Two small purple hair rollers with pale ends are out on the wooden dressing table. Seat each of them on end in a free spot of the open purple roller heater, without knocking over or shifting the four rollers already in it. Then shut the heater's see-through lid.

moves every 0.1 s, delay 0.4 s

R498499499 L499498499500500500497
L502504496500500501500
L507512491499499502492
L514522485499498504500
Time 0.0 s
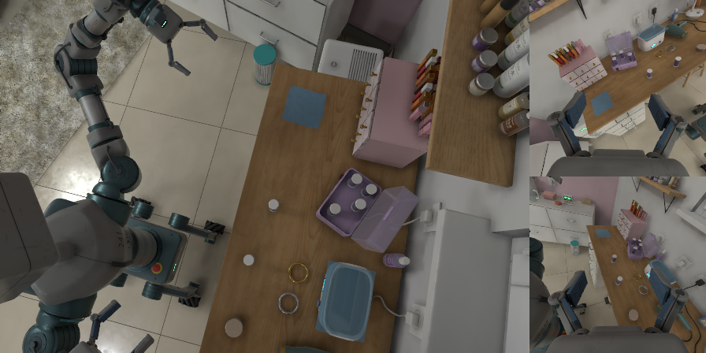C577 R431684218561536571579473445096e401720122 L459686367573547451435530431096e362715382

L519531480499498505495
L521536476499498506500
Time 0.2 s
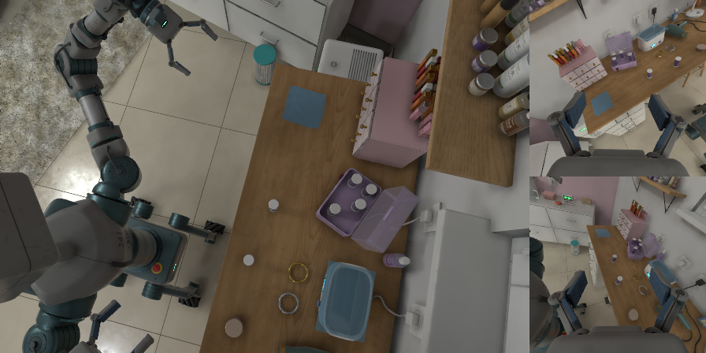C577 R431684218561536571579473445096e401720122 L460687366573548451434529431093e362715382

L521538474498498506495
L521538472498498507500
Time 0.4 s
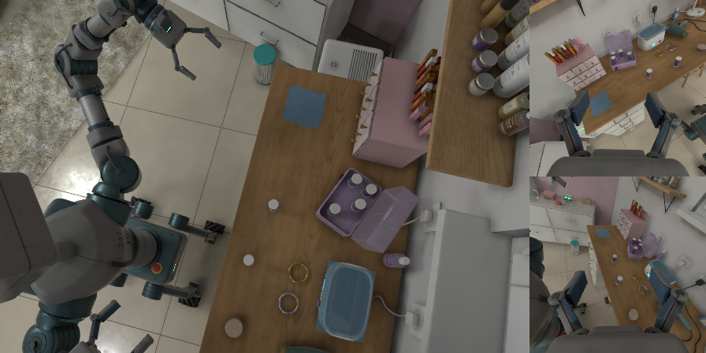C577 R431684218561536571579473445096e401720122 L463692363572549452435527429088e362716383

L520538471498498506495
L519539470499498506500
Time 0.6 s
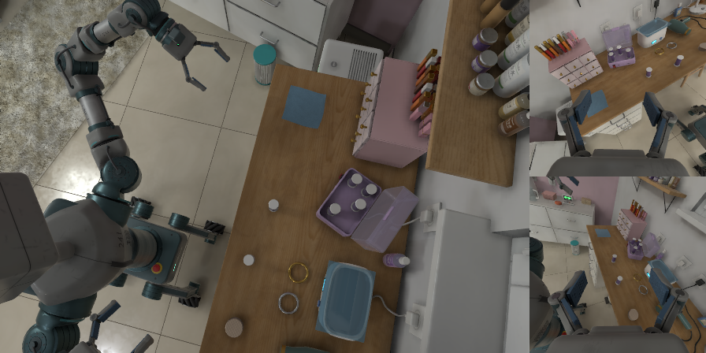C577 R431684218561536571579473445096e401720122 L468700358571552452434523428083e362716383

L518538468498498506496
L516537467498498506500
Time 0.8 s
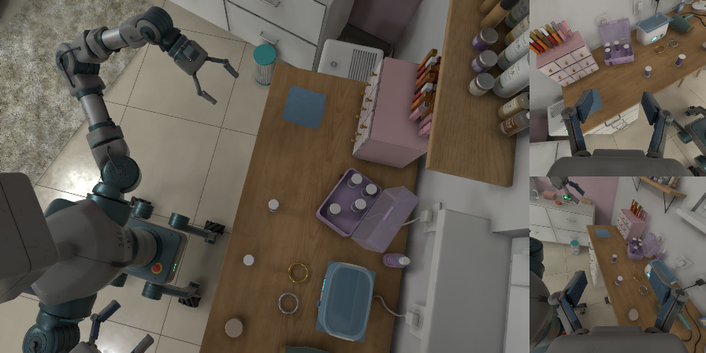C577 R431684218561536571579473445096e401720122 L473709353569555453435519427078e364715383

L514537466499498505495
L512536464499498504500
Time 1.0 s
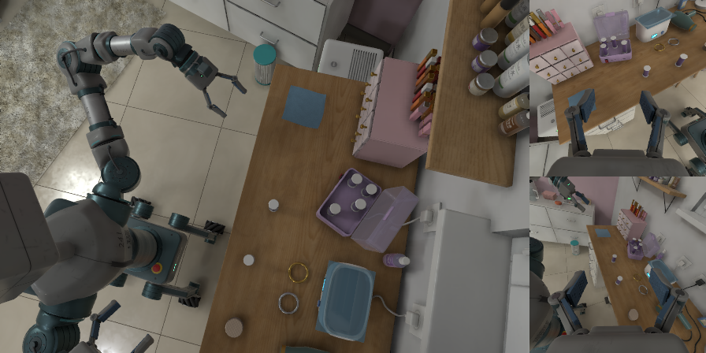C577 R431684218561536571579473445096e401720122 L477718347567558453435515426073e366713383

L510535462498498504496
L508534461498498504500
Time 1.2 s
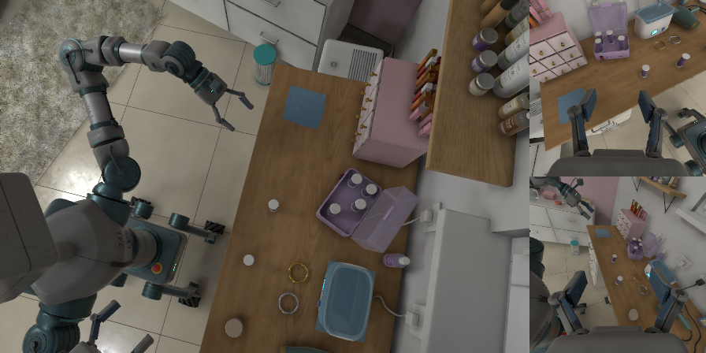C577 R431684218561536571579473445096e401720122 L481726340565560453436511424068e370710384

L507534461499499504497e535467490
L507533460499499503500e542460483
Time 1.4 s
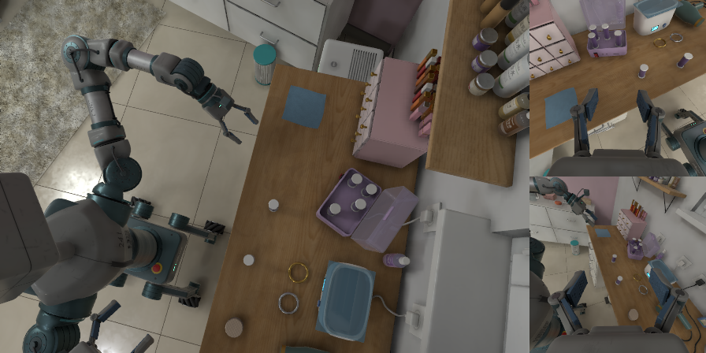C577 R431684218561536571579473445096e401720122 L484735332563562454436508423063e374706383

L507532460499498503500e549456475
L506527465498499502500e548455466
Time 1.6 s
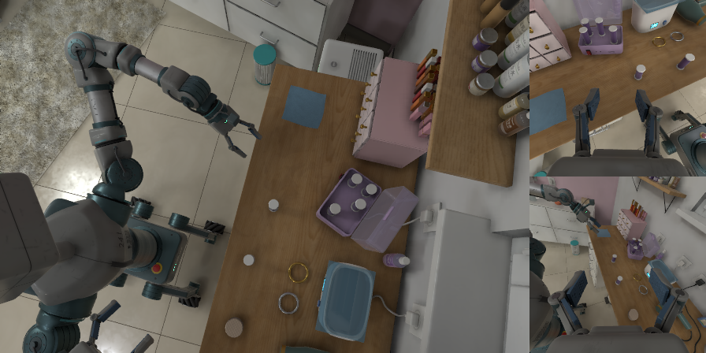C577 R431684218561536570579473445096e401720122 L487743324562564454438505422059e380701382

L503520472498500501500e545443445
L502516476499501501500e543448438
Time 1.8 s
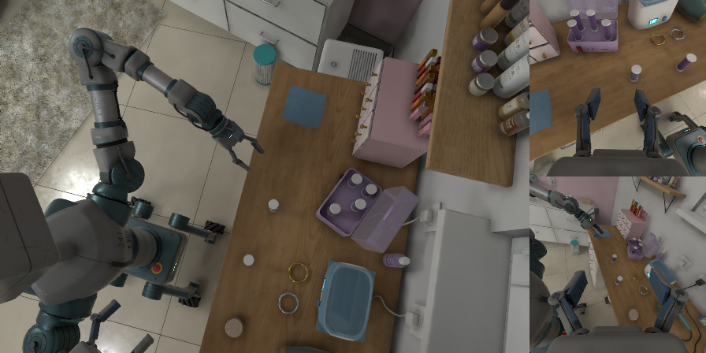C577 R431684218561536570579473445096e401720122 L488750316561566455438503421056e388693379

R498498499 L503513479500500500497e540470453
L503512482e533490475
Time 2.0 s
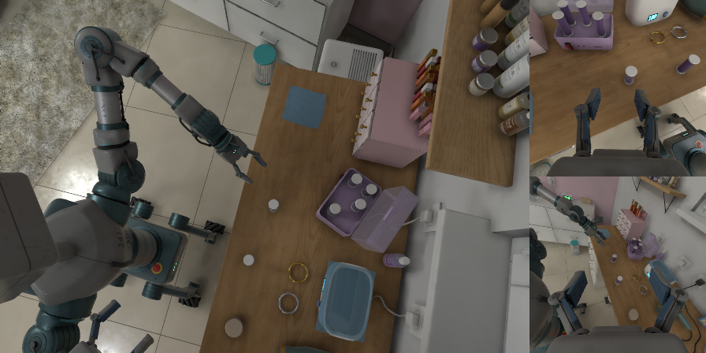C577 R431684218561536570579473445096e401720122 L490757308560567455439501421056e398683371

L503509487e525499488
L501504494e515502495
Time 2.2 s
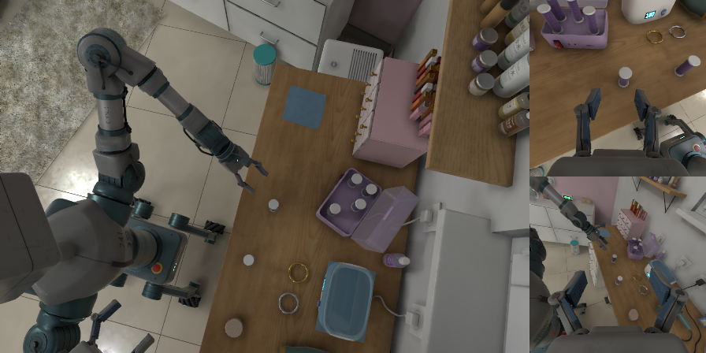C577 R431684218561536570579473445096e401720122 L491761303559567455439500421056e406670358

L500500499500500500500e506502499
hold
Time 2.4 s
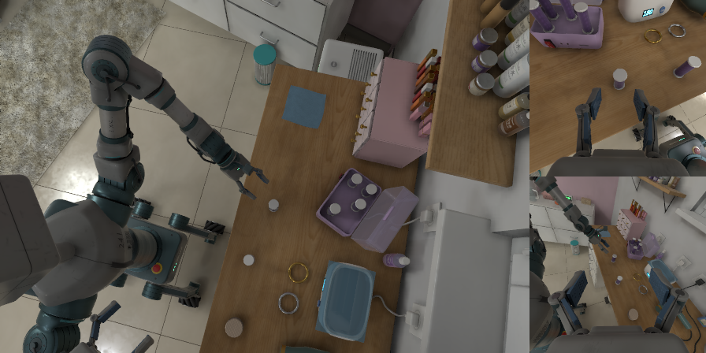C577 R431684217561536571579473445096e401719122 L492764298559567455439500421053e413668351

hold
hold
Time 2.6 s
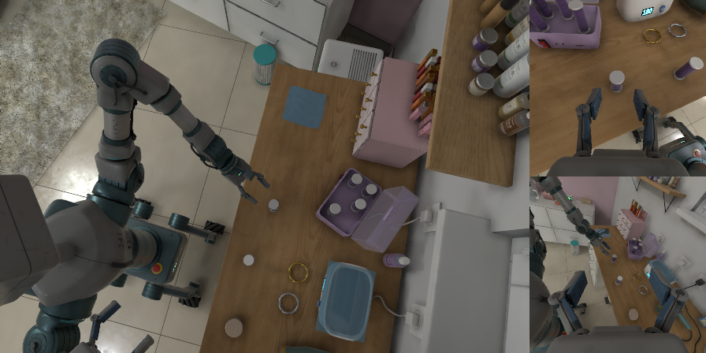C577 R431684218561536571579473445096e401719122 L492766297559567455439500421053e416668350

hold
hold
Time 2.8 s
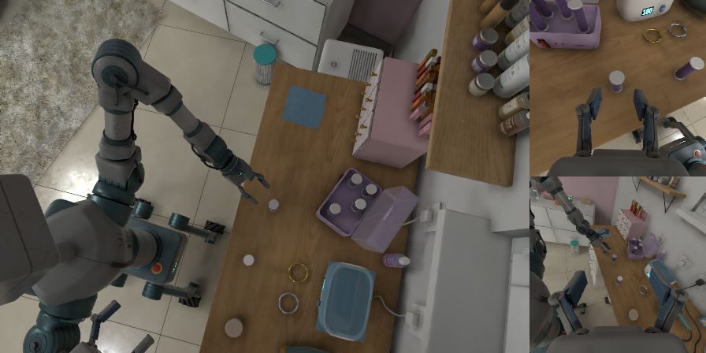C577 R431684218561536571579473445096e401720122 L492766297559567455439500421053e416668350

hold
L498497500
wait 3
L506505496
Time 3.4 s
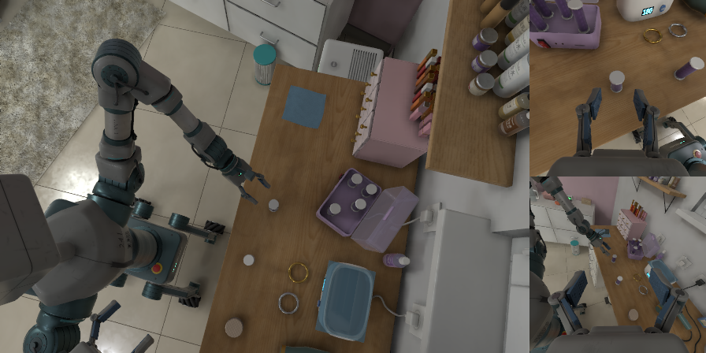C577 R431684218561536571579473445096e401720122 L492766297559567455439500421053e415668351

L512511492e530504489
L517517489e537508488
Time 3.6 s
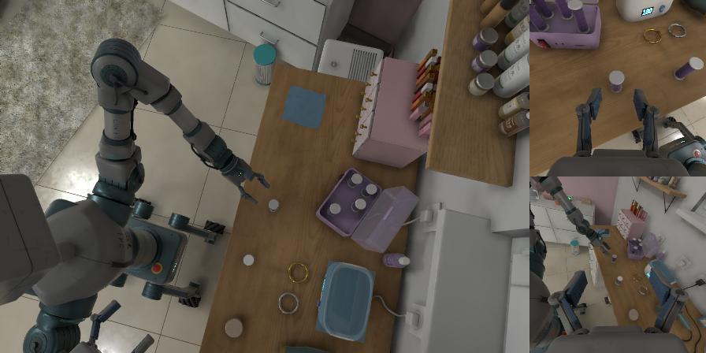C577 R431684218561536571579473445096e401720122 L492765297559567455439500421053e415668351

L518518488e539511487
L518519487e538513488
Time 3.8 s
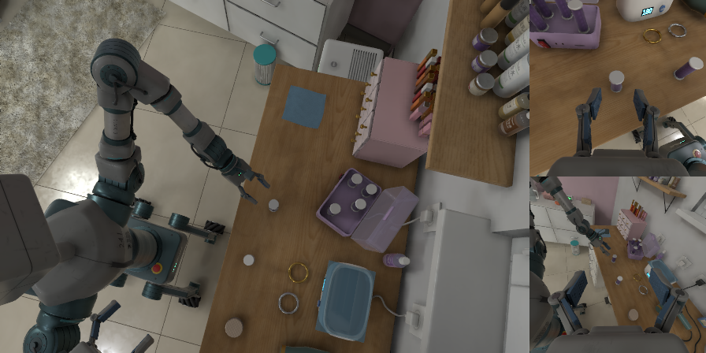C577 R431684218561536571579473445096e401720122 L492765297559567455439500421053e417668350

L517517487e534516492
L513514490e527515495
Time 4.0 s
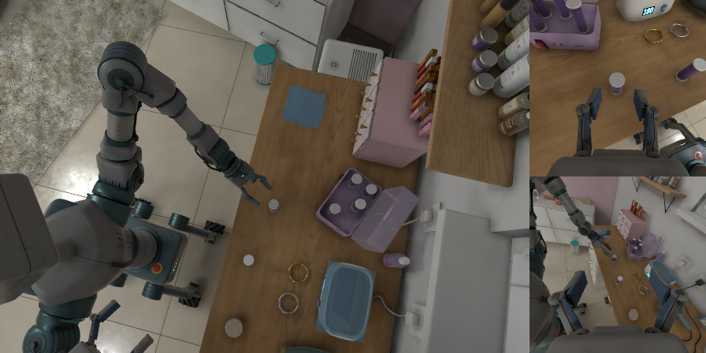C577 R431684218561536571579473445096e401720122 L496769294559567455439500421053e425669347

L508509493e519511497
L503503496e511507498
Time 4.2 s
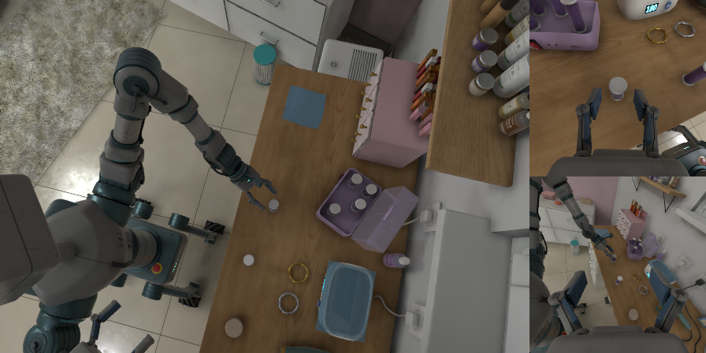C577 R431684218561536571579473445096e401719122 L500774292559567455439500421053e432672344

Le505504499
hold
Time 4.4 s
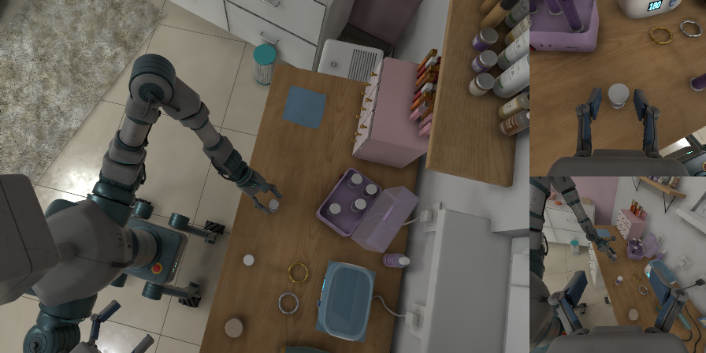C577 R431684218561536571579473445096e401719122 L504778289558567455439500421053e438675343

L499498500500500500474
hold
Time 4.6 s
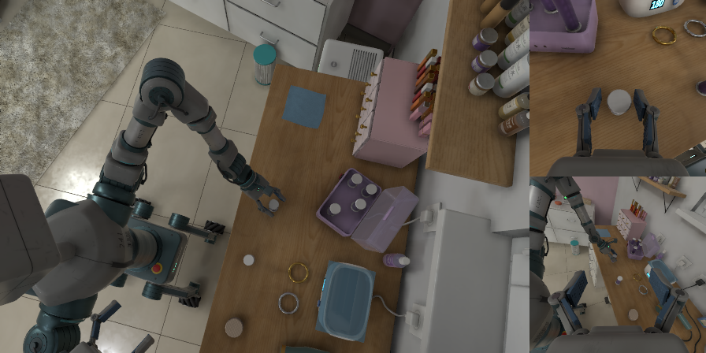C577 R431684218561536571579473445096e401719122 L505780288558567454439500421053e440676343

hold
hold
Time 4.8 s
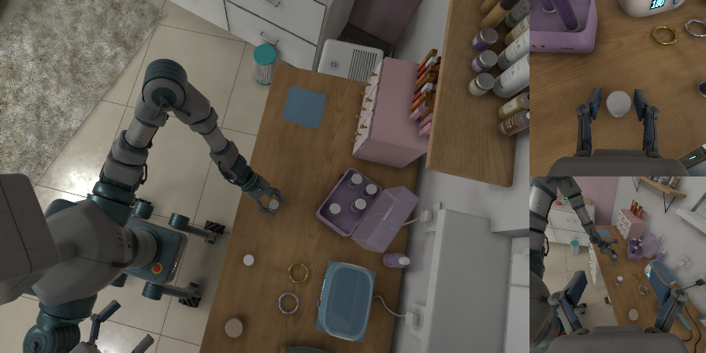C577 R431684218561536571579473445096e401719122 L505780287559567454439500421053e440676343

hold
hold
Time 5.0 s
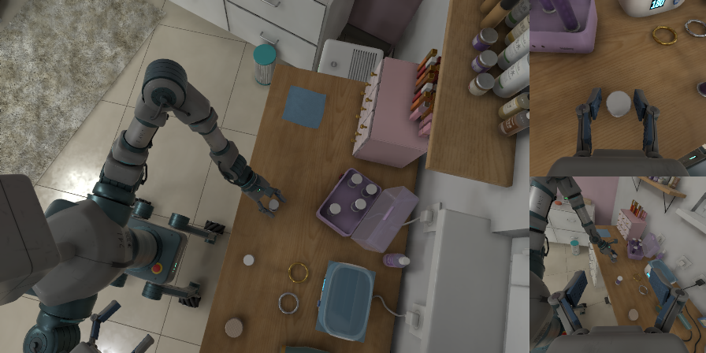C577 R431684218561536571579473445096e401719122 L505780287559567454439500421048e440676343

L499497500500500500493
L499486501500500500504e493497503
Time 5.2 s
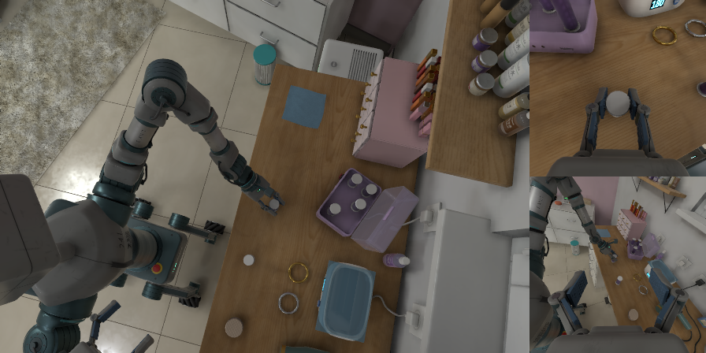C577 R431684218561536571579473445096e401719122 L505780287559567454439500421032e440676343

L501473501e483491505
L507461503e476489507
L515454505e476492509
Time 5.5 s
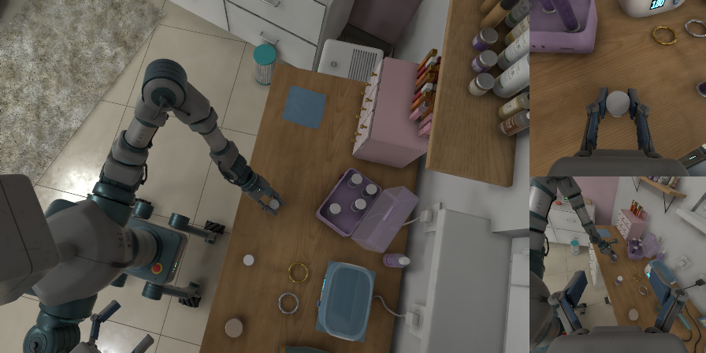C577 R431684218561536571579473445096e401719122 L505780287559567454439500421032e440676343

L522452507
L528455509
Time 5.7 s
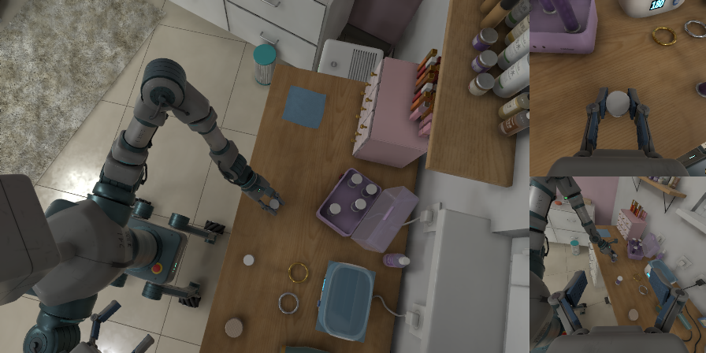C577 R432684218561536571579473445096e401719122 L506776288558567454439500421031e435674345

L536463512500499499500e504509510
L543472514e517513506
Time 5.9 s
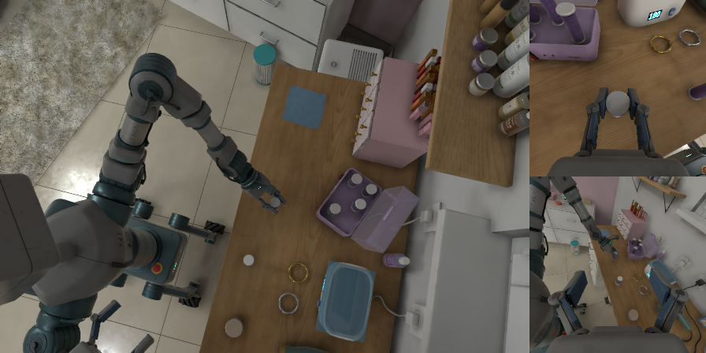C577 R431684218561536571579473445096e401720122 L508768288558567454439500421031e429672347

L548481515
L550488517
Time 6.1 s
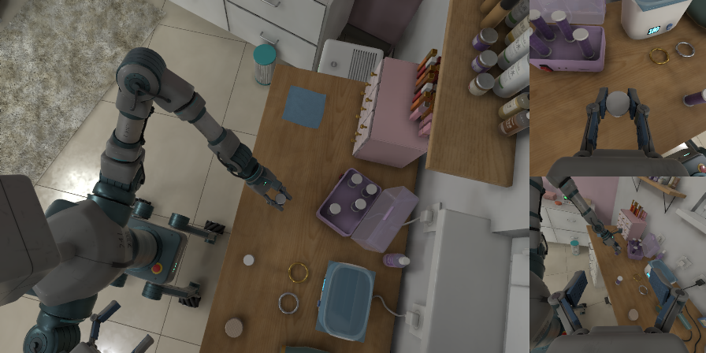C577 R431684218561536571579473445096e401720122 L513758290558567454439500421031e426672351

L549494517
L545497516
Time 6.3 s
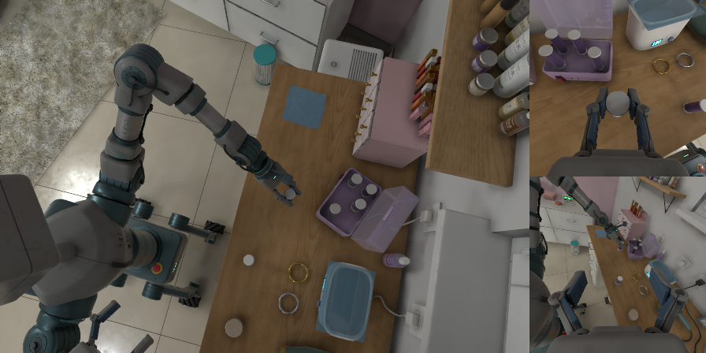C577 R431684218561536571579473445096e401719122 L522750292559567455439500421031e429675352

L534499512501499499500
L522498507
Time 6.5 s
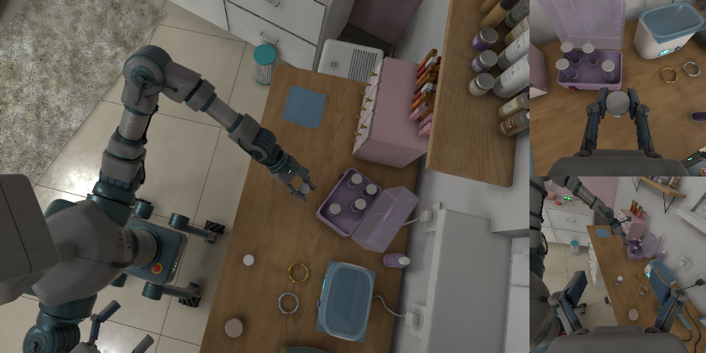C577 R431684218561536571579473445096e401719122 L532747295558567454439499421031e435680354

L510498502
L501498500500500499500
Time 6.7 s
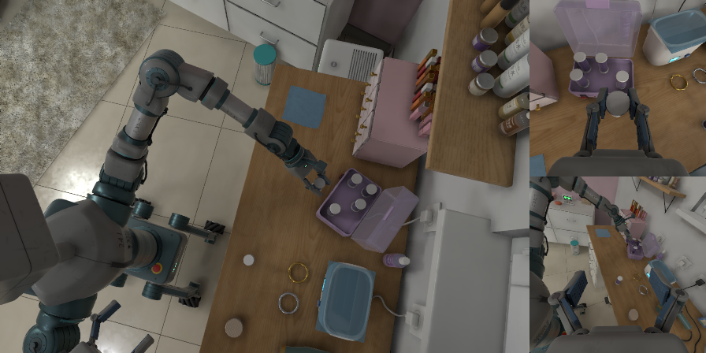C577 R431684218561536571579473445096e401719122 L543746299558567454439499421031e442686354

hold
hold
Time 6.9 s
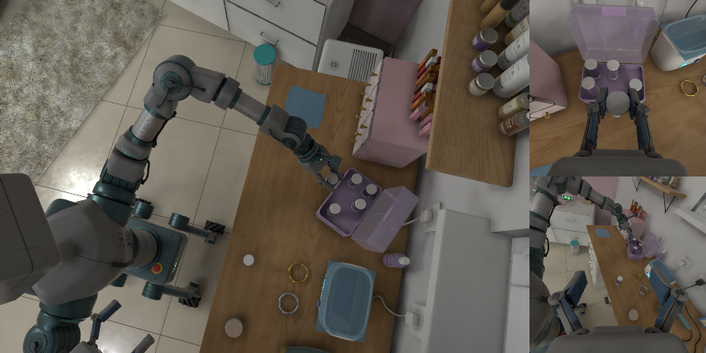C577 R432684218561536571579473445096e401719122 L550747301558567455439500421031e445688353

hold
hold
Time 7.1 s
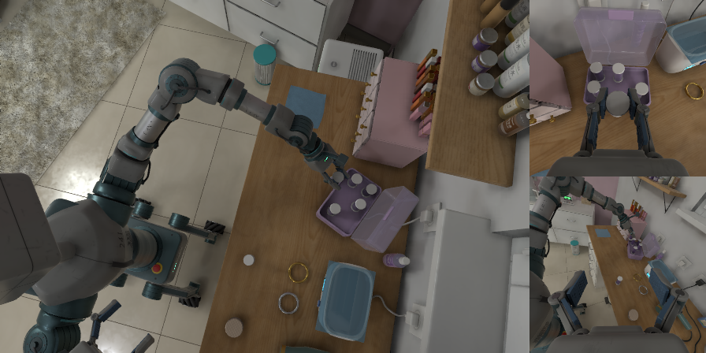C577 R431684218561536571579473445096e401719122 L552747301559567455439500421031e446689353

L499498499
L499498498
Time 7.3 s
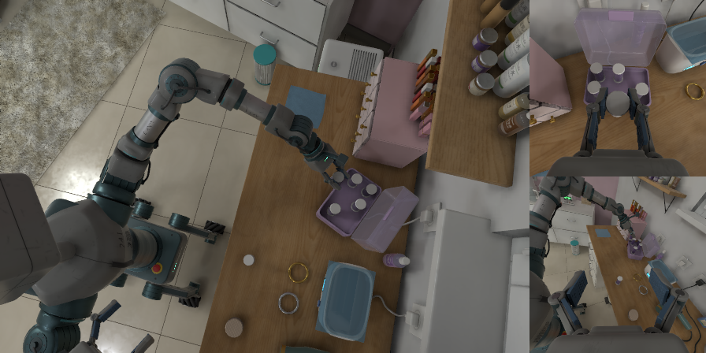C577 R431684218561536571579473445096e401719122 L552747301559567455439500421031e445689353

hold
L498498499
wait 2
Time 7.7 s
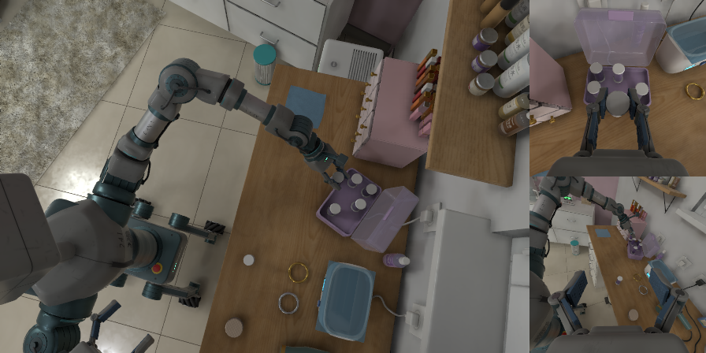C577 R431684218561536571579473445096e401719122 L552747301559567455439500421031e446689353

L507499493
L515500486
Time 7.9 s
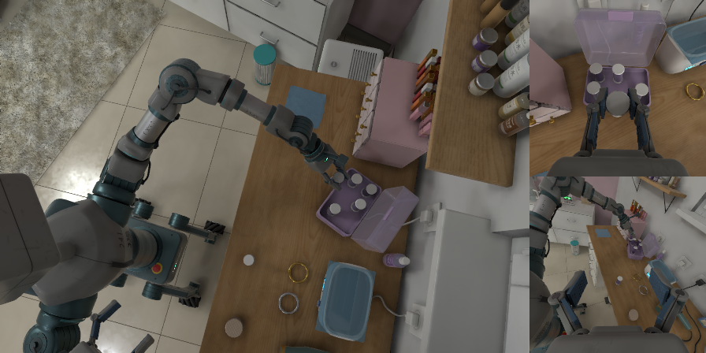C577 R431684218561536571579473445096e401719122 L552747301559567455439500421031e446689353

L521505483
L521509483
L514518488
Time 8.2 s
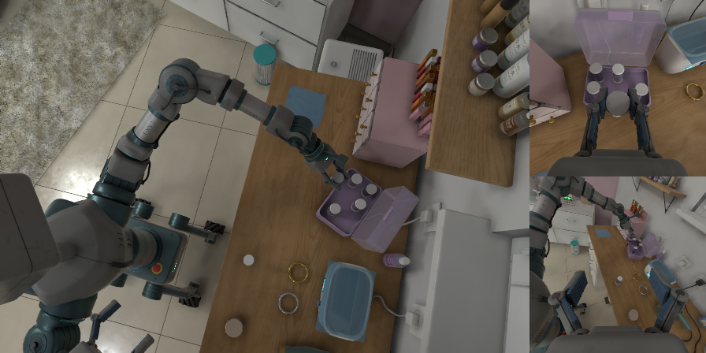C577 R431684218561536571579473445096e401719122 L552747301559567455439500421031e447689352

L506525494
L500530498
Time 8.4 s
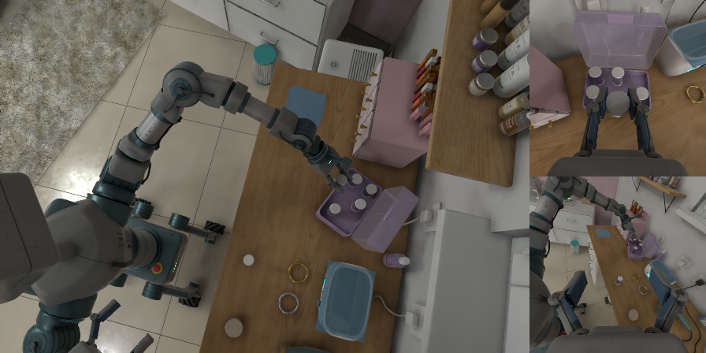C577 R431684218561536571579473445096e401719122 L556747297558567455439500421031e451691348

L498530499
L499525499
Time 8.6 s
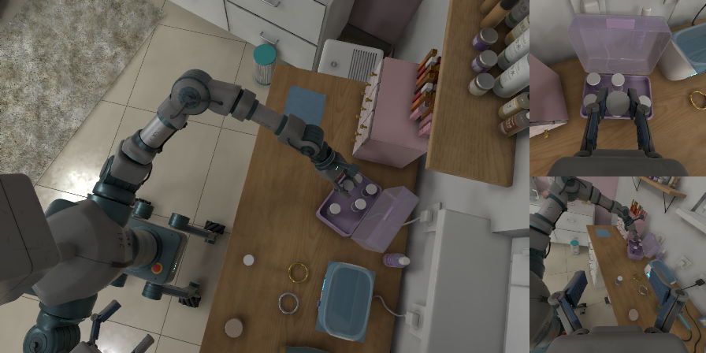C577 R432684218561536571579473445096e401719122 L561751294558567455439500421031e455693345

L499519500
L498513500
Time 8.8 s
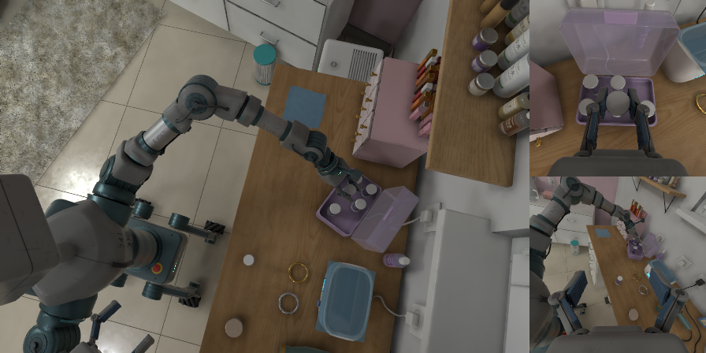C577 R431684218561536571579473445096e401719122 L562757293559567455439500421031e457696345

L498509500
hold
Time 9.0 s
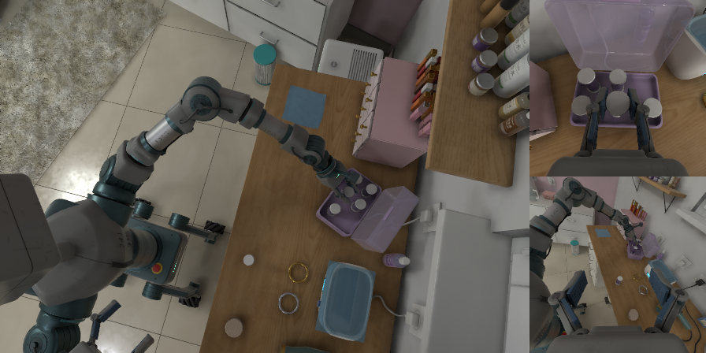C577 R431684218561536571579473445096e401719122 L562764293559567455439500421031e459699345

hold
hold
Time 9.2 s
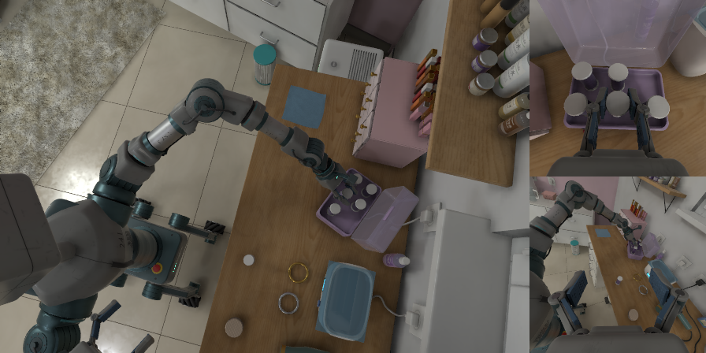C577 R431684218561536571579473445096e401719122 L562768293559567455439500421031e460701346

L499498500500500500500
hold
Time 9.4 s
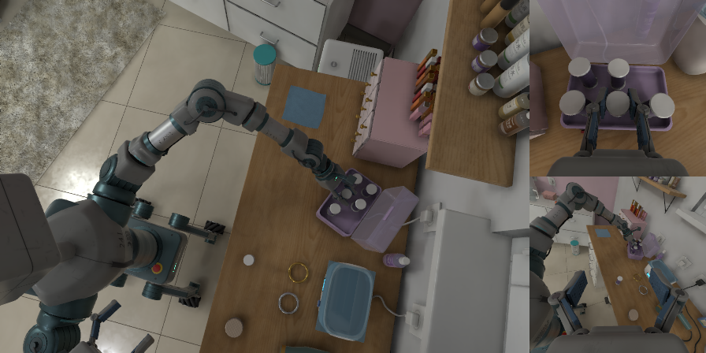C577 R431684218561536571579473445096e401719122 L562770293559566454439500421031e460702346

hold
hold
L499498499500500500512
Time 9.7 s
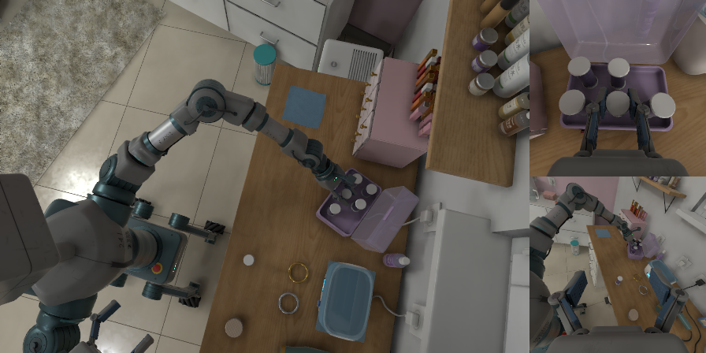C577 R431684218561536571579473445096e401719122 L562770293559567454439500421031e460702346

hold
hold
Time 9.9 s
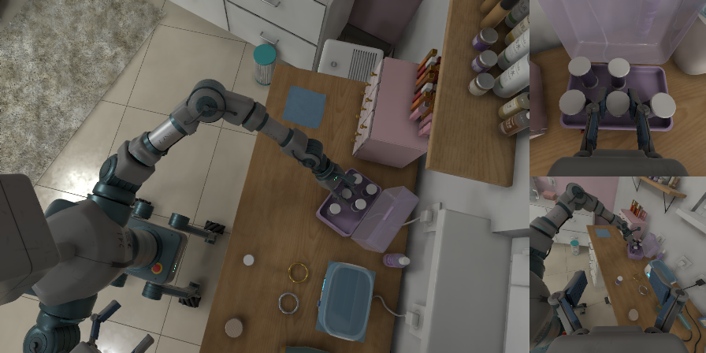C577 R431684218561536571579473445096e401719122 L562770293559566454439500421031e460702346

hold
L498497500
L494490502501500500500
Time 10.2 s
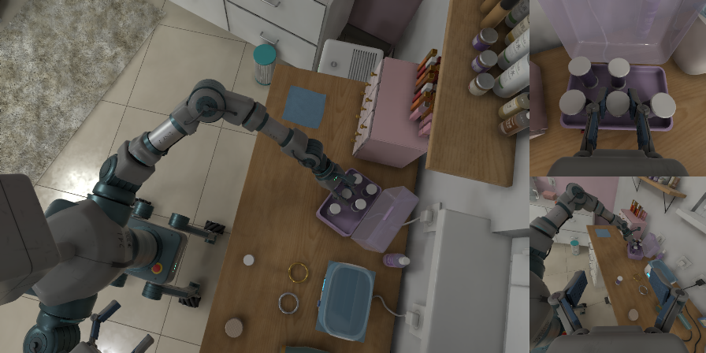C577 R431684218561536571579473445096e401719122 L562770293559567454439500421038e460702346

L490480505
L487470507
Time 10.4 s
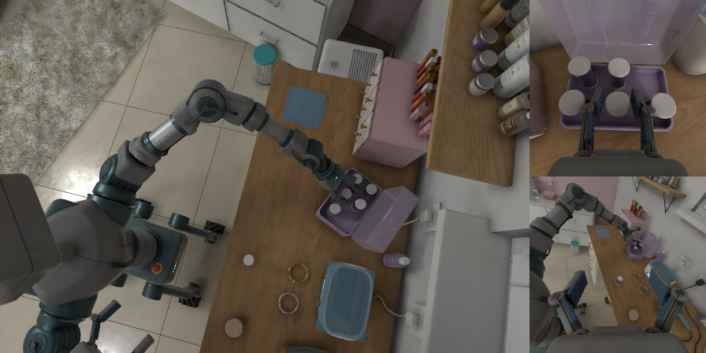C577 R431684218561536571579473445096e401719122 L562770293559567454439500421044e460702346

L484466508
L477469503500502500500
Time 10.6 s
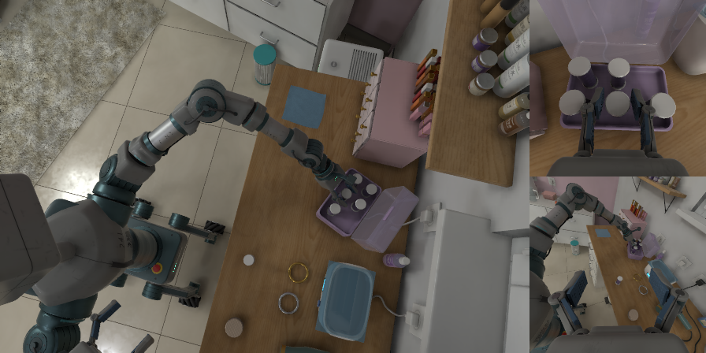C577 R432684218561536571579473445096e401719122 L562769294559567455439500421044e459701346

L468476495500505500503
L461486485500508500500
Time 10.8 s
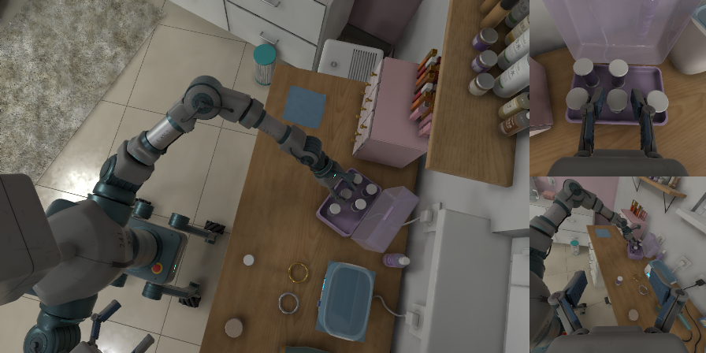C577 R431684218561536571579473445096e401719122 L559763295559567455439500421044e456697348

L455495476500510501500
L453500472500511501500
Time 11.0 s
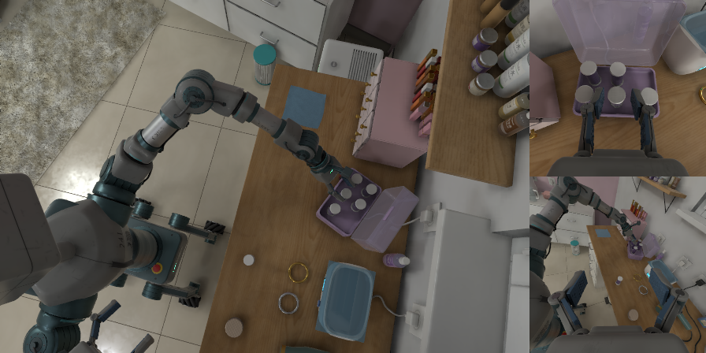C577 R431684218561536571579473445096e401719122 L555756296559567454438500421044e451693350

L452502471500511500500
L452502472500511500500
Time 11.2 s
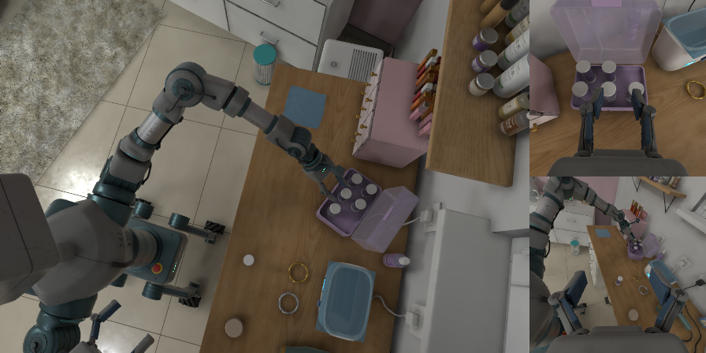C577 R431684218561536571579473445096e401719122 L547753294556566451434500425047e446690353

L451501472500512501504
L451501472500512501500
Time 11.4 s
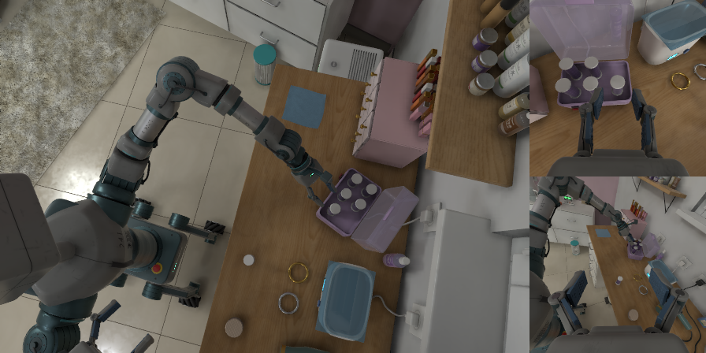C577 R431684218561536571579473445096e401719122 L537753288552567447429500430047e442687355

L451502472500512500505
L452503472500511500500
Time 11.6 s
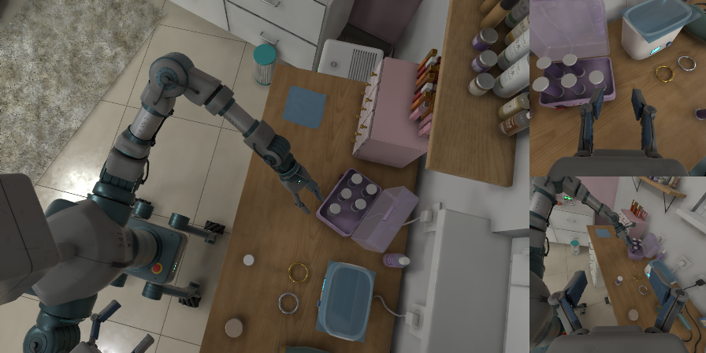C577 R431684218561536571579473445096e401719122 L527754283549566443424501435047e439686357

L452504473500511501500
L452506473500510501500
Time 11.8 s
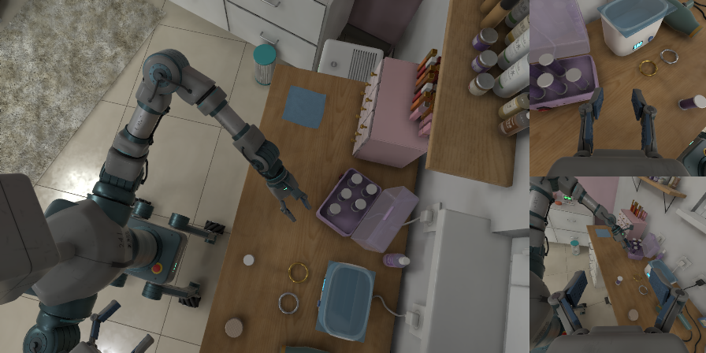C577 R431684218561536571579473445096e401719122 L517754277543567439418500442051e436684358

L453509474500509500500
L455512477500507500500
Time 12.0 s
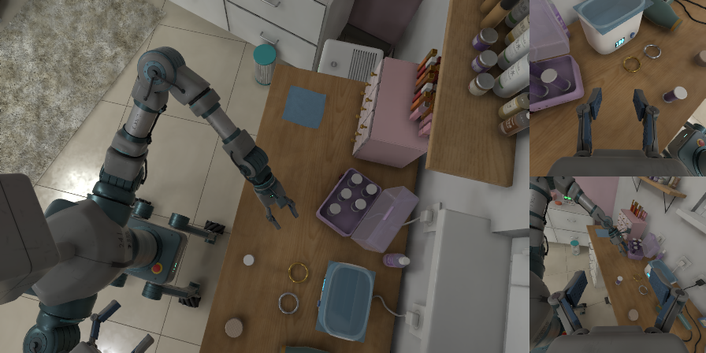C577 R431684218561536571579473445096e401719122 L507755272539567436414501449052e434683358

L459515480500505501503
L469515485
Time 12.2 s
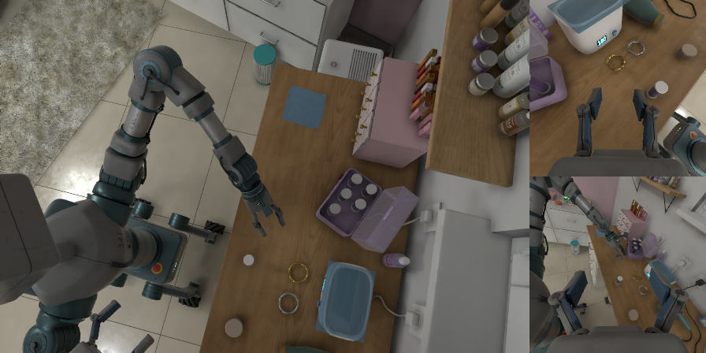C577 R431684218561536571579473445096e401719122 L497757266534567434411500455052e433681357

L479512490499502500500
L488506495
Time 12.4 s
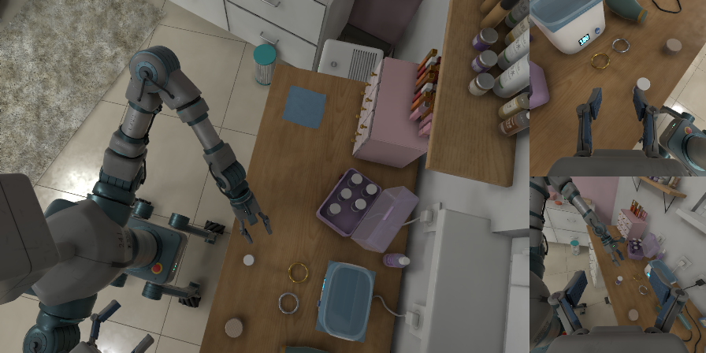C577 R431684218561536571579473445096e401719122 L487760261531567432409501459052e432678354

L495501499
hold
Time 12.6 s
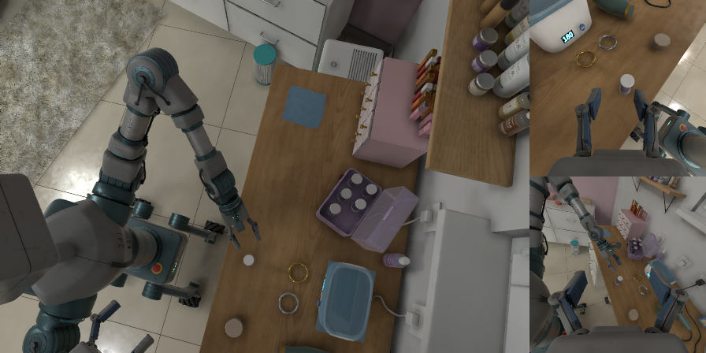C577 R431684218561536571579473445096e401719122 L480763258529567432408500461055e433675349

hold
hold
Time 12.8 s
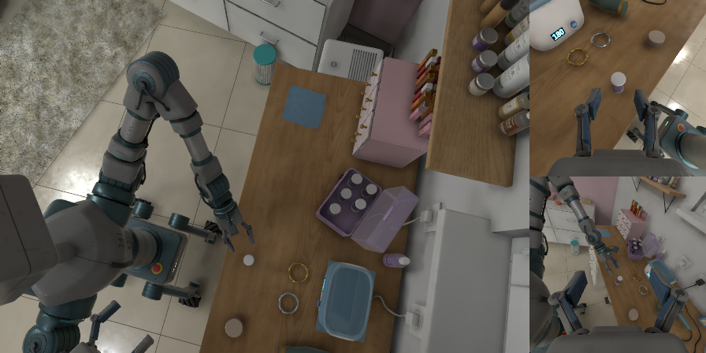C577 R431684217561536571579473445096e401719122 L477765257529567431408500462055e434675348

hold
L500499501
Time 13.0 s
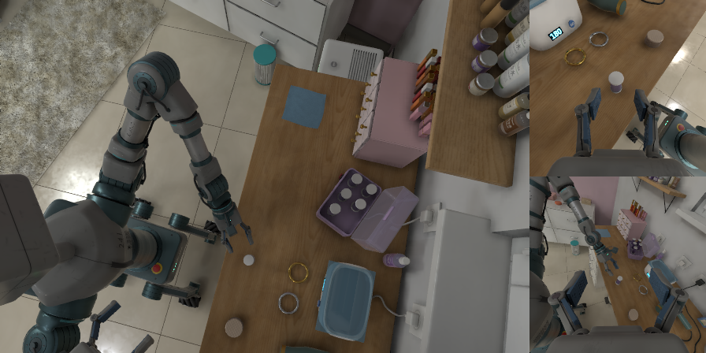C577 R431684218561536571579473445096e401719122 L477765257528567431408500462055e434675348

hold
hold
hold
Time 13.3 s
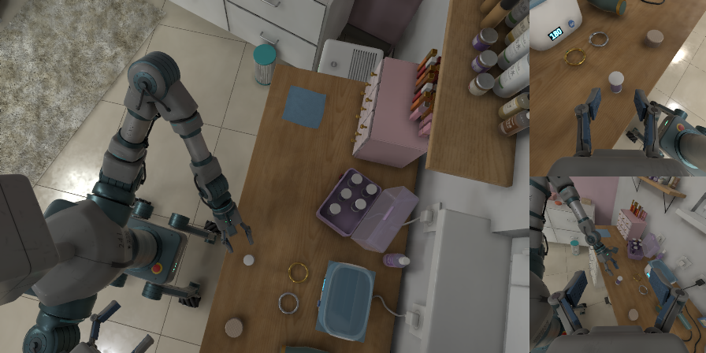C577 R431684218561536571579473445096e401719122 L477765257528567431407500462055e434675348

L503505494
L506512487
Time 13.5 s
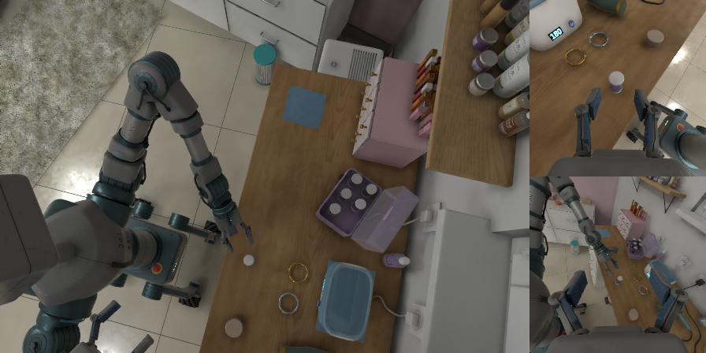C577 R431684218561536571579473445096e401719122 L478765257528567431407500462055e434675348

L509518483
L510519481
L509519480e531514478
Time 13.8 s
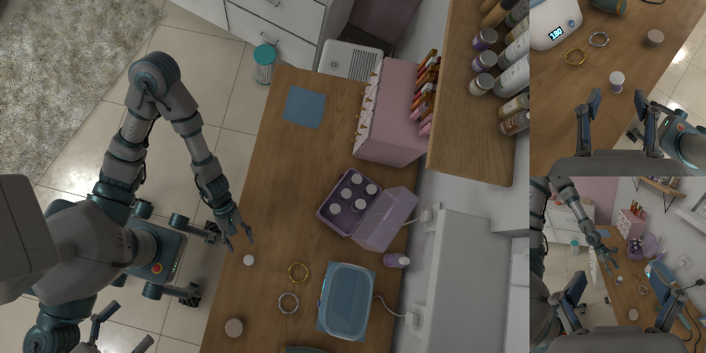C577 R431684218561536571579473445096e401719122 L478766257528567431407500462055e436675347

L508518481e530520486
L506514485e524520492
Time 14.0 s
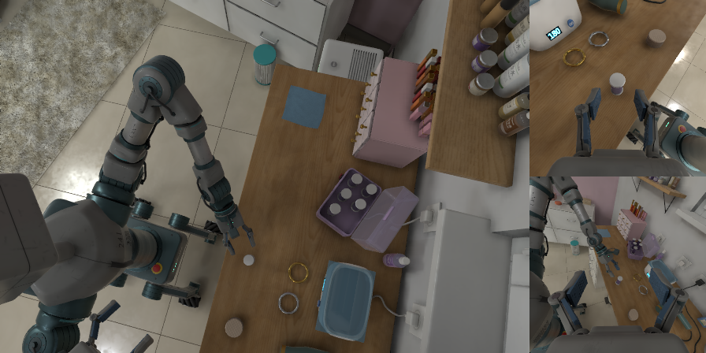C577 R431684218561536571579473445096e401719122 L479769253528567431407500462055e441676341

L503509490e517515495
L501503495500499500500e509509498
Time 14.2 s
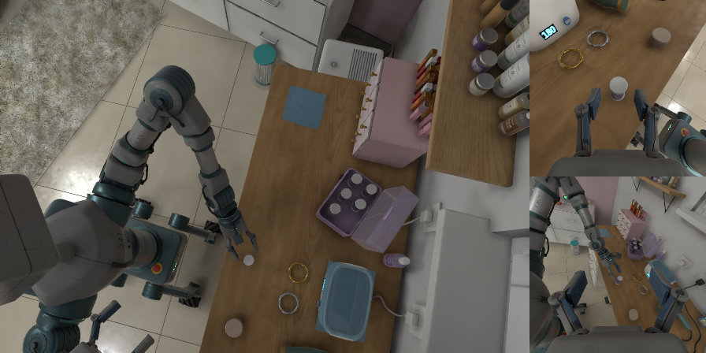C577 R431684217561536571579473445096e401719122 L482774249528567431407500462055e447678336

L500500499e505506499
Le503504500
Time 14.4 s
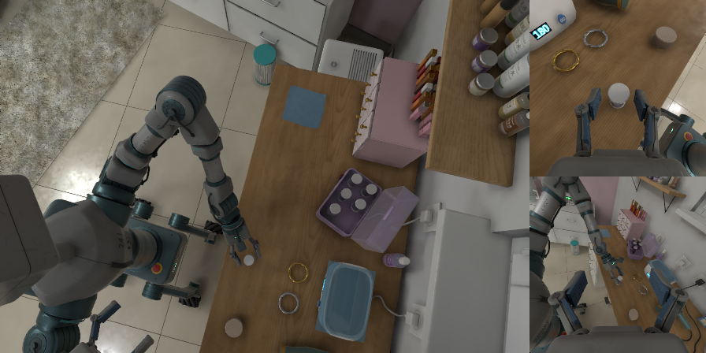C577 R431684217561536571579473445096e401719122 L483778245528567431407500462055e452682334

L499498501500500499472
hold
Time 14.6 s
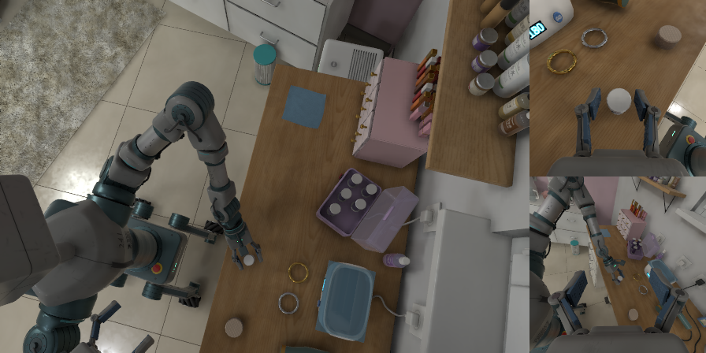C577 R431684217561536571579473445096e401719122 L484780243528567431407500462055e454684333

hold
hold
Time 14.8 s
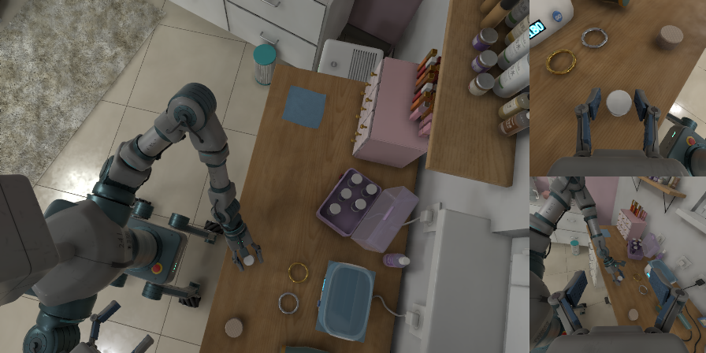C577 R431684217561536571579473445096e401719122 L484780243528567431408499462055e454684333

hold
hold
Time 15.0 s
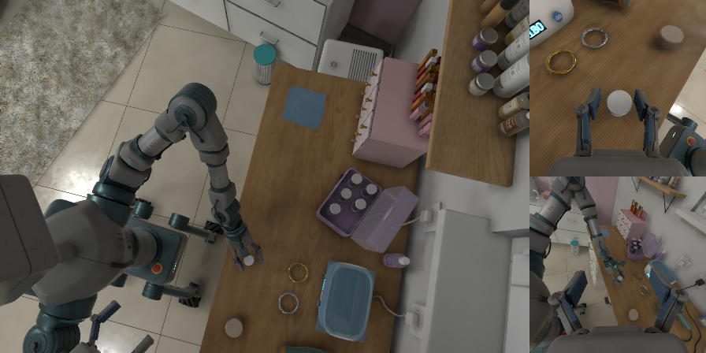C577 R431684217561536571579473445096e401719122 L484780243529567431408500462051e454684333

L499497500500500500493
L499487500500500500504
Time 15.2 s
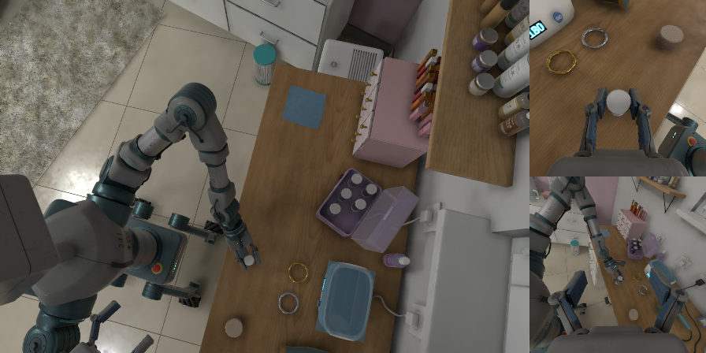C577 R431684217561536571579473445096e401719122 L484780243529567431408500462032e454684333

L501475501
L506464504
L513457507
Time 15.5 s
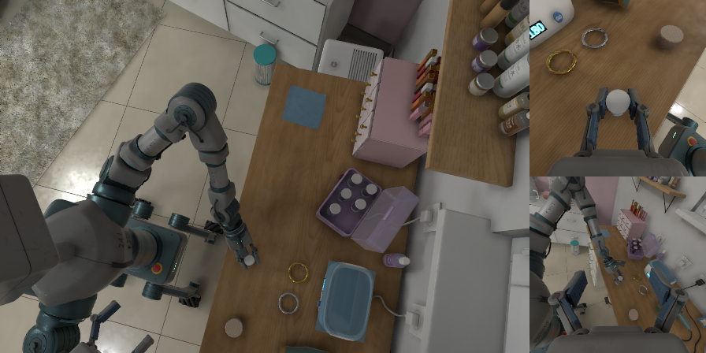C577 R431684217561536571579473445096e401719122 L484780243529567431408500462032e454684333

L519456511
L525457514500498500500
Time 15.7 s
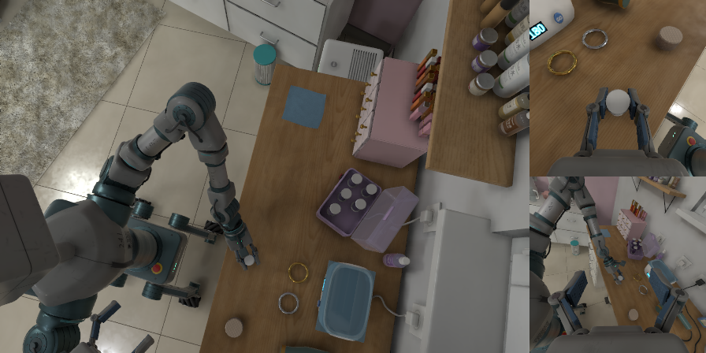C577 R432684217561536571579473445096e401719122 L484777243529567431408500462032e451681334

L532465517500495500500
L538473520500492500500
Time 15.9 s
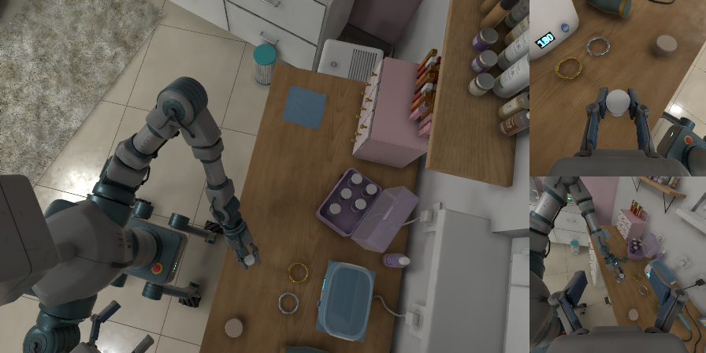C577 R431684217561536571579473445096e401719122 L486769244529567431408500462032e445676337

L543482522500489500500
L544488524500487500500
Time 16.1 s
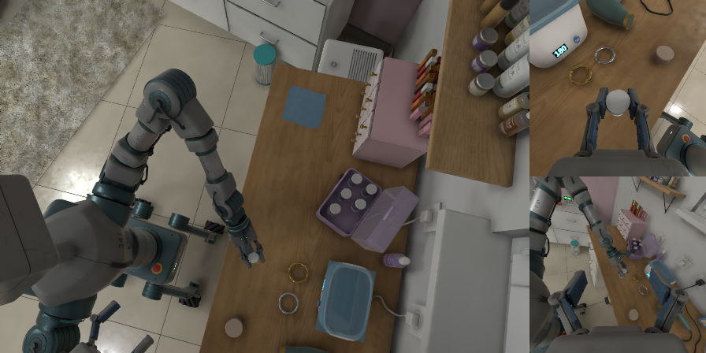C577 R431684217561536571579473445096e401719122 L491759246529567431408500461032e440674340

L545493524500486499500
L546496524500486499500e513506493
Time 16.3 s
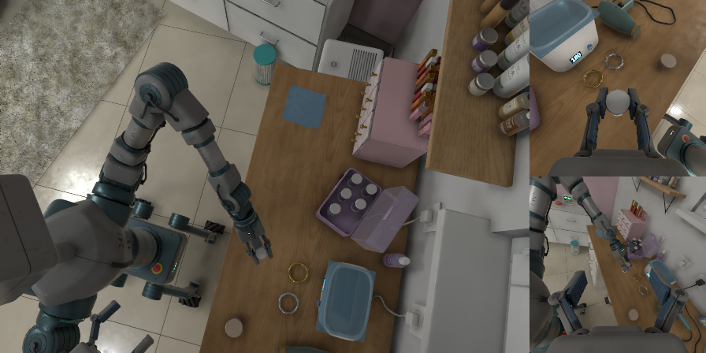C577 R431684217561536571579473445096e401719122 L498753250531567433409500458032e438673341

L546498524500485499500e516509494
L546499525500485499500e517510494
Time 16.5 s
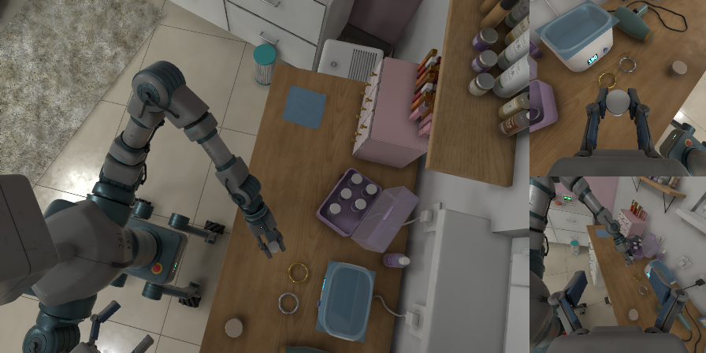C577 R431684218561536571579473445096e401719122 L508749254537567435413499450032e438673340

L545498525500485499500e518511492
L545498525500485499500e520513491
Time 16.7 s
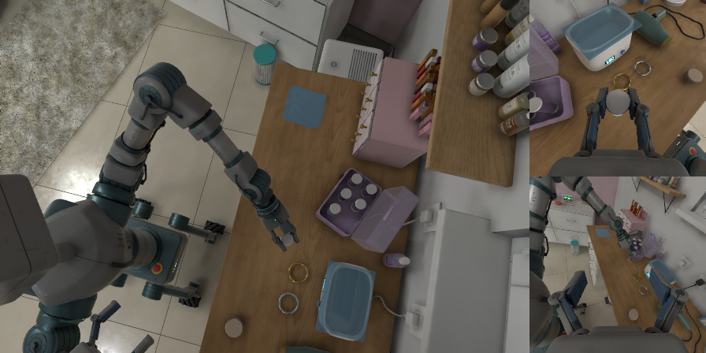C577 R431684218561536571579473445096e401719122 L518748259543567439419499442032e440674339

L543498523500486499500e520513491
L539498520500487499500e519514491
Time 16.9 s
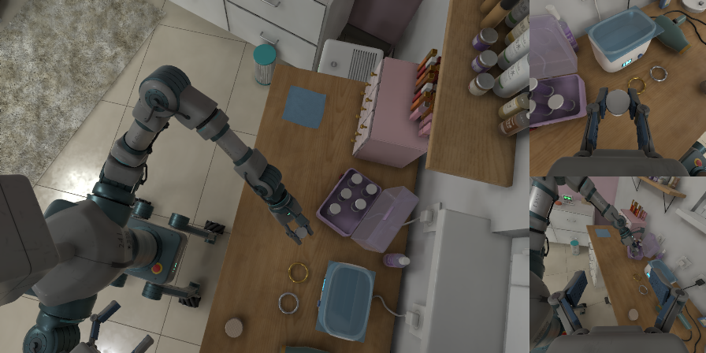C577 R431684218561536571579473445096e401719122 L528748264549567444425499433032e443676338

L528499516500490499500e516512492
L519499510500494499500e512509493
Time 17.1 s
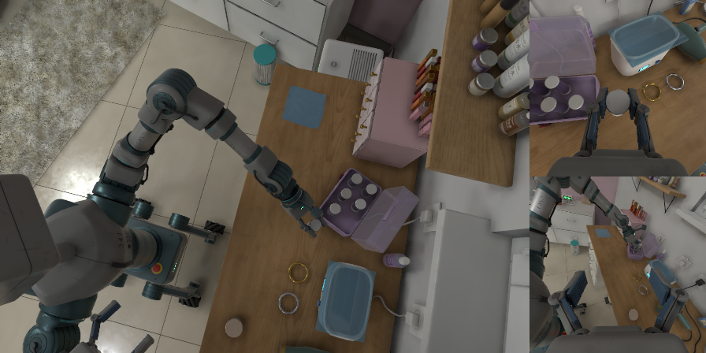C577 R431684218561536571579473445096e401719122 L539748270555567450433499426032e447679337

L509497505500497499500e508505495
Le506504496
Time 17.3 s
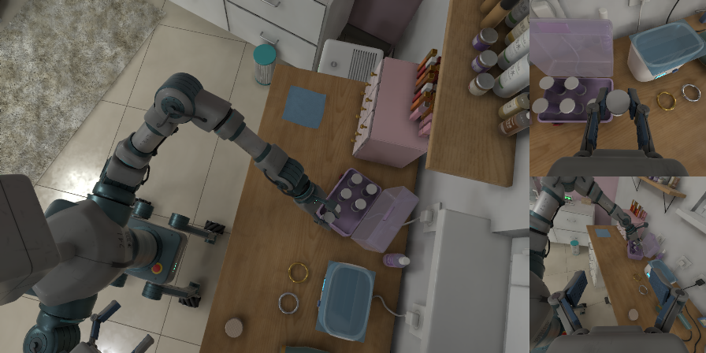C577 R431684218561536571579473445096e401719122 L548748275560567456441500420032e451681336

hold
L498499499
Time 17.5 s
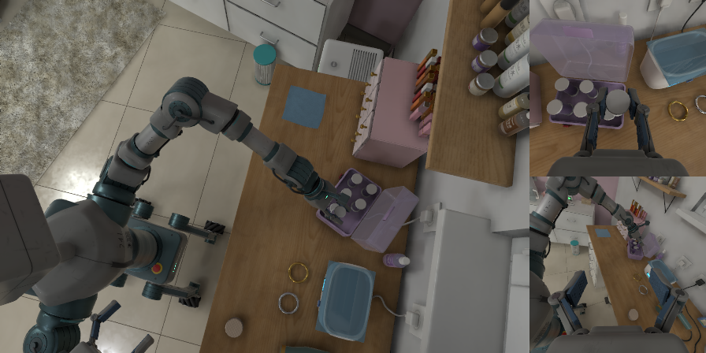C577 R432684218561536571579473445096e401719122 L554749278562567460446500416032e452683335

L500499498
L508500493e512511495
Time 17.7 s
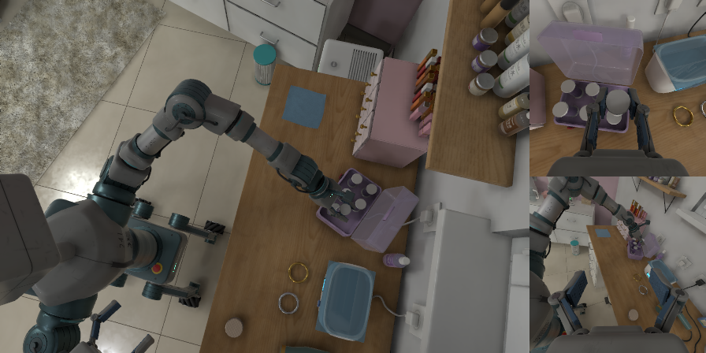C577 R431684218561536571579473445096e401719122 L556748279563567461447500415032e453683335

L516503488e520519492
L519512487e523524490
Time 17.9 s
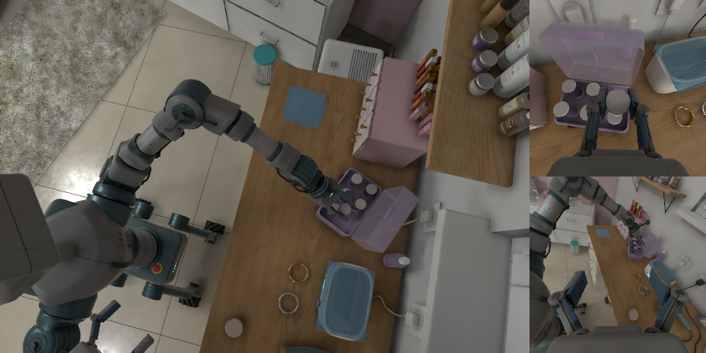C577 R431684218561536571579473445096e401719122 L556748279563567461448500415032e453683334

L515521490e522525491
L508529494e518524496
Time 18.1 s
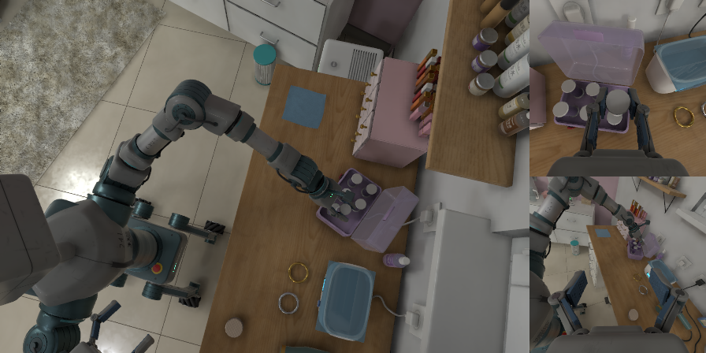C577 R431684218561536571579473445096e401719122 L556749278563567461447500415032e454684334

L502531498e514522500
L498528500e511520502
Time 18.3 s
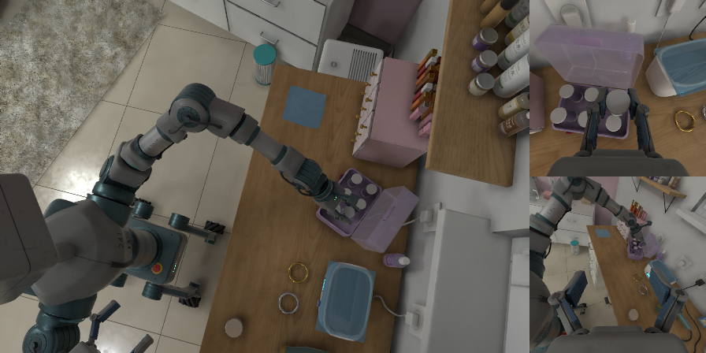C577 R431684218561536571579473445096e401719122 L560750275563567461447500415032e459688332

L497523500e509517502
L498516499e508514500
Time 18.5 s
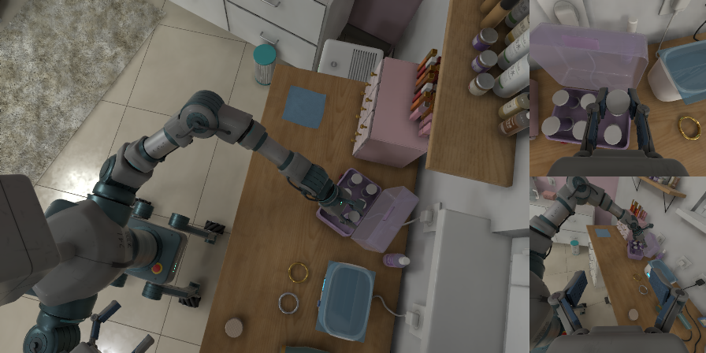C577 R432684217561536571579473445096e401719122 L564756273563567461447500415032e462693331

L498510500e506511500
L498505500
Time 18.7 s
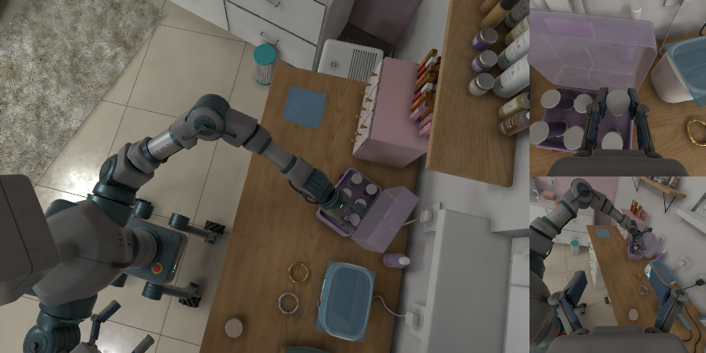C577 R431684218561536571579473445096e401719122 L564763273563567461448500415032e464696332

hold
hold
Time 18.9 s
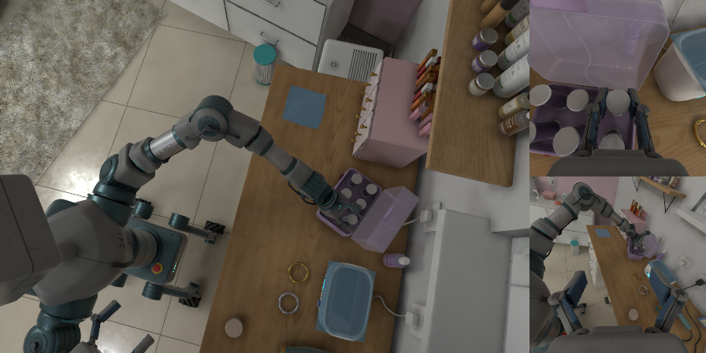C577 R432684218561536571579473445096e401719122 L564768273563567461448500415032e465698332

hold
hold
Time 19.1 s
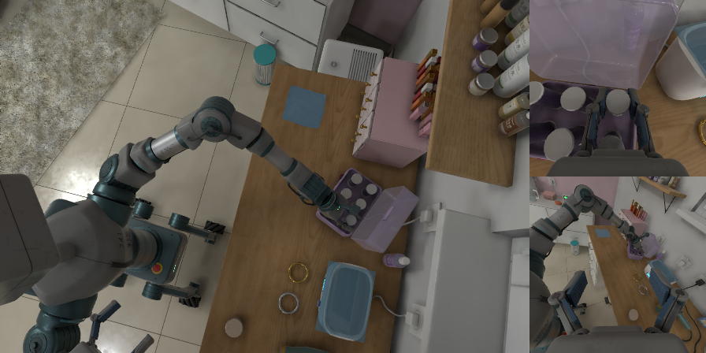C577 R431684218561536571579473445096e401719122 L564770273564567461448500415032e465699332

hold
hold
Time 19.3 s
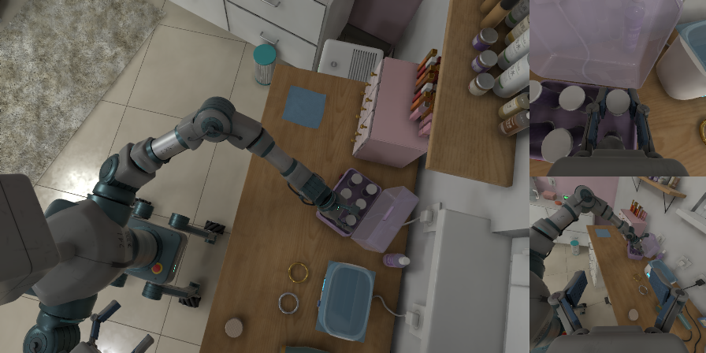C577 R431684218561536571579473445096e401719122 L564770273564567461448500415032e465699332

hold
L498498500500500500512
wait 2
L498498499
L498493499
L498483499e500503504
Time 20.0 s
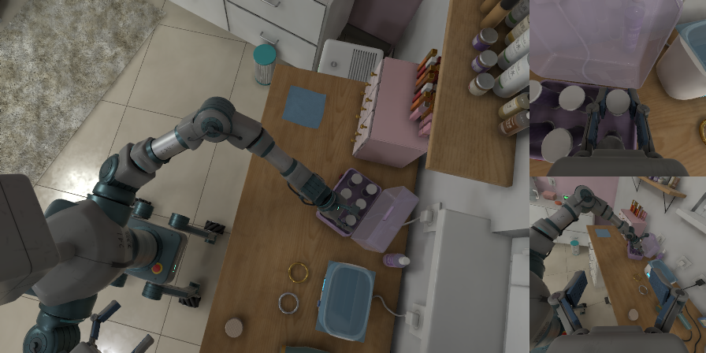C577 R431684218561536571579473445096e401719122 L564770273563567461448500415036e465699332

L498472500e498505511
L499464501e498505512
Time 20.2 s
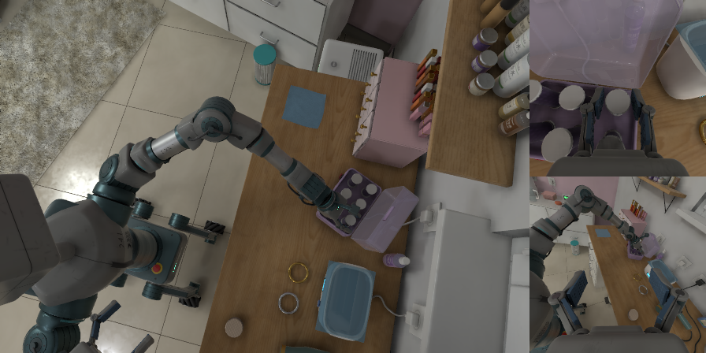C577 R431684218561536571579473445096e401719122 L564770273563567461448500415044e465699332

L501458502e498502508
L503453503e498498502
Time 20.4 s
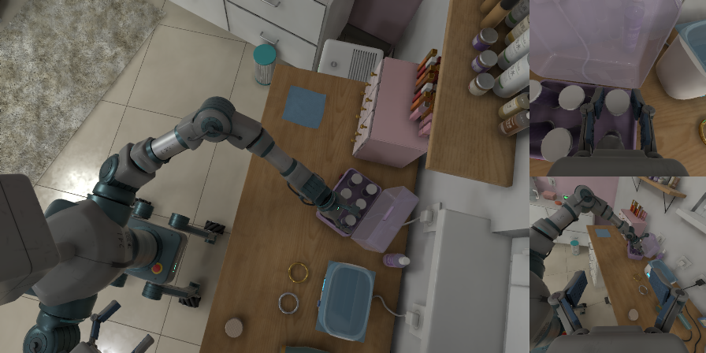C577 R431684218561536571579473445096e401719122 L564769273563567461448500415044e465699333

L505452505501500500503e499498499
L507451507501501500500
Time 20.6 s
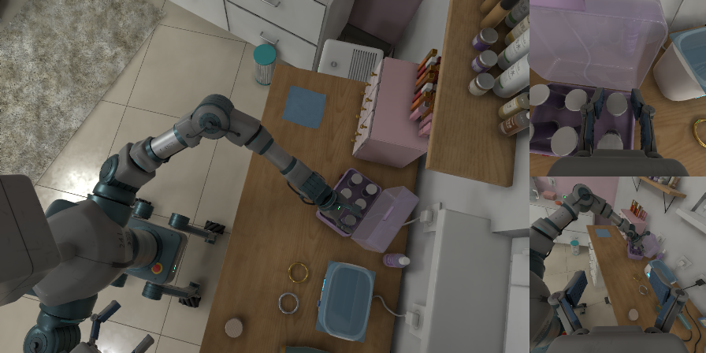C577 R431684218561536571579473445096e401719122 L564762273563567461448500415044e463699336

L511457512501502500513
L517467517501505501500
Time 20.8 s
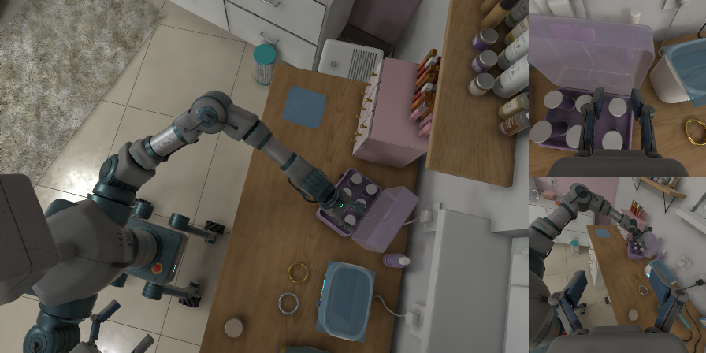C577 R431684218561536571579473445096e401719122 L564753273563567461448500415044e462698338

L519479517501506501511
L516491514500506501500
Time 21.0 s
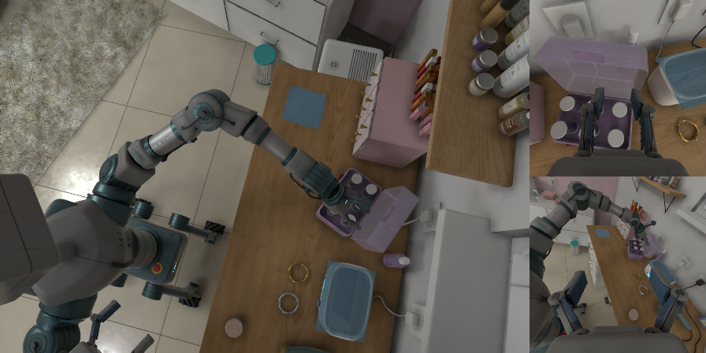C577 R431684218561536571579473445096e401719122 L566743275563567461447500415047e462697338

L509496509500504500500
hold
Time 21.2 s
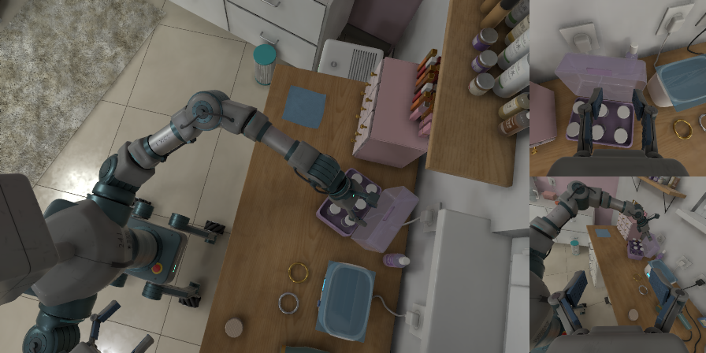C577 R431684218561536571579473445096e401719122 L569734277562568460445501416059e464699336

L499497500
hold
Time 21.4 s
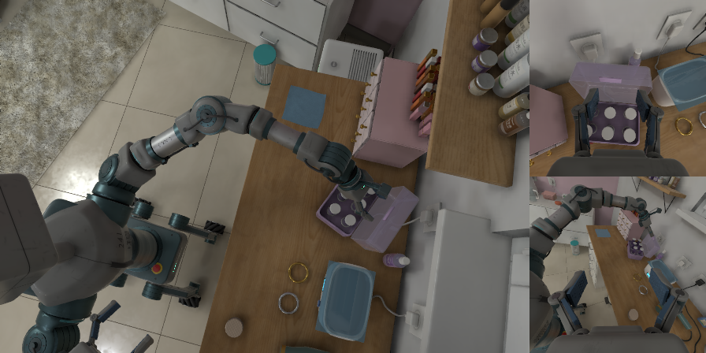C577 R431684218561536571579473445096e401719122 L573731281559568457441500419066e466702333

hold
L501503497499500497500
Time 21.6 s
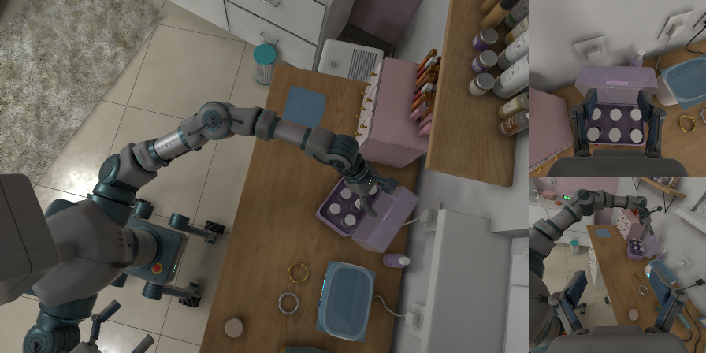C577 R432684218561536571579473445096e401719122 L575731283557569455439499421066e467703332

L504507495497500495500
L507511493496500494500
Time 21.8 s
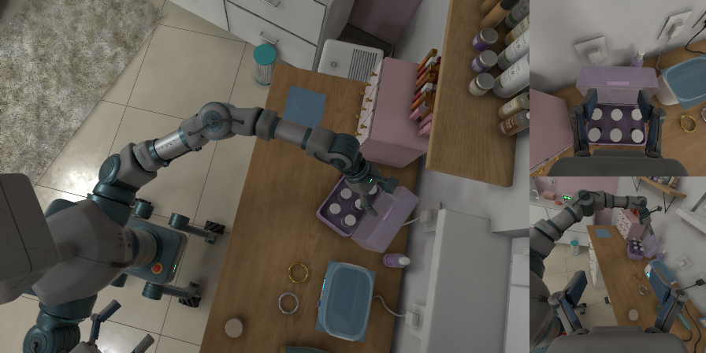C577 R431684218561536571579473445096e401719122 L575731283558568455439500421066e467703332

L509512491496500494500
L509511491
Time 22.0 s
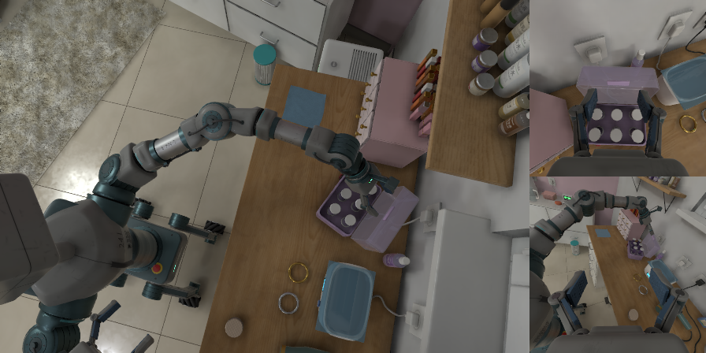C577 R431684218561536571579473445096e401719122 L575731283558568455439500421065e467704333

L509510491
L508506492
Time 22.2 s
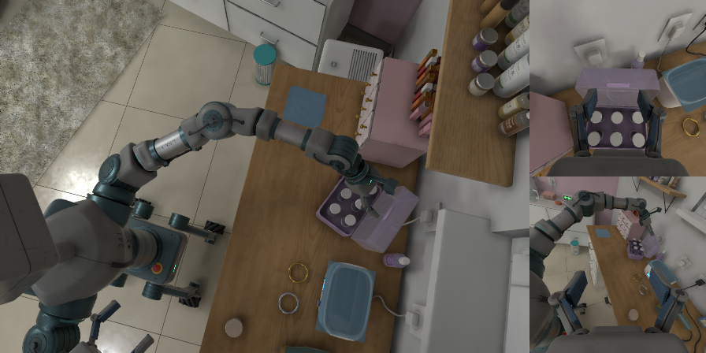C577 R431684218561536571579473445096e401719122 L577733281561564453439500421065e468706334

L505504494
L501501498
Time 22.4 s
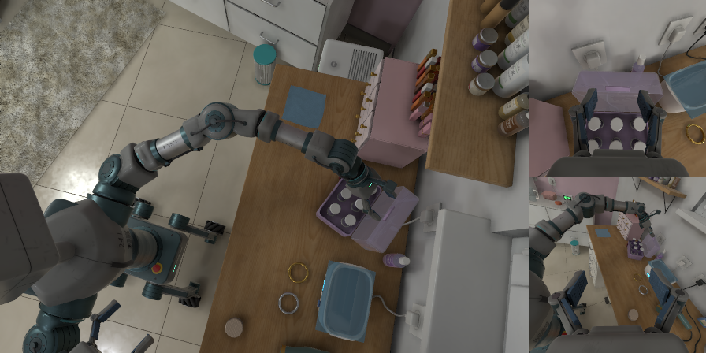C577 R431684218561536571579473445096e401719122 L579737279563561452439501421066e469708333

hold
hold
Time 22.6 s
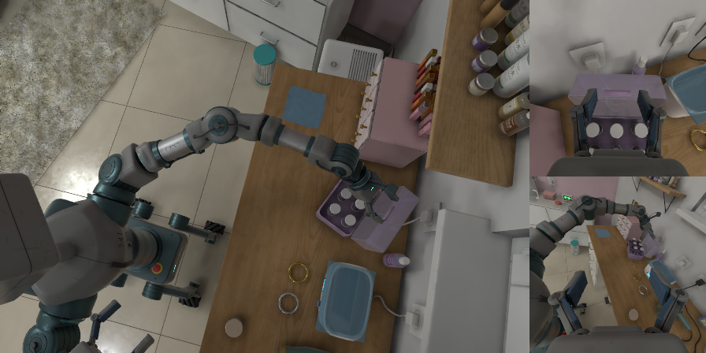C577 R431684218561536571579473445096e401719122 L582739278563561452439500421065e471710329

L498498500500500499481
hold
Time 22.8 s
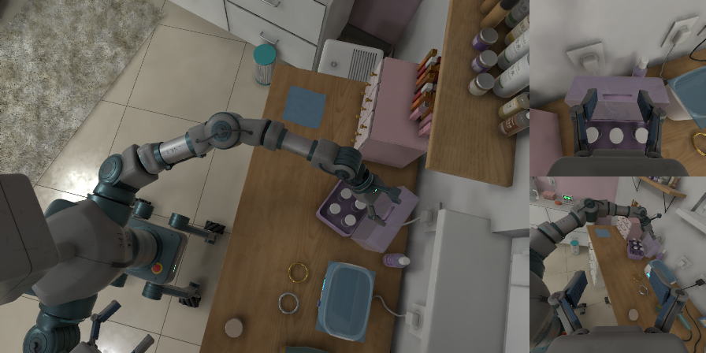C577 R431684218561536571579473445096e401719122 L583740277563561452439500421066e471711328

hold
hold
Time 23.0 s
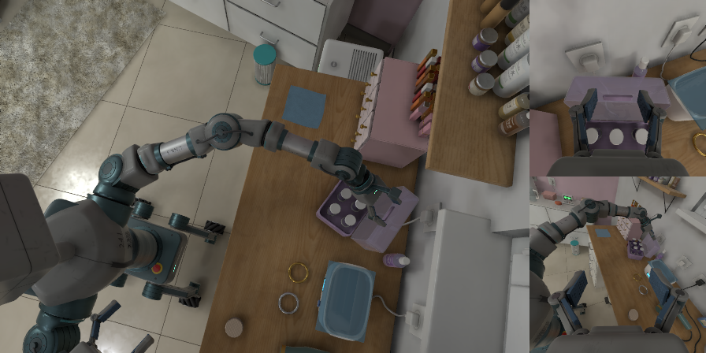C577 R431684218561536571579473445096e401719122 L583740277563561452439500421066e471710328

hold
hold
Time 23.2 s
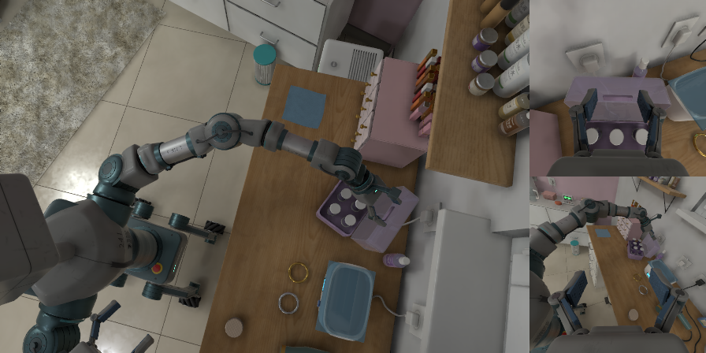C577 R431684218561536571579473445096e401719122 L583740277564560452439501421056e471711329

L494497502500500500496
L489496506
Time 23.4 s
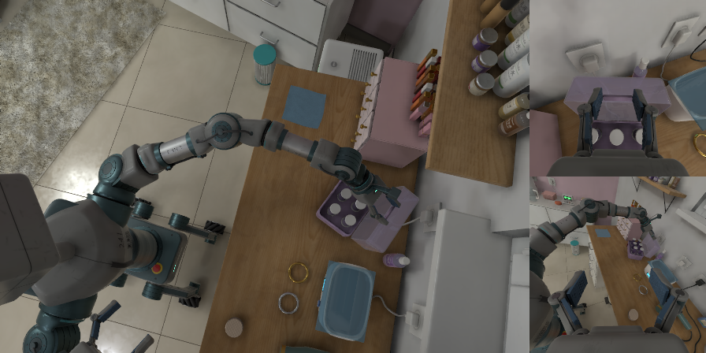C577 R431684218561536571579473445096e401719122 L583740277563560451439501421050e471711329

L482496511499501501500
L477497515
L473500517
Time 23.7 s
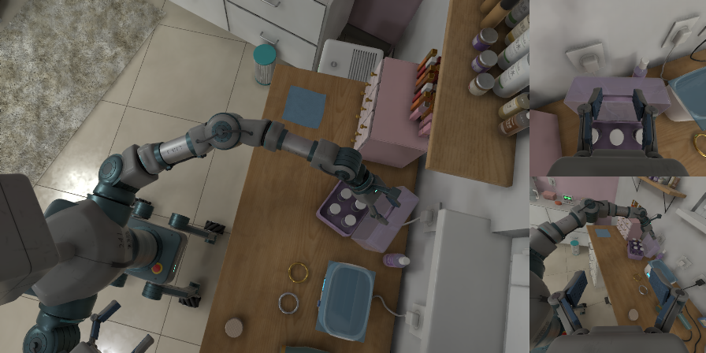C577 R431684218561536571579473445096e401719122 L583740277564560452439501421050e471710330

L471504519500501500500
L469508520e482504533
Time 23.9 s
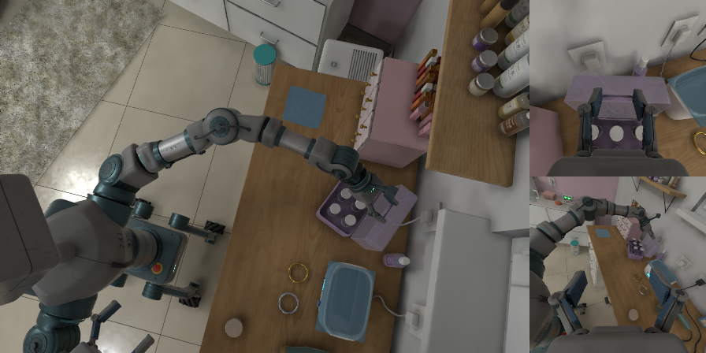C577 R431684218561536571579473445096e401719122 L580739279564560452439501421050e468708334

L469513521
L470518520
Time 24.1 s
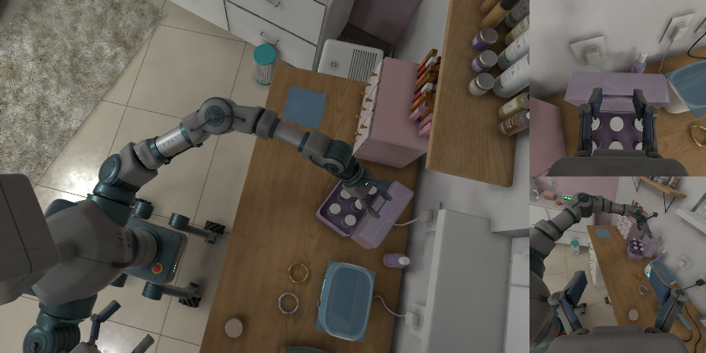C577 R431684218561536571579473445096e401719122 L575739283564560451439500420050e465706341

L471522518500502501500
L474525516
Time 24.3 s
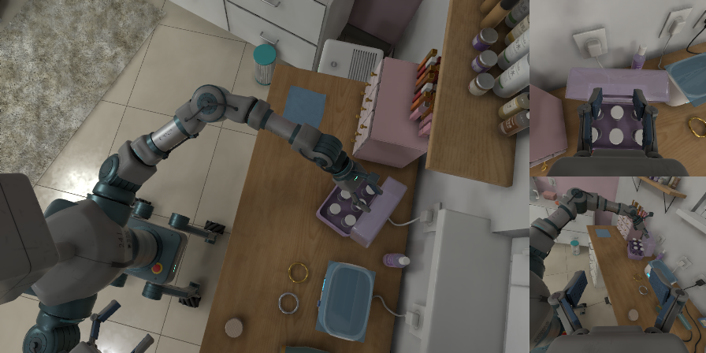C577 R431684218561536571579473445096e401719122 L569741288565559452440501420050e460706349

L477527513
L480529511500501501500
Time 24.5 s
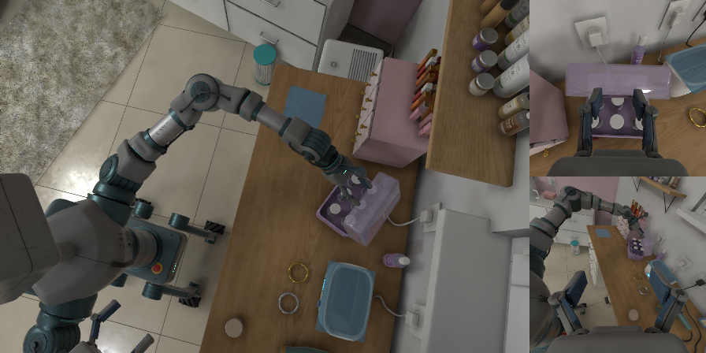C577 R431684218561536571579473445096e401719122 L562745293564559451439501421050e455707357

L484528508
L487527505
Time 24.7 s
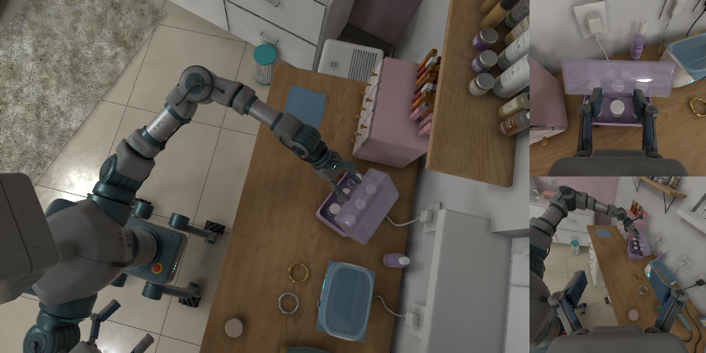C577 R431684218561536571579473445096e401719122 L557750297564559451439501421050e451710362

L489525503
L492521501
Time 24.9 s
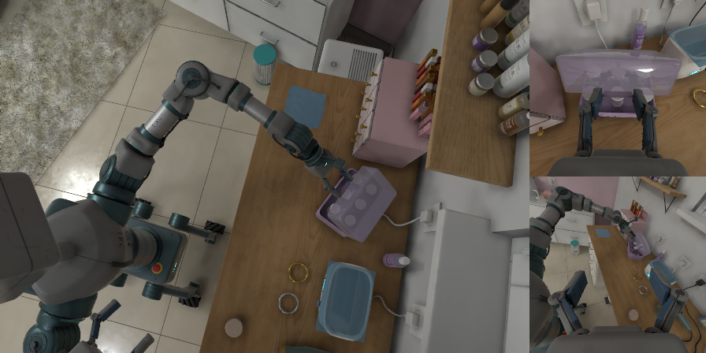C577 R431684218561536571579473445096e401720122 L553756300564559451439501421050e448712366

L494516500
L495511499499501500500
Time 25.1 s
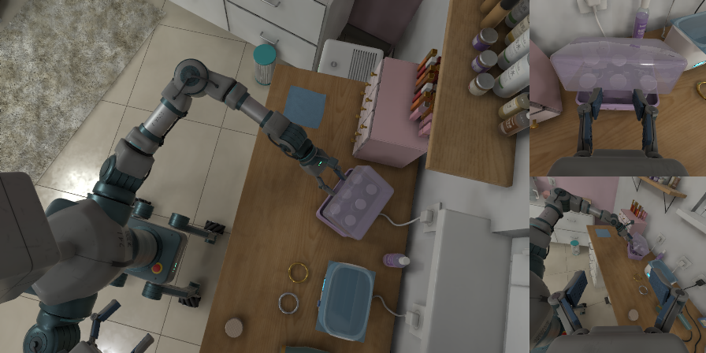C577 R431684218561536571579473445096e401720122 L551763302564559451439501420050e447714368

L496508499
L497504499
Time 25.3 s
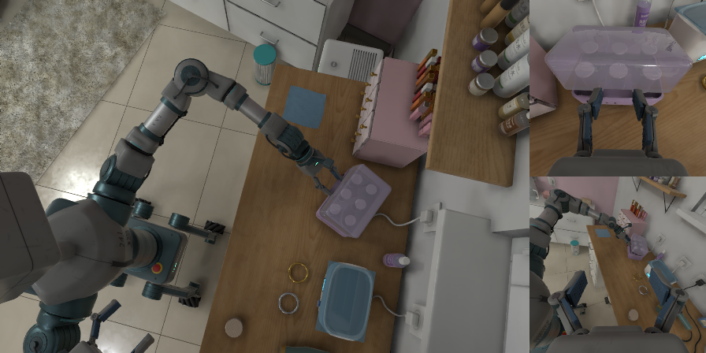C577 R432684218561536571579473445096e401720122 L549768303564559451439501420050e446716369

L497501498
L497500498
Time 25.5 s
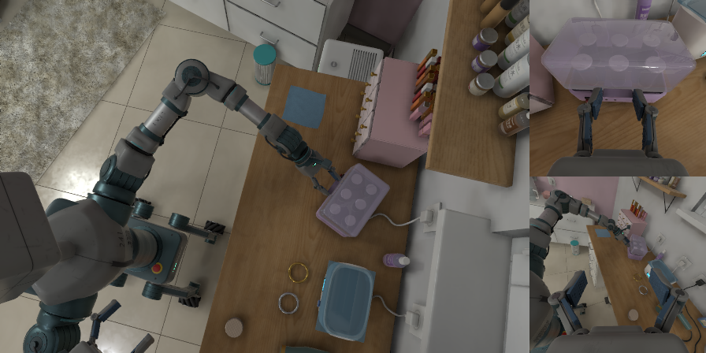C577 R431684218561536571579473445096e401720122 L549771304565559451439500421050e446717370

L497500498
L497500498
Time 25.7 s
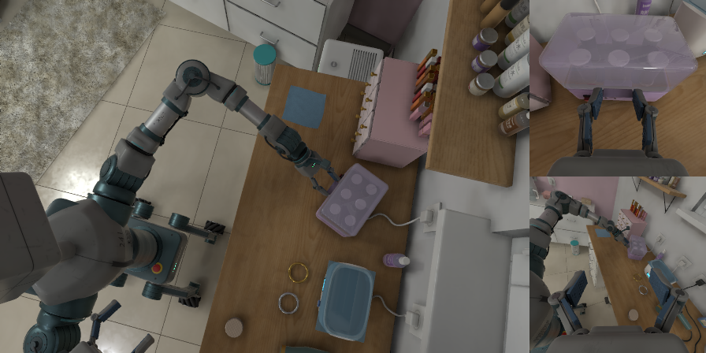C577 R432684218561536571579473445096e401720122 L549773304565558451439500421050e446717370

L497500498
L497500498
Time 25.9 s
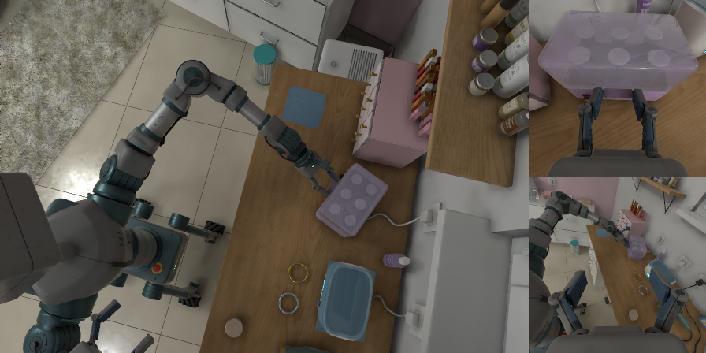C577 R432684218561536571579473445096e401720122 L549773304564558451439500421050e446717370

L497500498
L497501498
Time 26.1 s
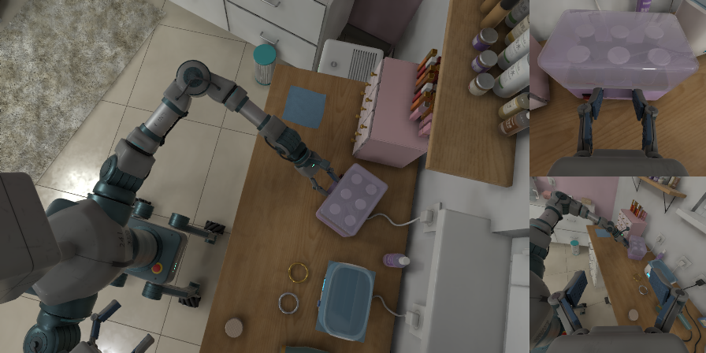C577 R432684218561536571579473445096e401720122 L549774304564558451439500421050e446718370

L497502498
L497502498501501501500
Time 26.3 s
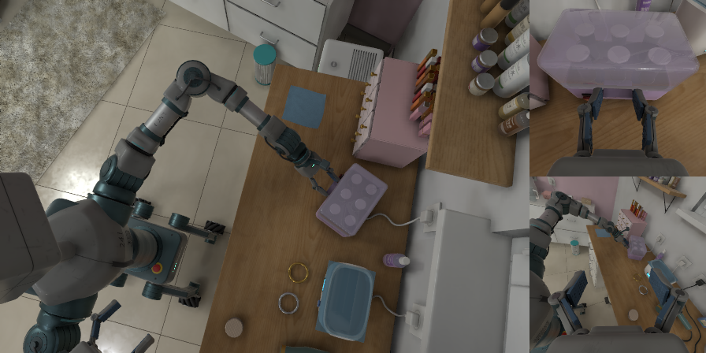C577 R431684218561536571579473445096e401720122 L549774304565558450439500421050e446718370

hold
hold
L498498499500500500500
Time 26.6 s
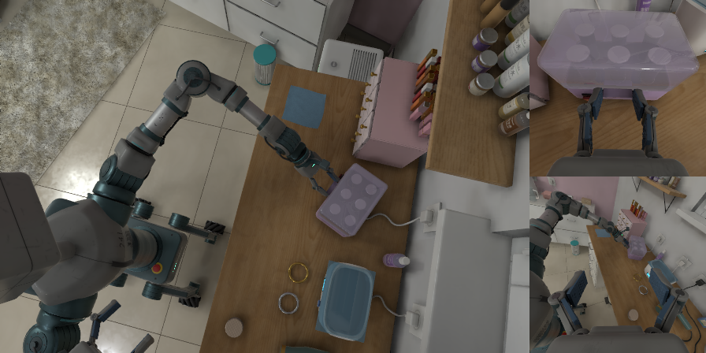C577 R431684218561536571579473445096e401720122 L549774304565558450439500421050e447718370

hold
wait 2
L498498499500500500500
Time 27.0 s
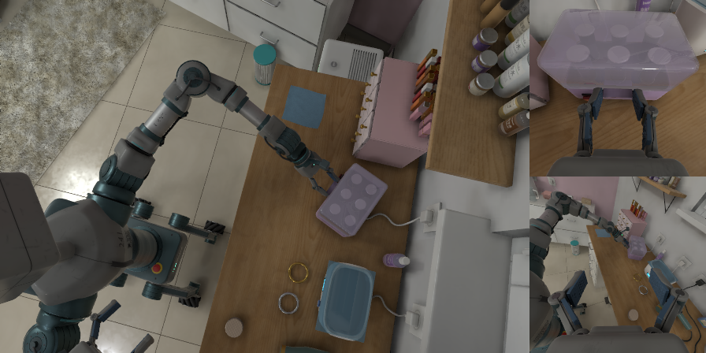C577 R431684218561536571579473445096e401720122 L549774304565558450439500421050e446718370

hold
hold
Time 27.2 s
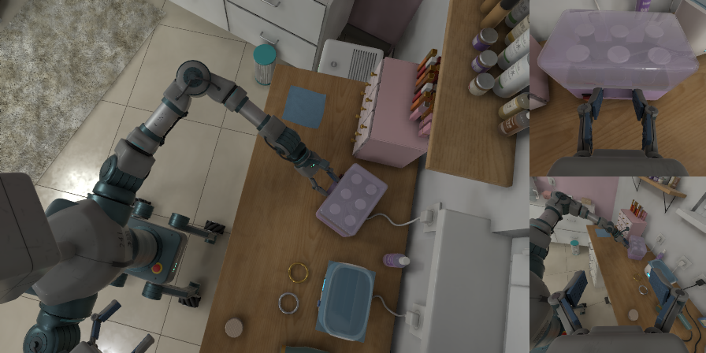C577 R431684218561536571579473445096e401720122 L549774304565558450439500421049e446718370

hold
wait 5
L498498499500500500516
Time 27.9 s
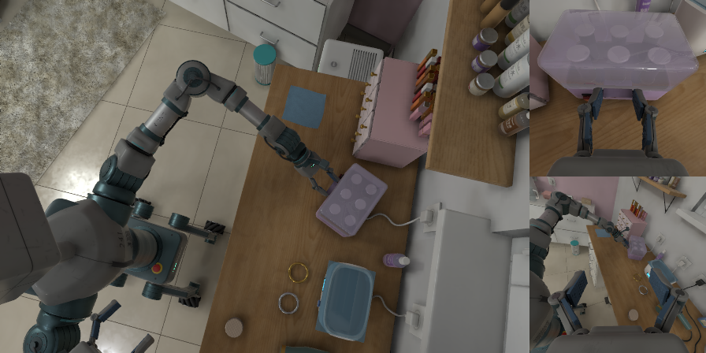C577 R431684218561536571579473445096e401719122 L549774304565557450439500421049e446718370

hold
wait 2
L495495502501500501500
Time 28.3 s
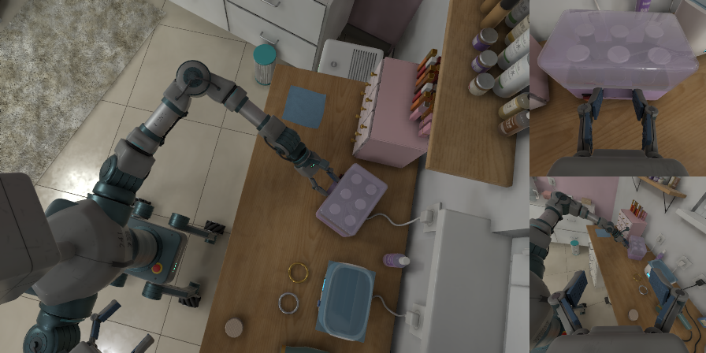C577 R431684218561536571579473445096e401719122 L549774304565557450439500421052e446718370

L488489507
L481479512501501502510
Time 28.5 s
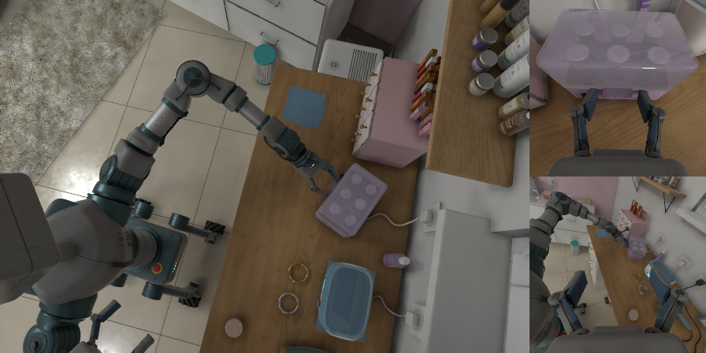C577 R431684218561536571579473445096e401719122 L549774304565557450439500421066e446718370

L476468516502501503500
L474460517503500504520
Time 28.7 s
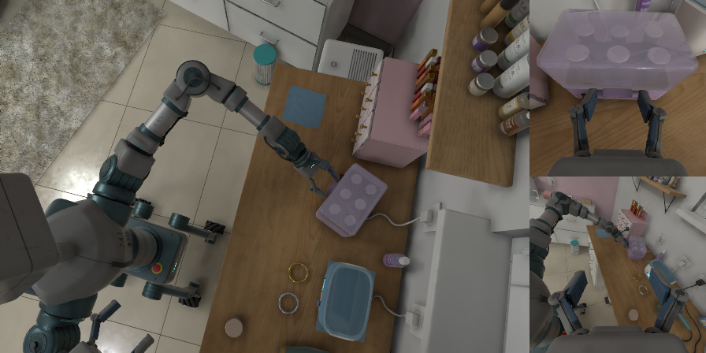C577 R431684218561536571579473445096e401719122 L548774304564558450439500421066e446718370

L475458517504500505500
L479463514504500505524
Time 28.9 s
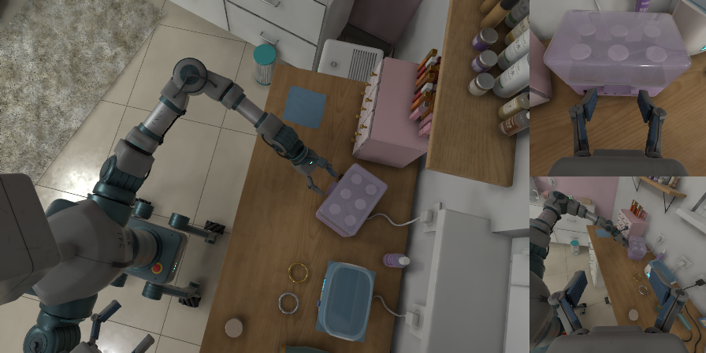C577 R431684218561536571579473445096e401719122 L545770307564559450439500421066e442719374

L485472510
L491483506502500502500
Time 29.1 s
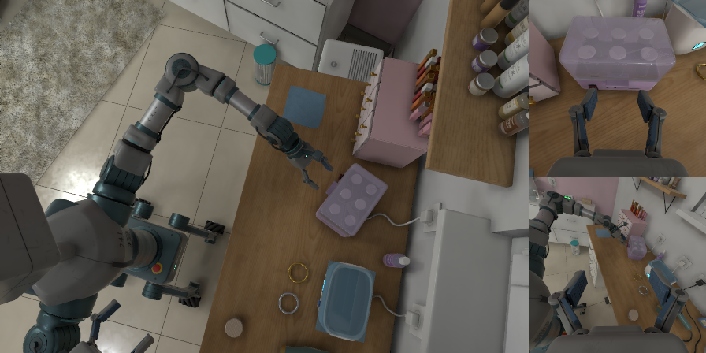C577 R431684218561536571579473445096e401719122 L539762311562562452439500421066e436720378

L495492502
hold
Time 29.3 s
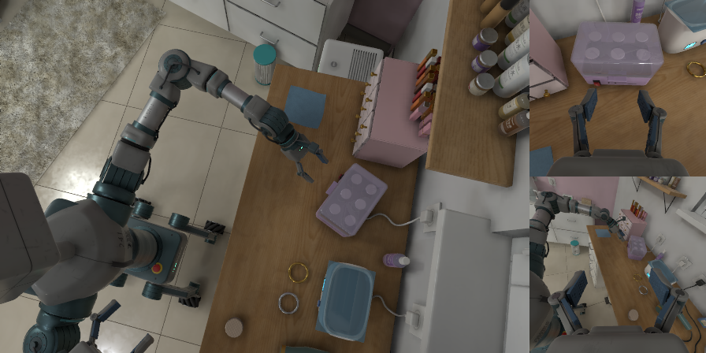C577 R431684218561536571579473445096e401720122 L535754314560565453438500421076e432722380

hold
hold
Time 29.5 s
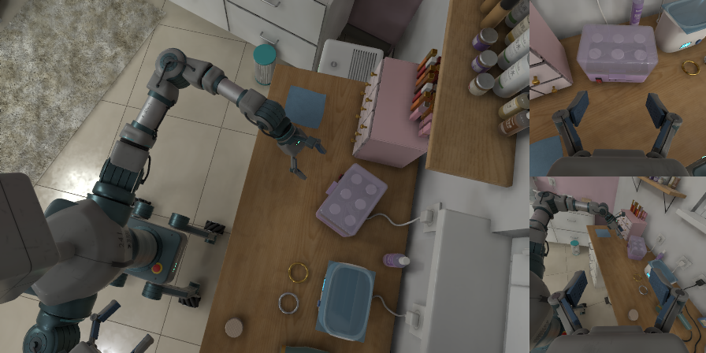C577 R431684218561536571579473445096e401720122 L533750316559566454439500421090e431722381

hold
hold
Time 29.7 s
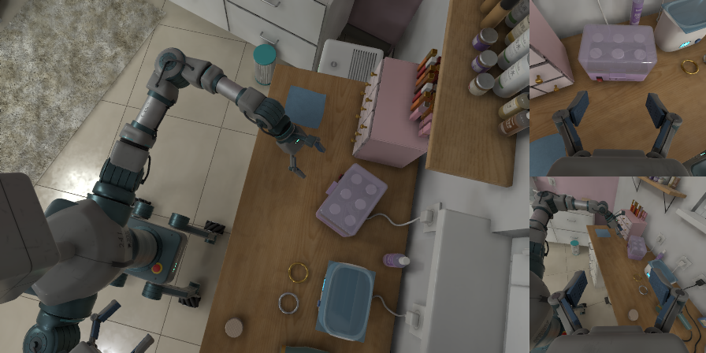C577 R431684218561536571579473445096e401720122 L533750316559567454438500421090e431722381

hold
hold
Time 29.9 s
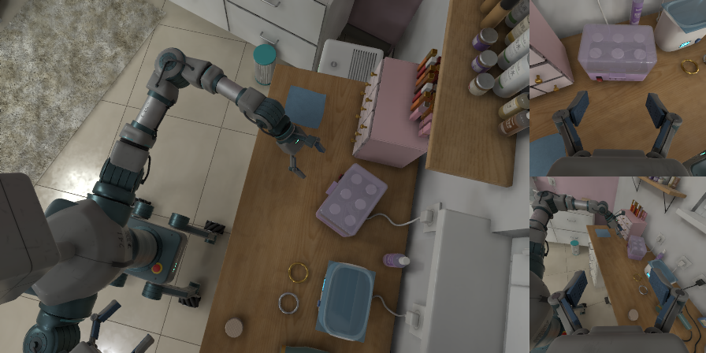C577 R431684218561536571579473445096e401720122 L533750316559567454438500421090e431722381

hold
hold
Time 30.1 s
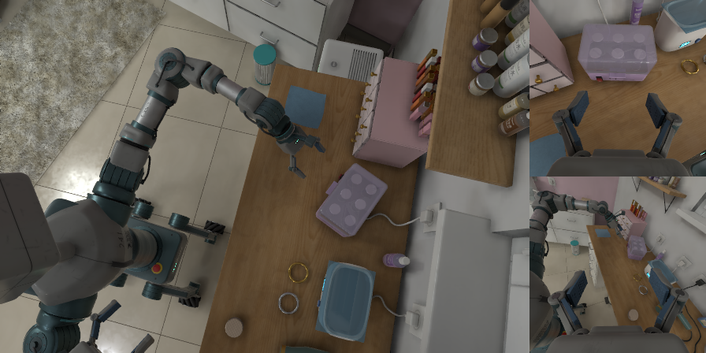C577 R431684218561536571579473445096e401720122 L533750316559567454438500421090e431722381

hold
hold
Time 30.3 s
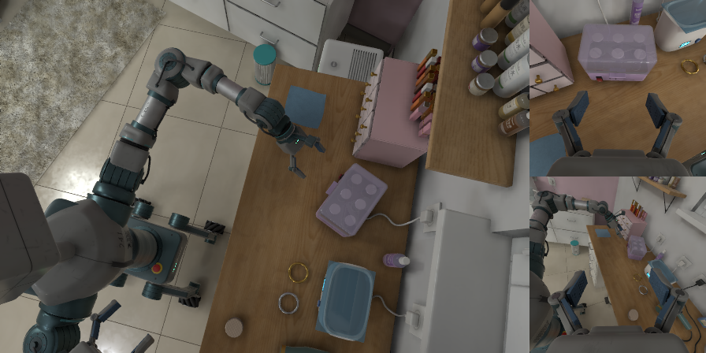C577 R431684218561536571579473445096e401720122 L533750316559567454438500421090e431722381

hold
hold
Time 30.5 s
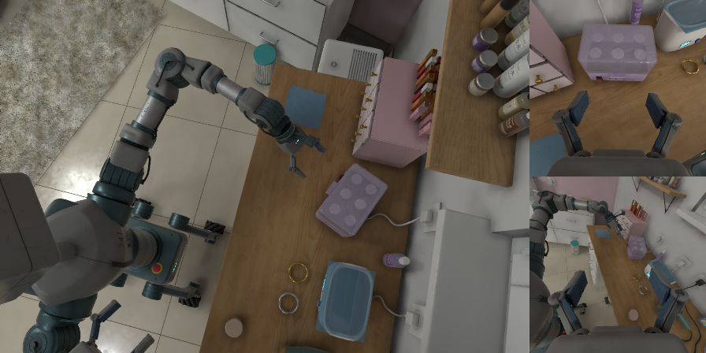C577 R431684218561536571579473445096e401720122 L533750316559567454438500421090e431722381

done
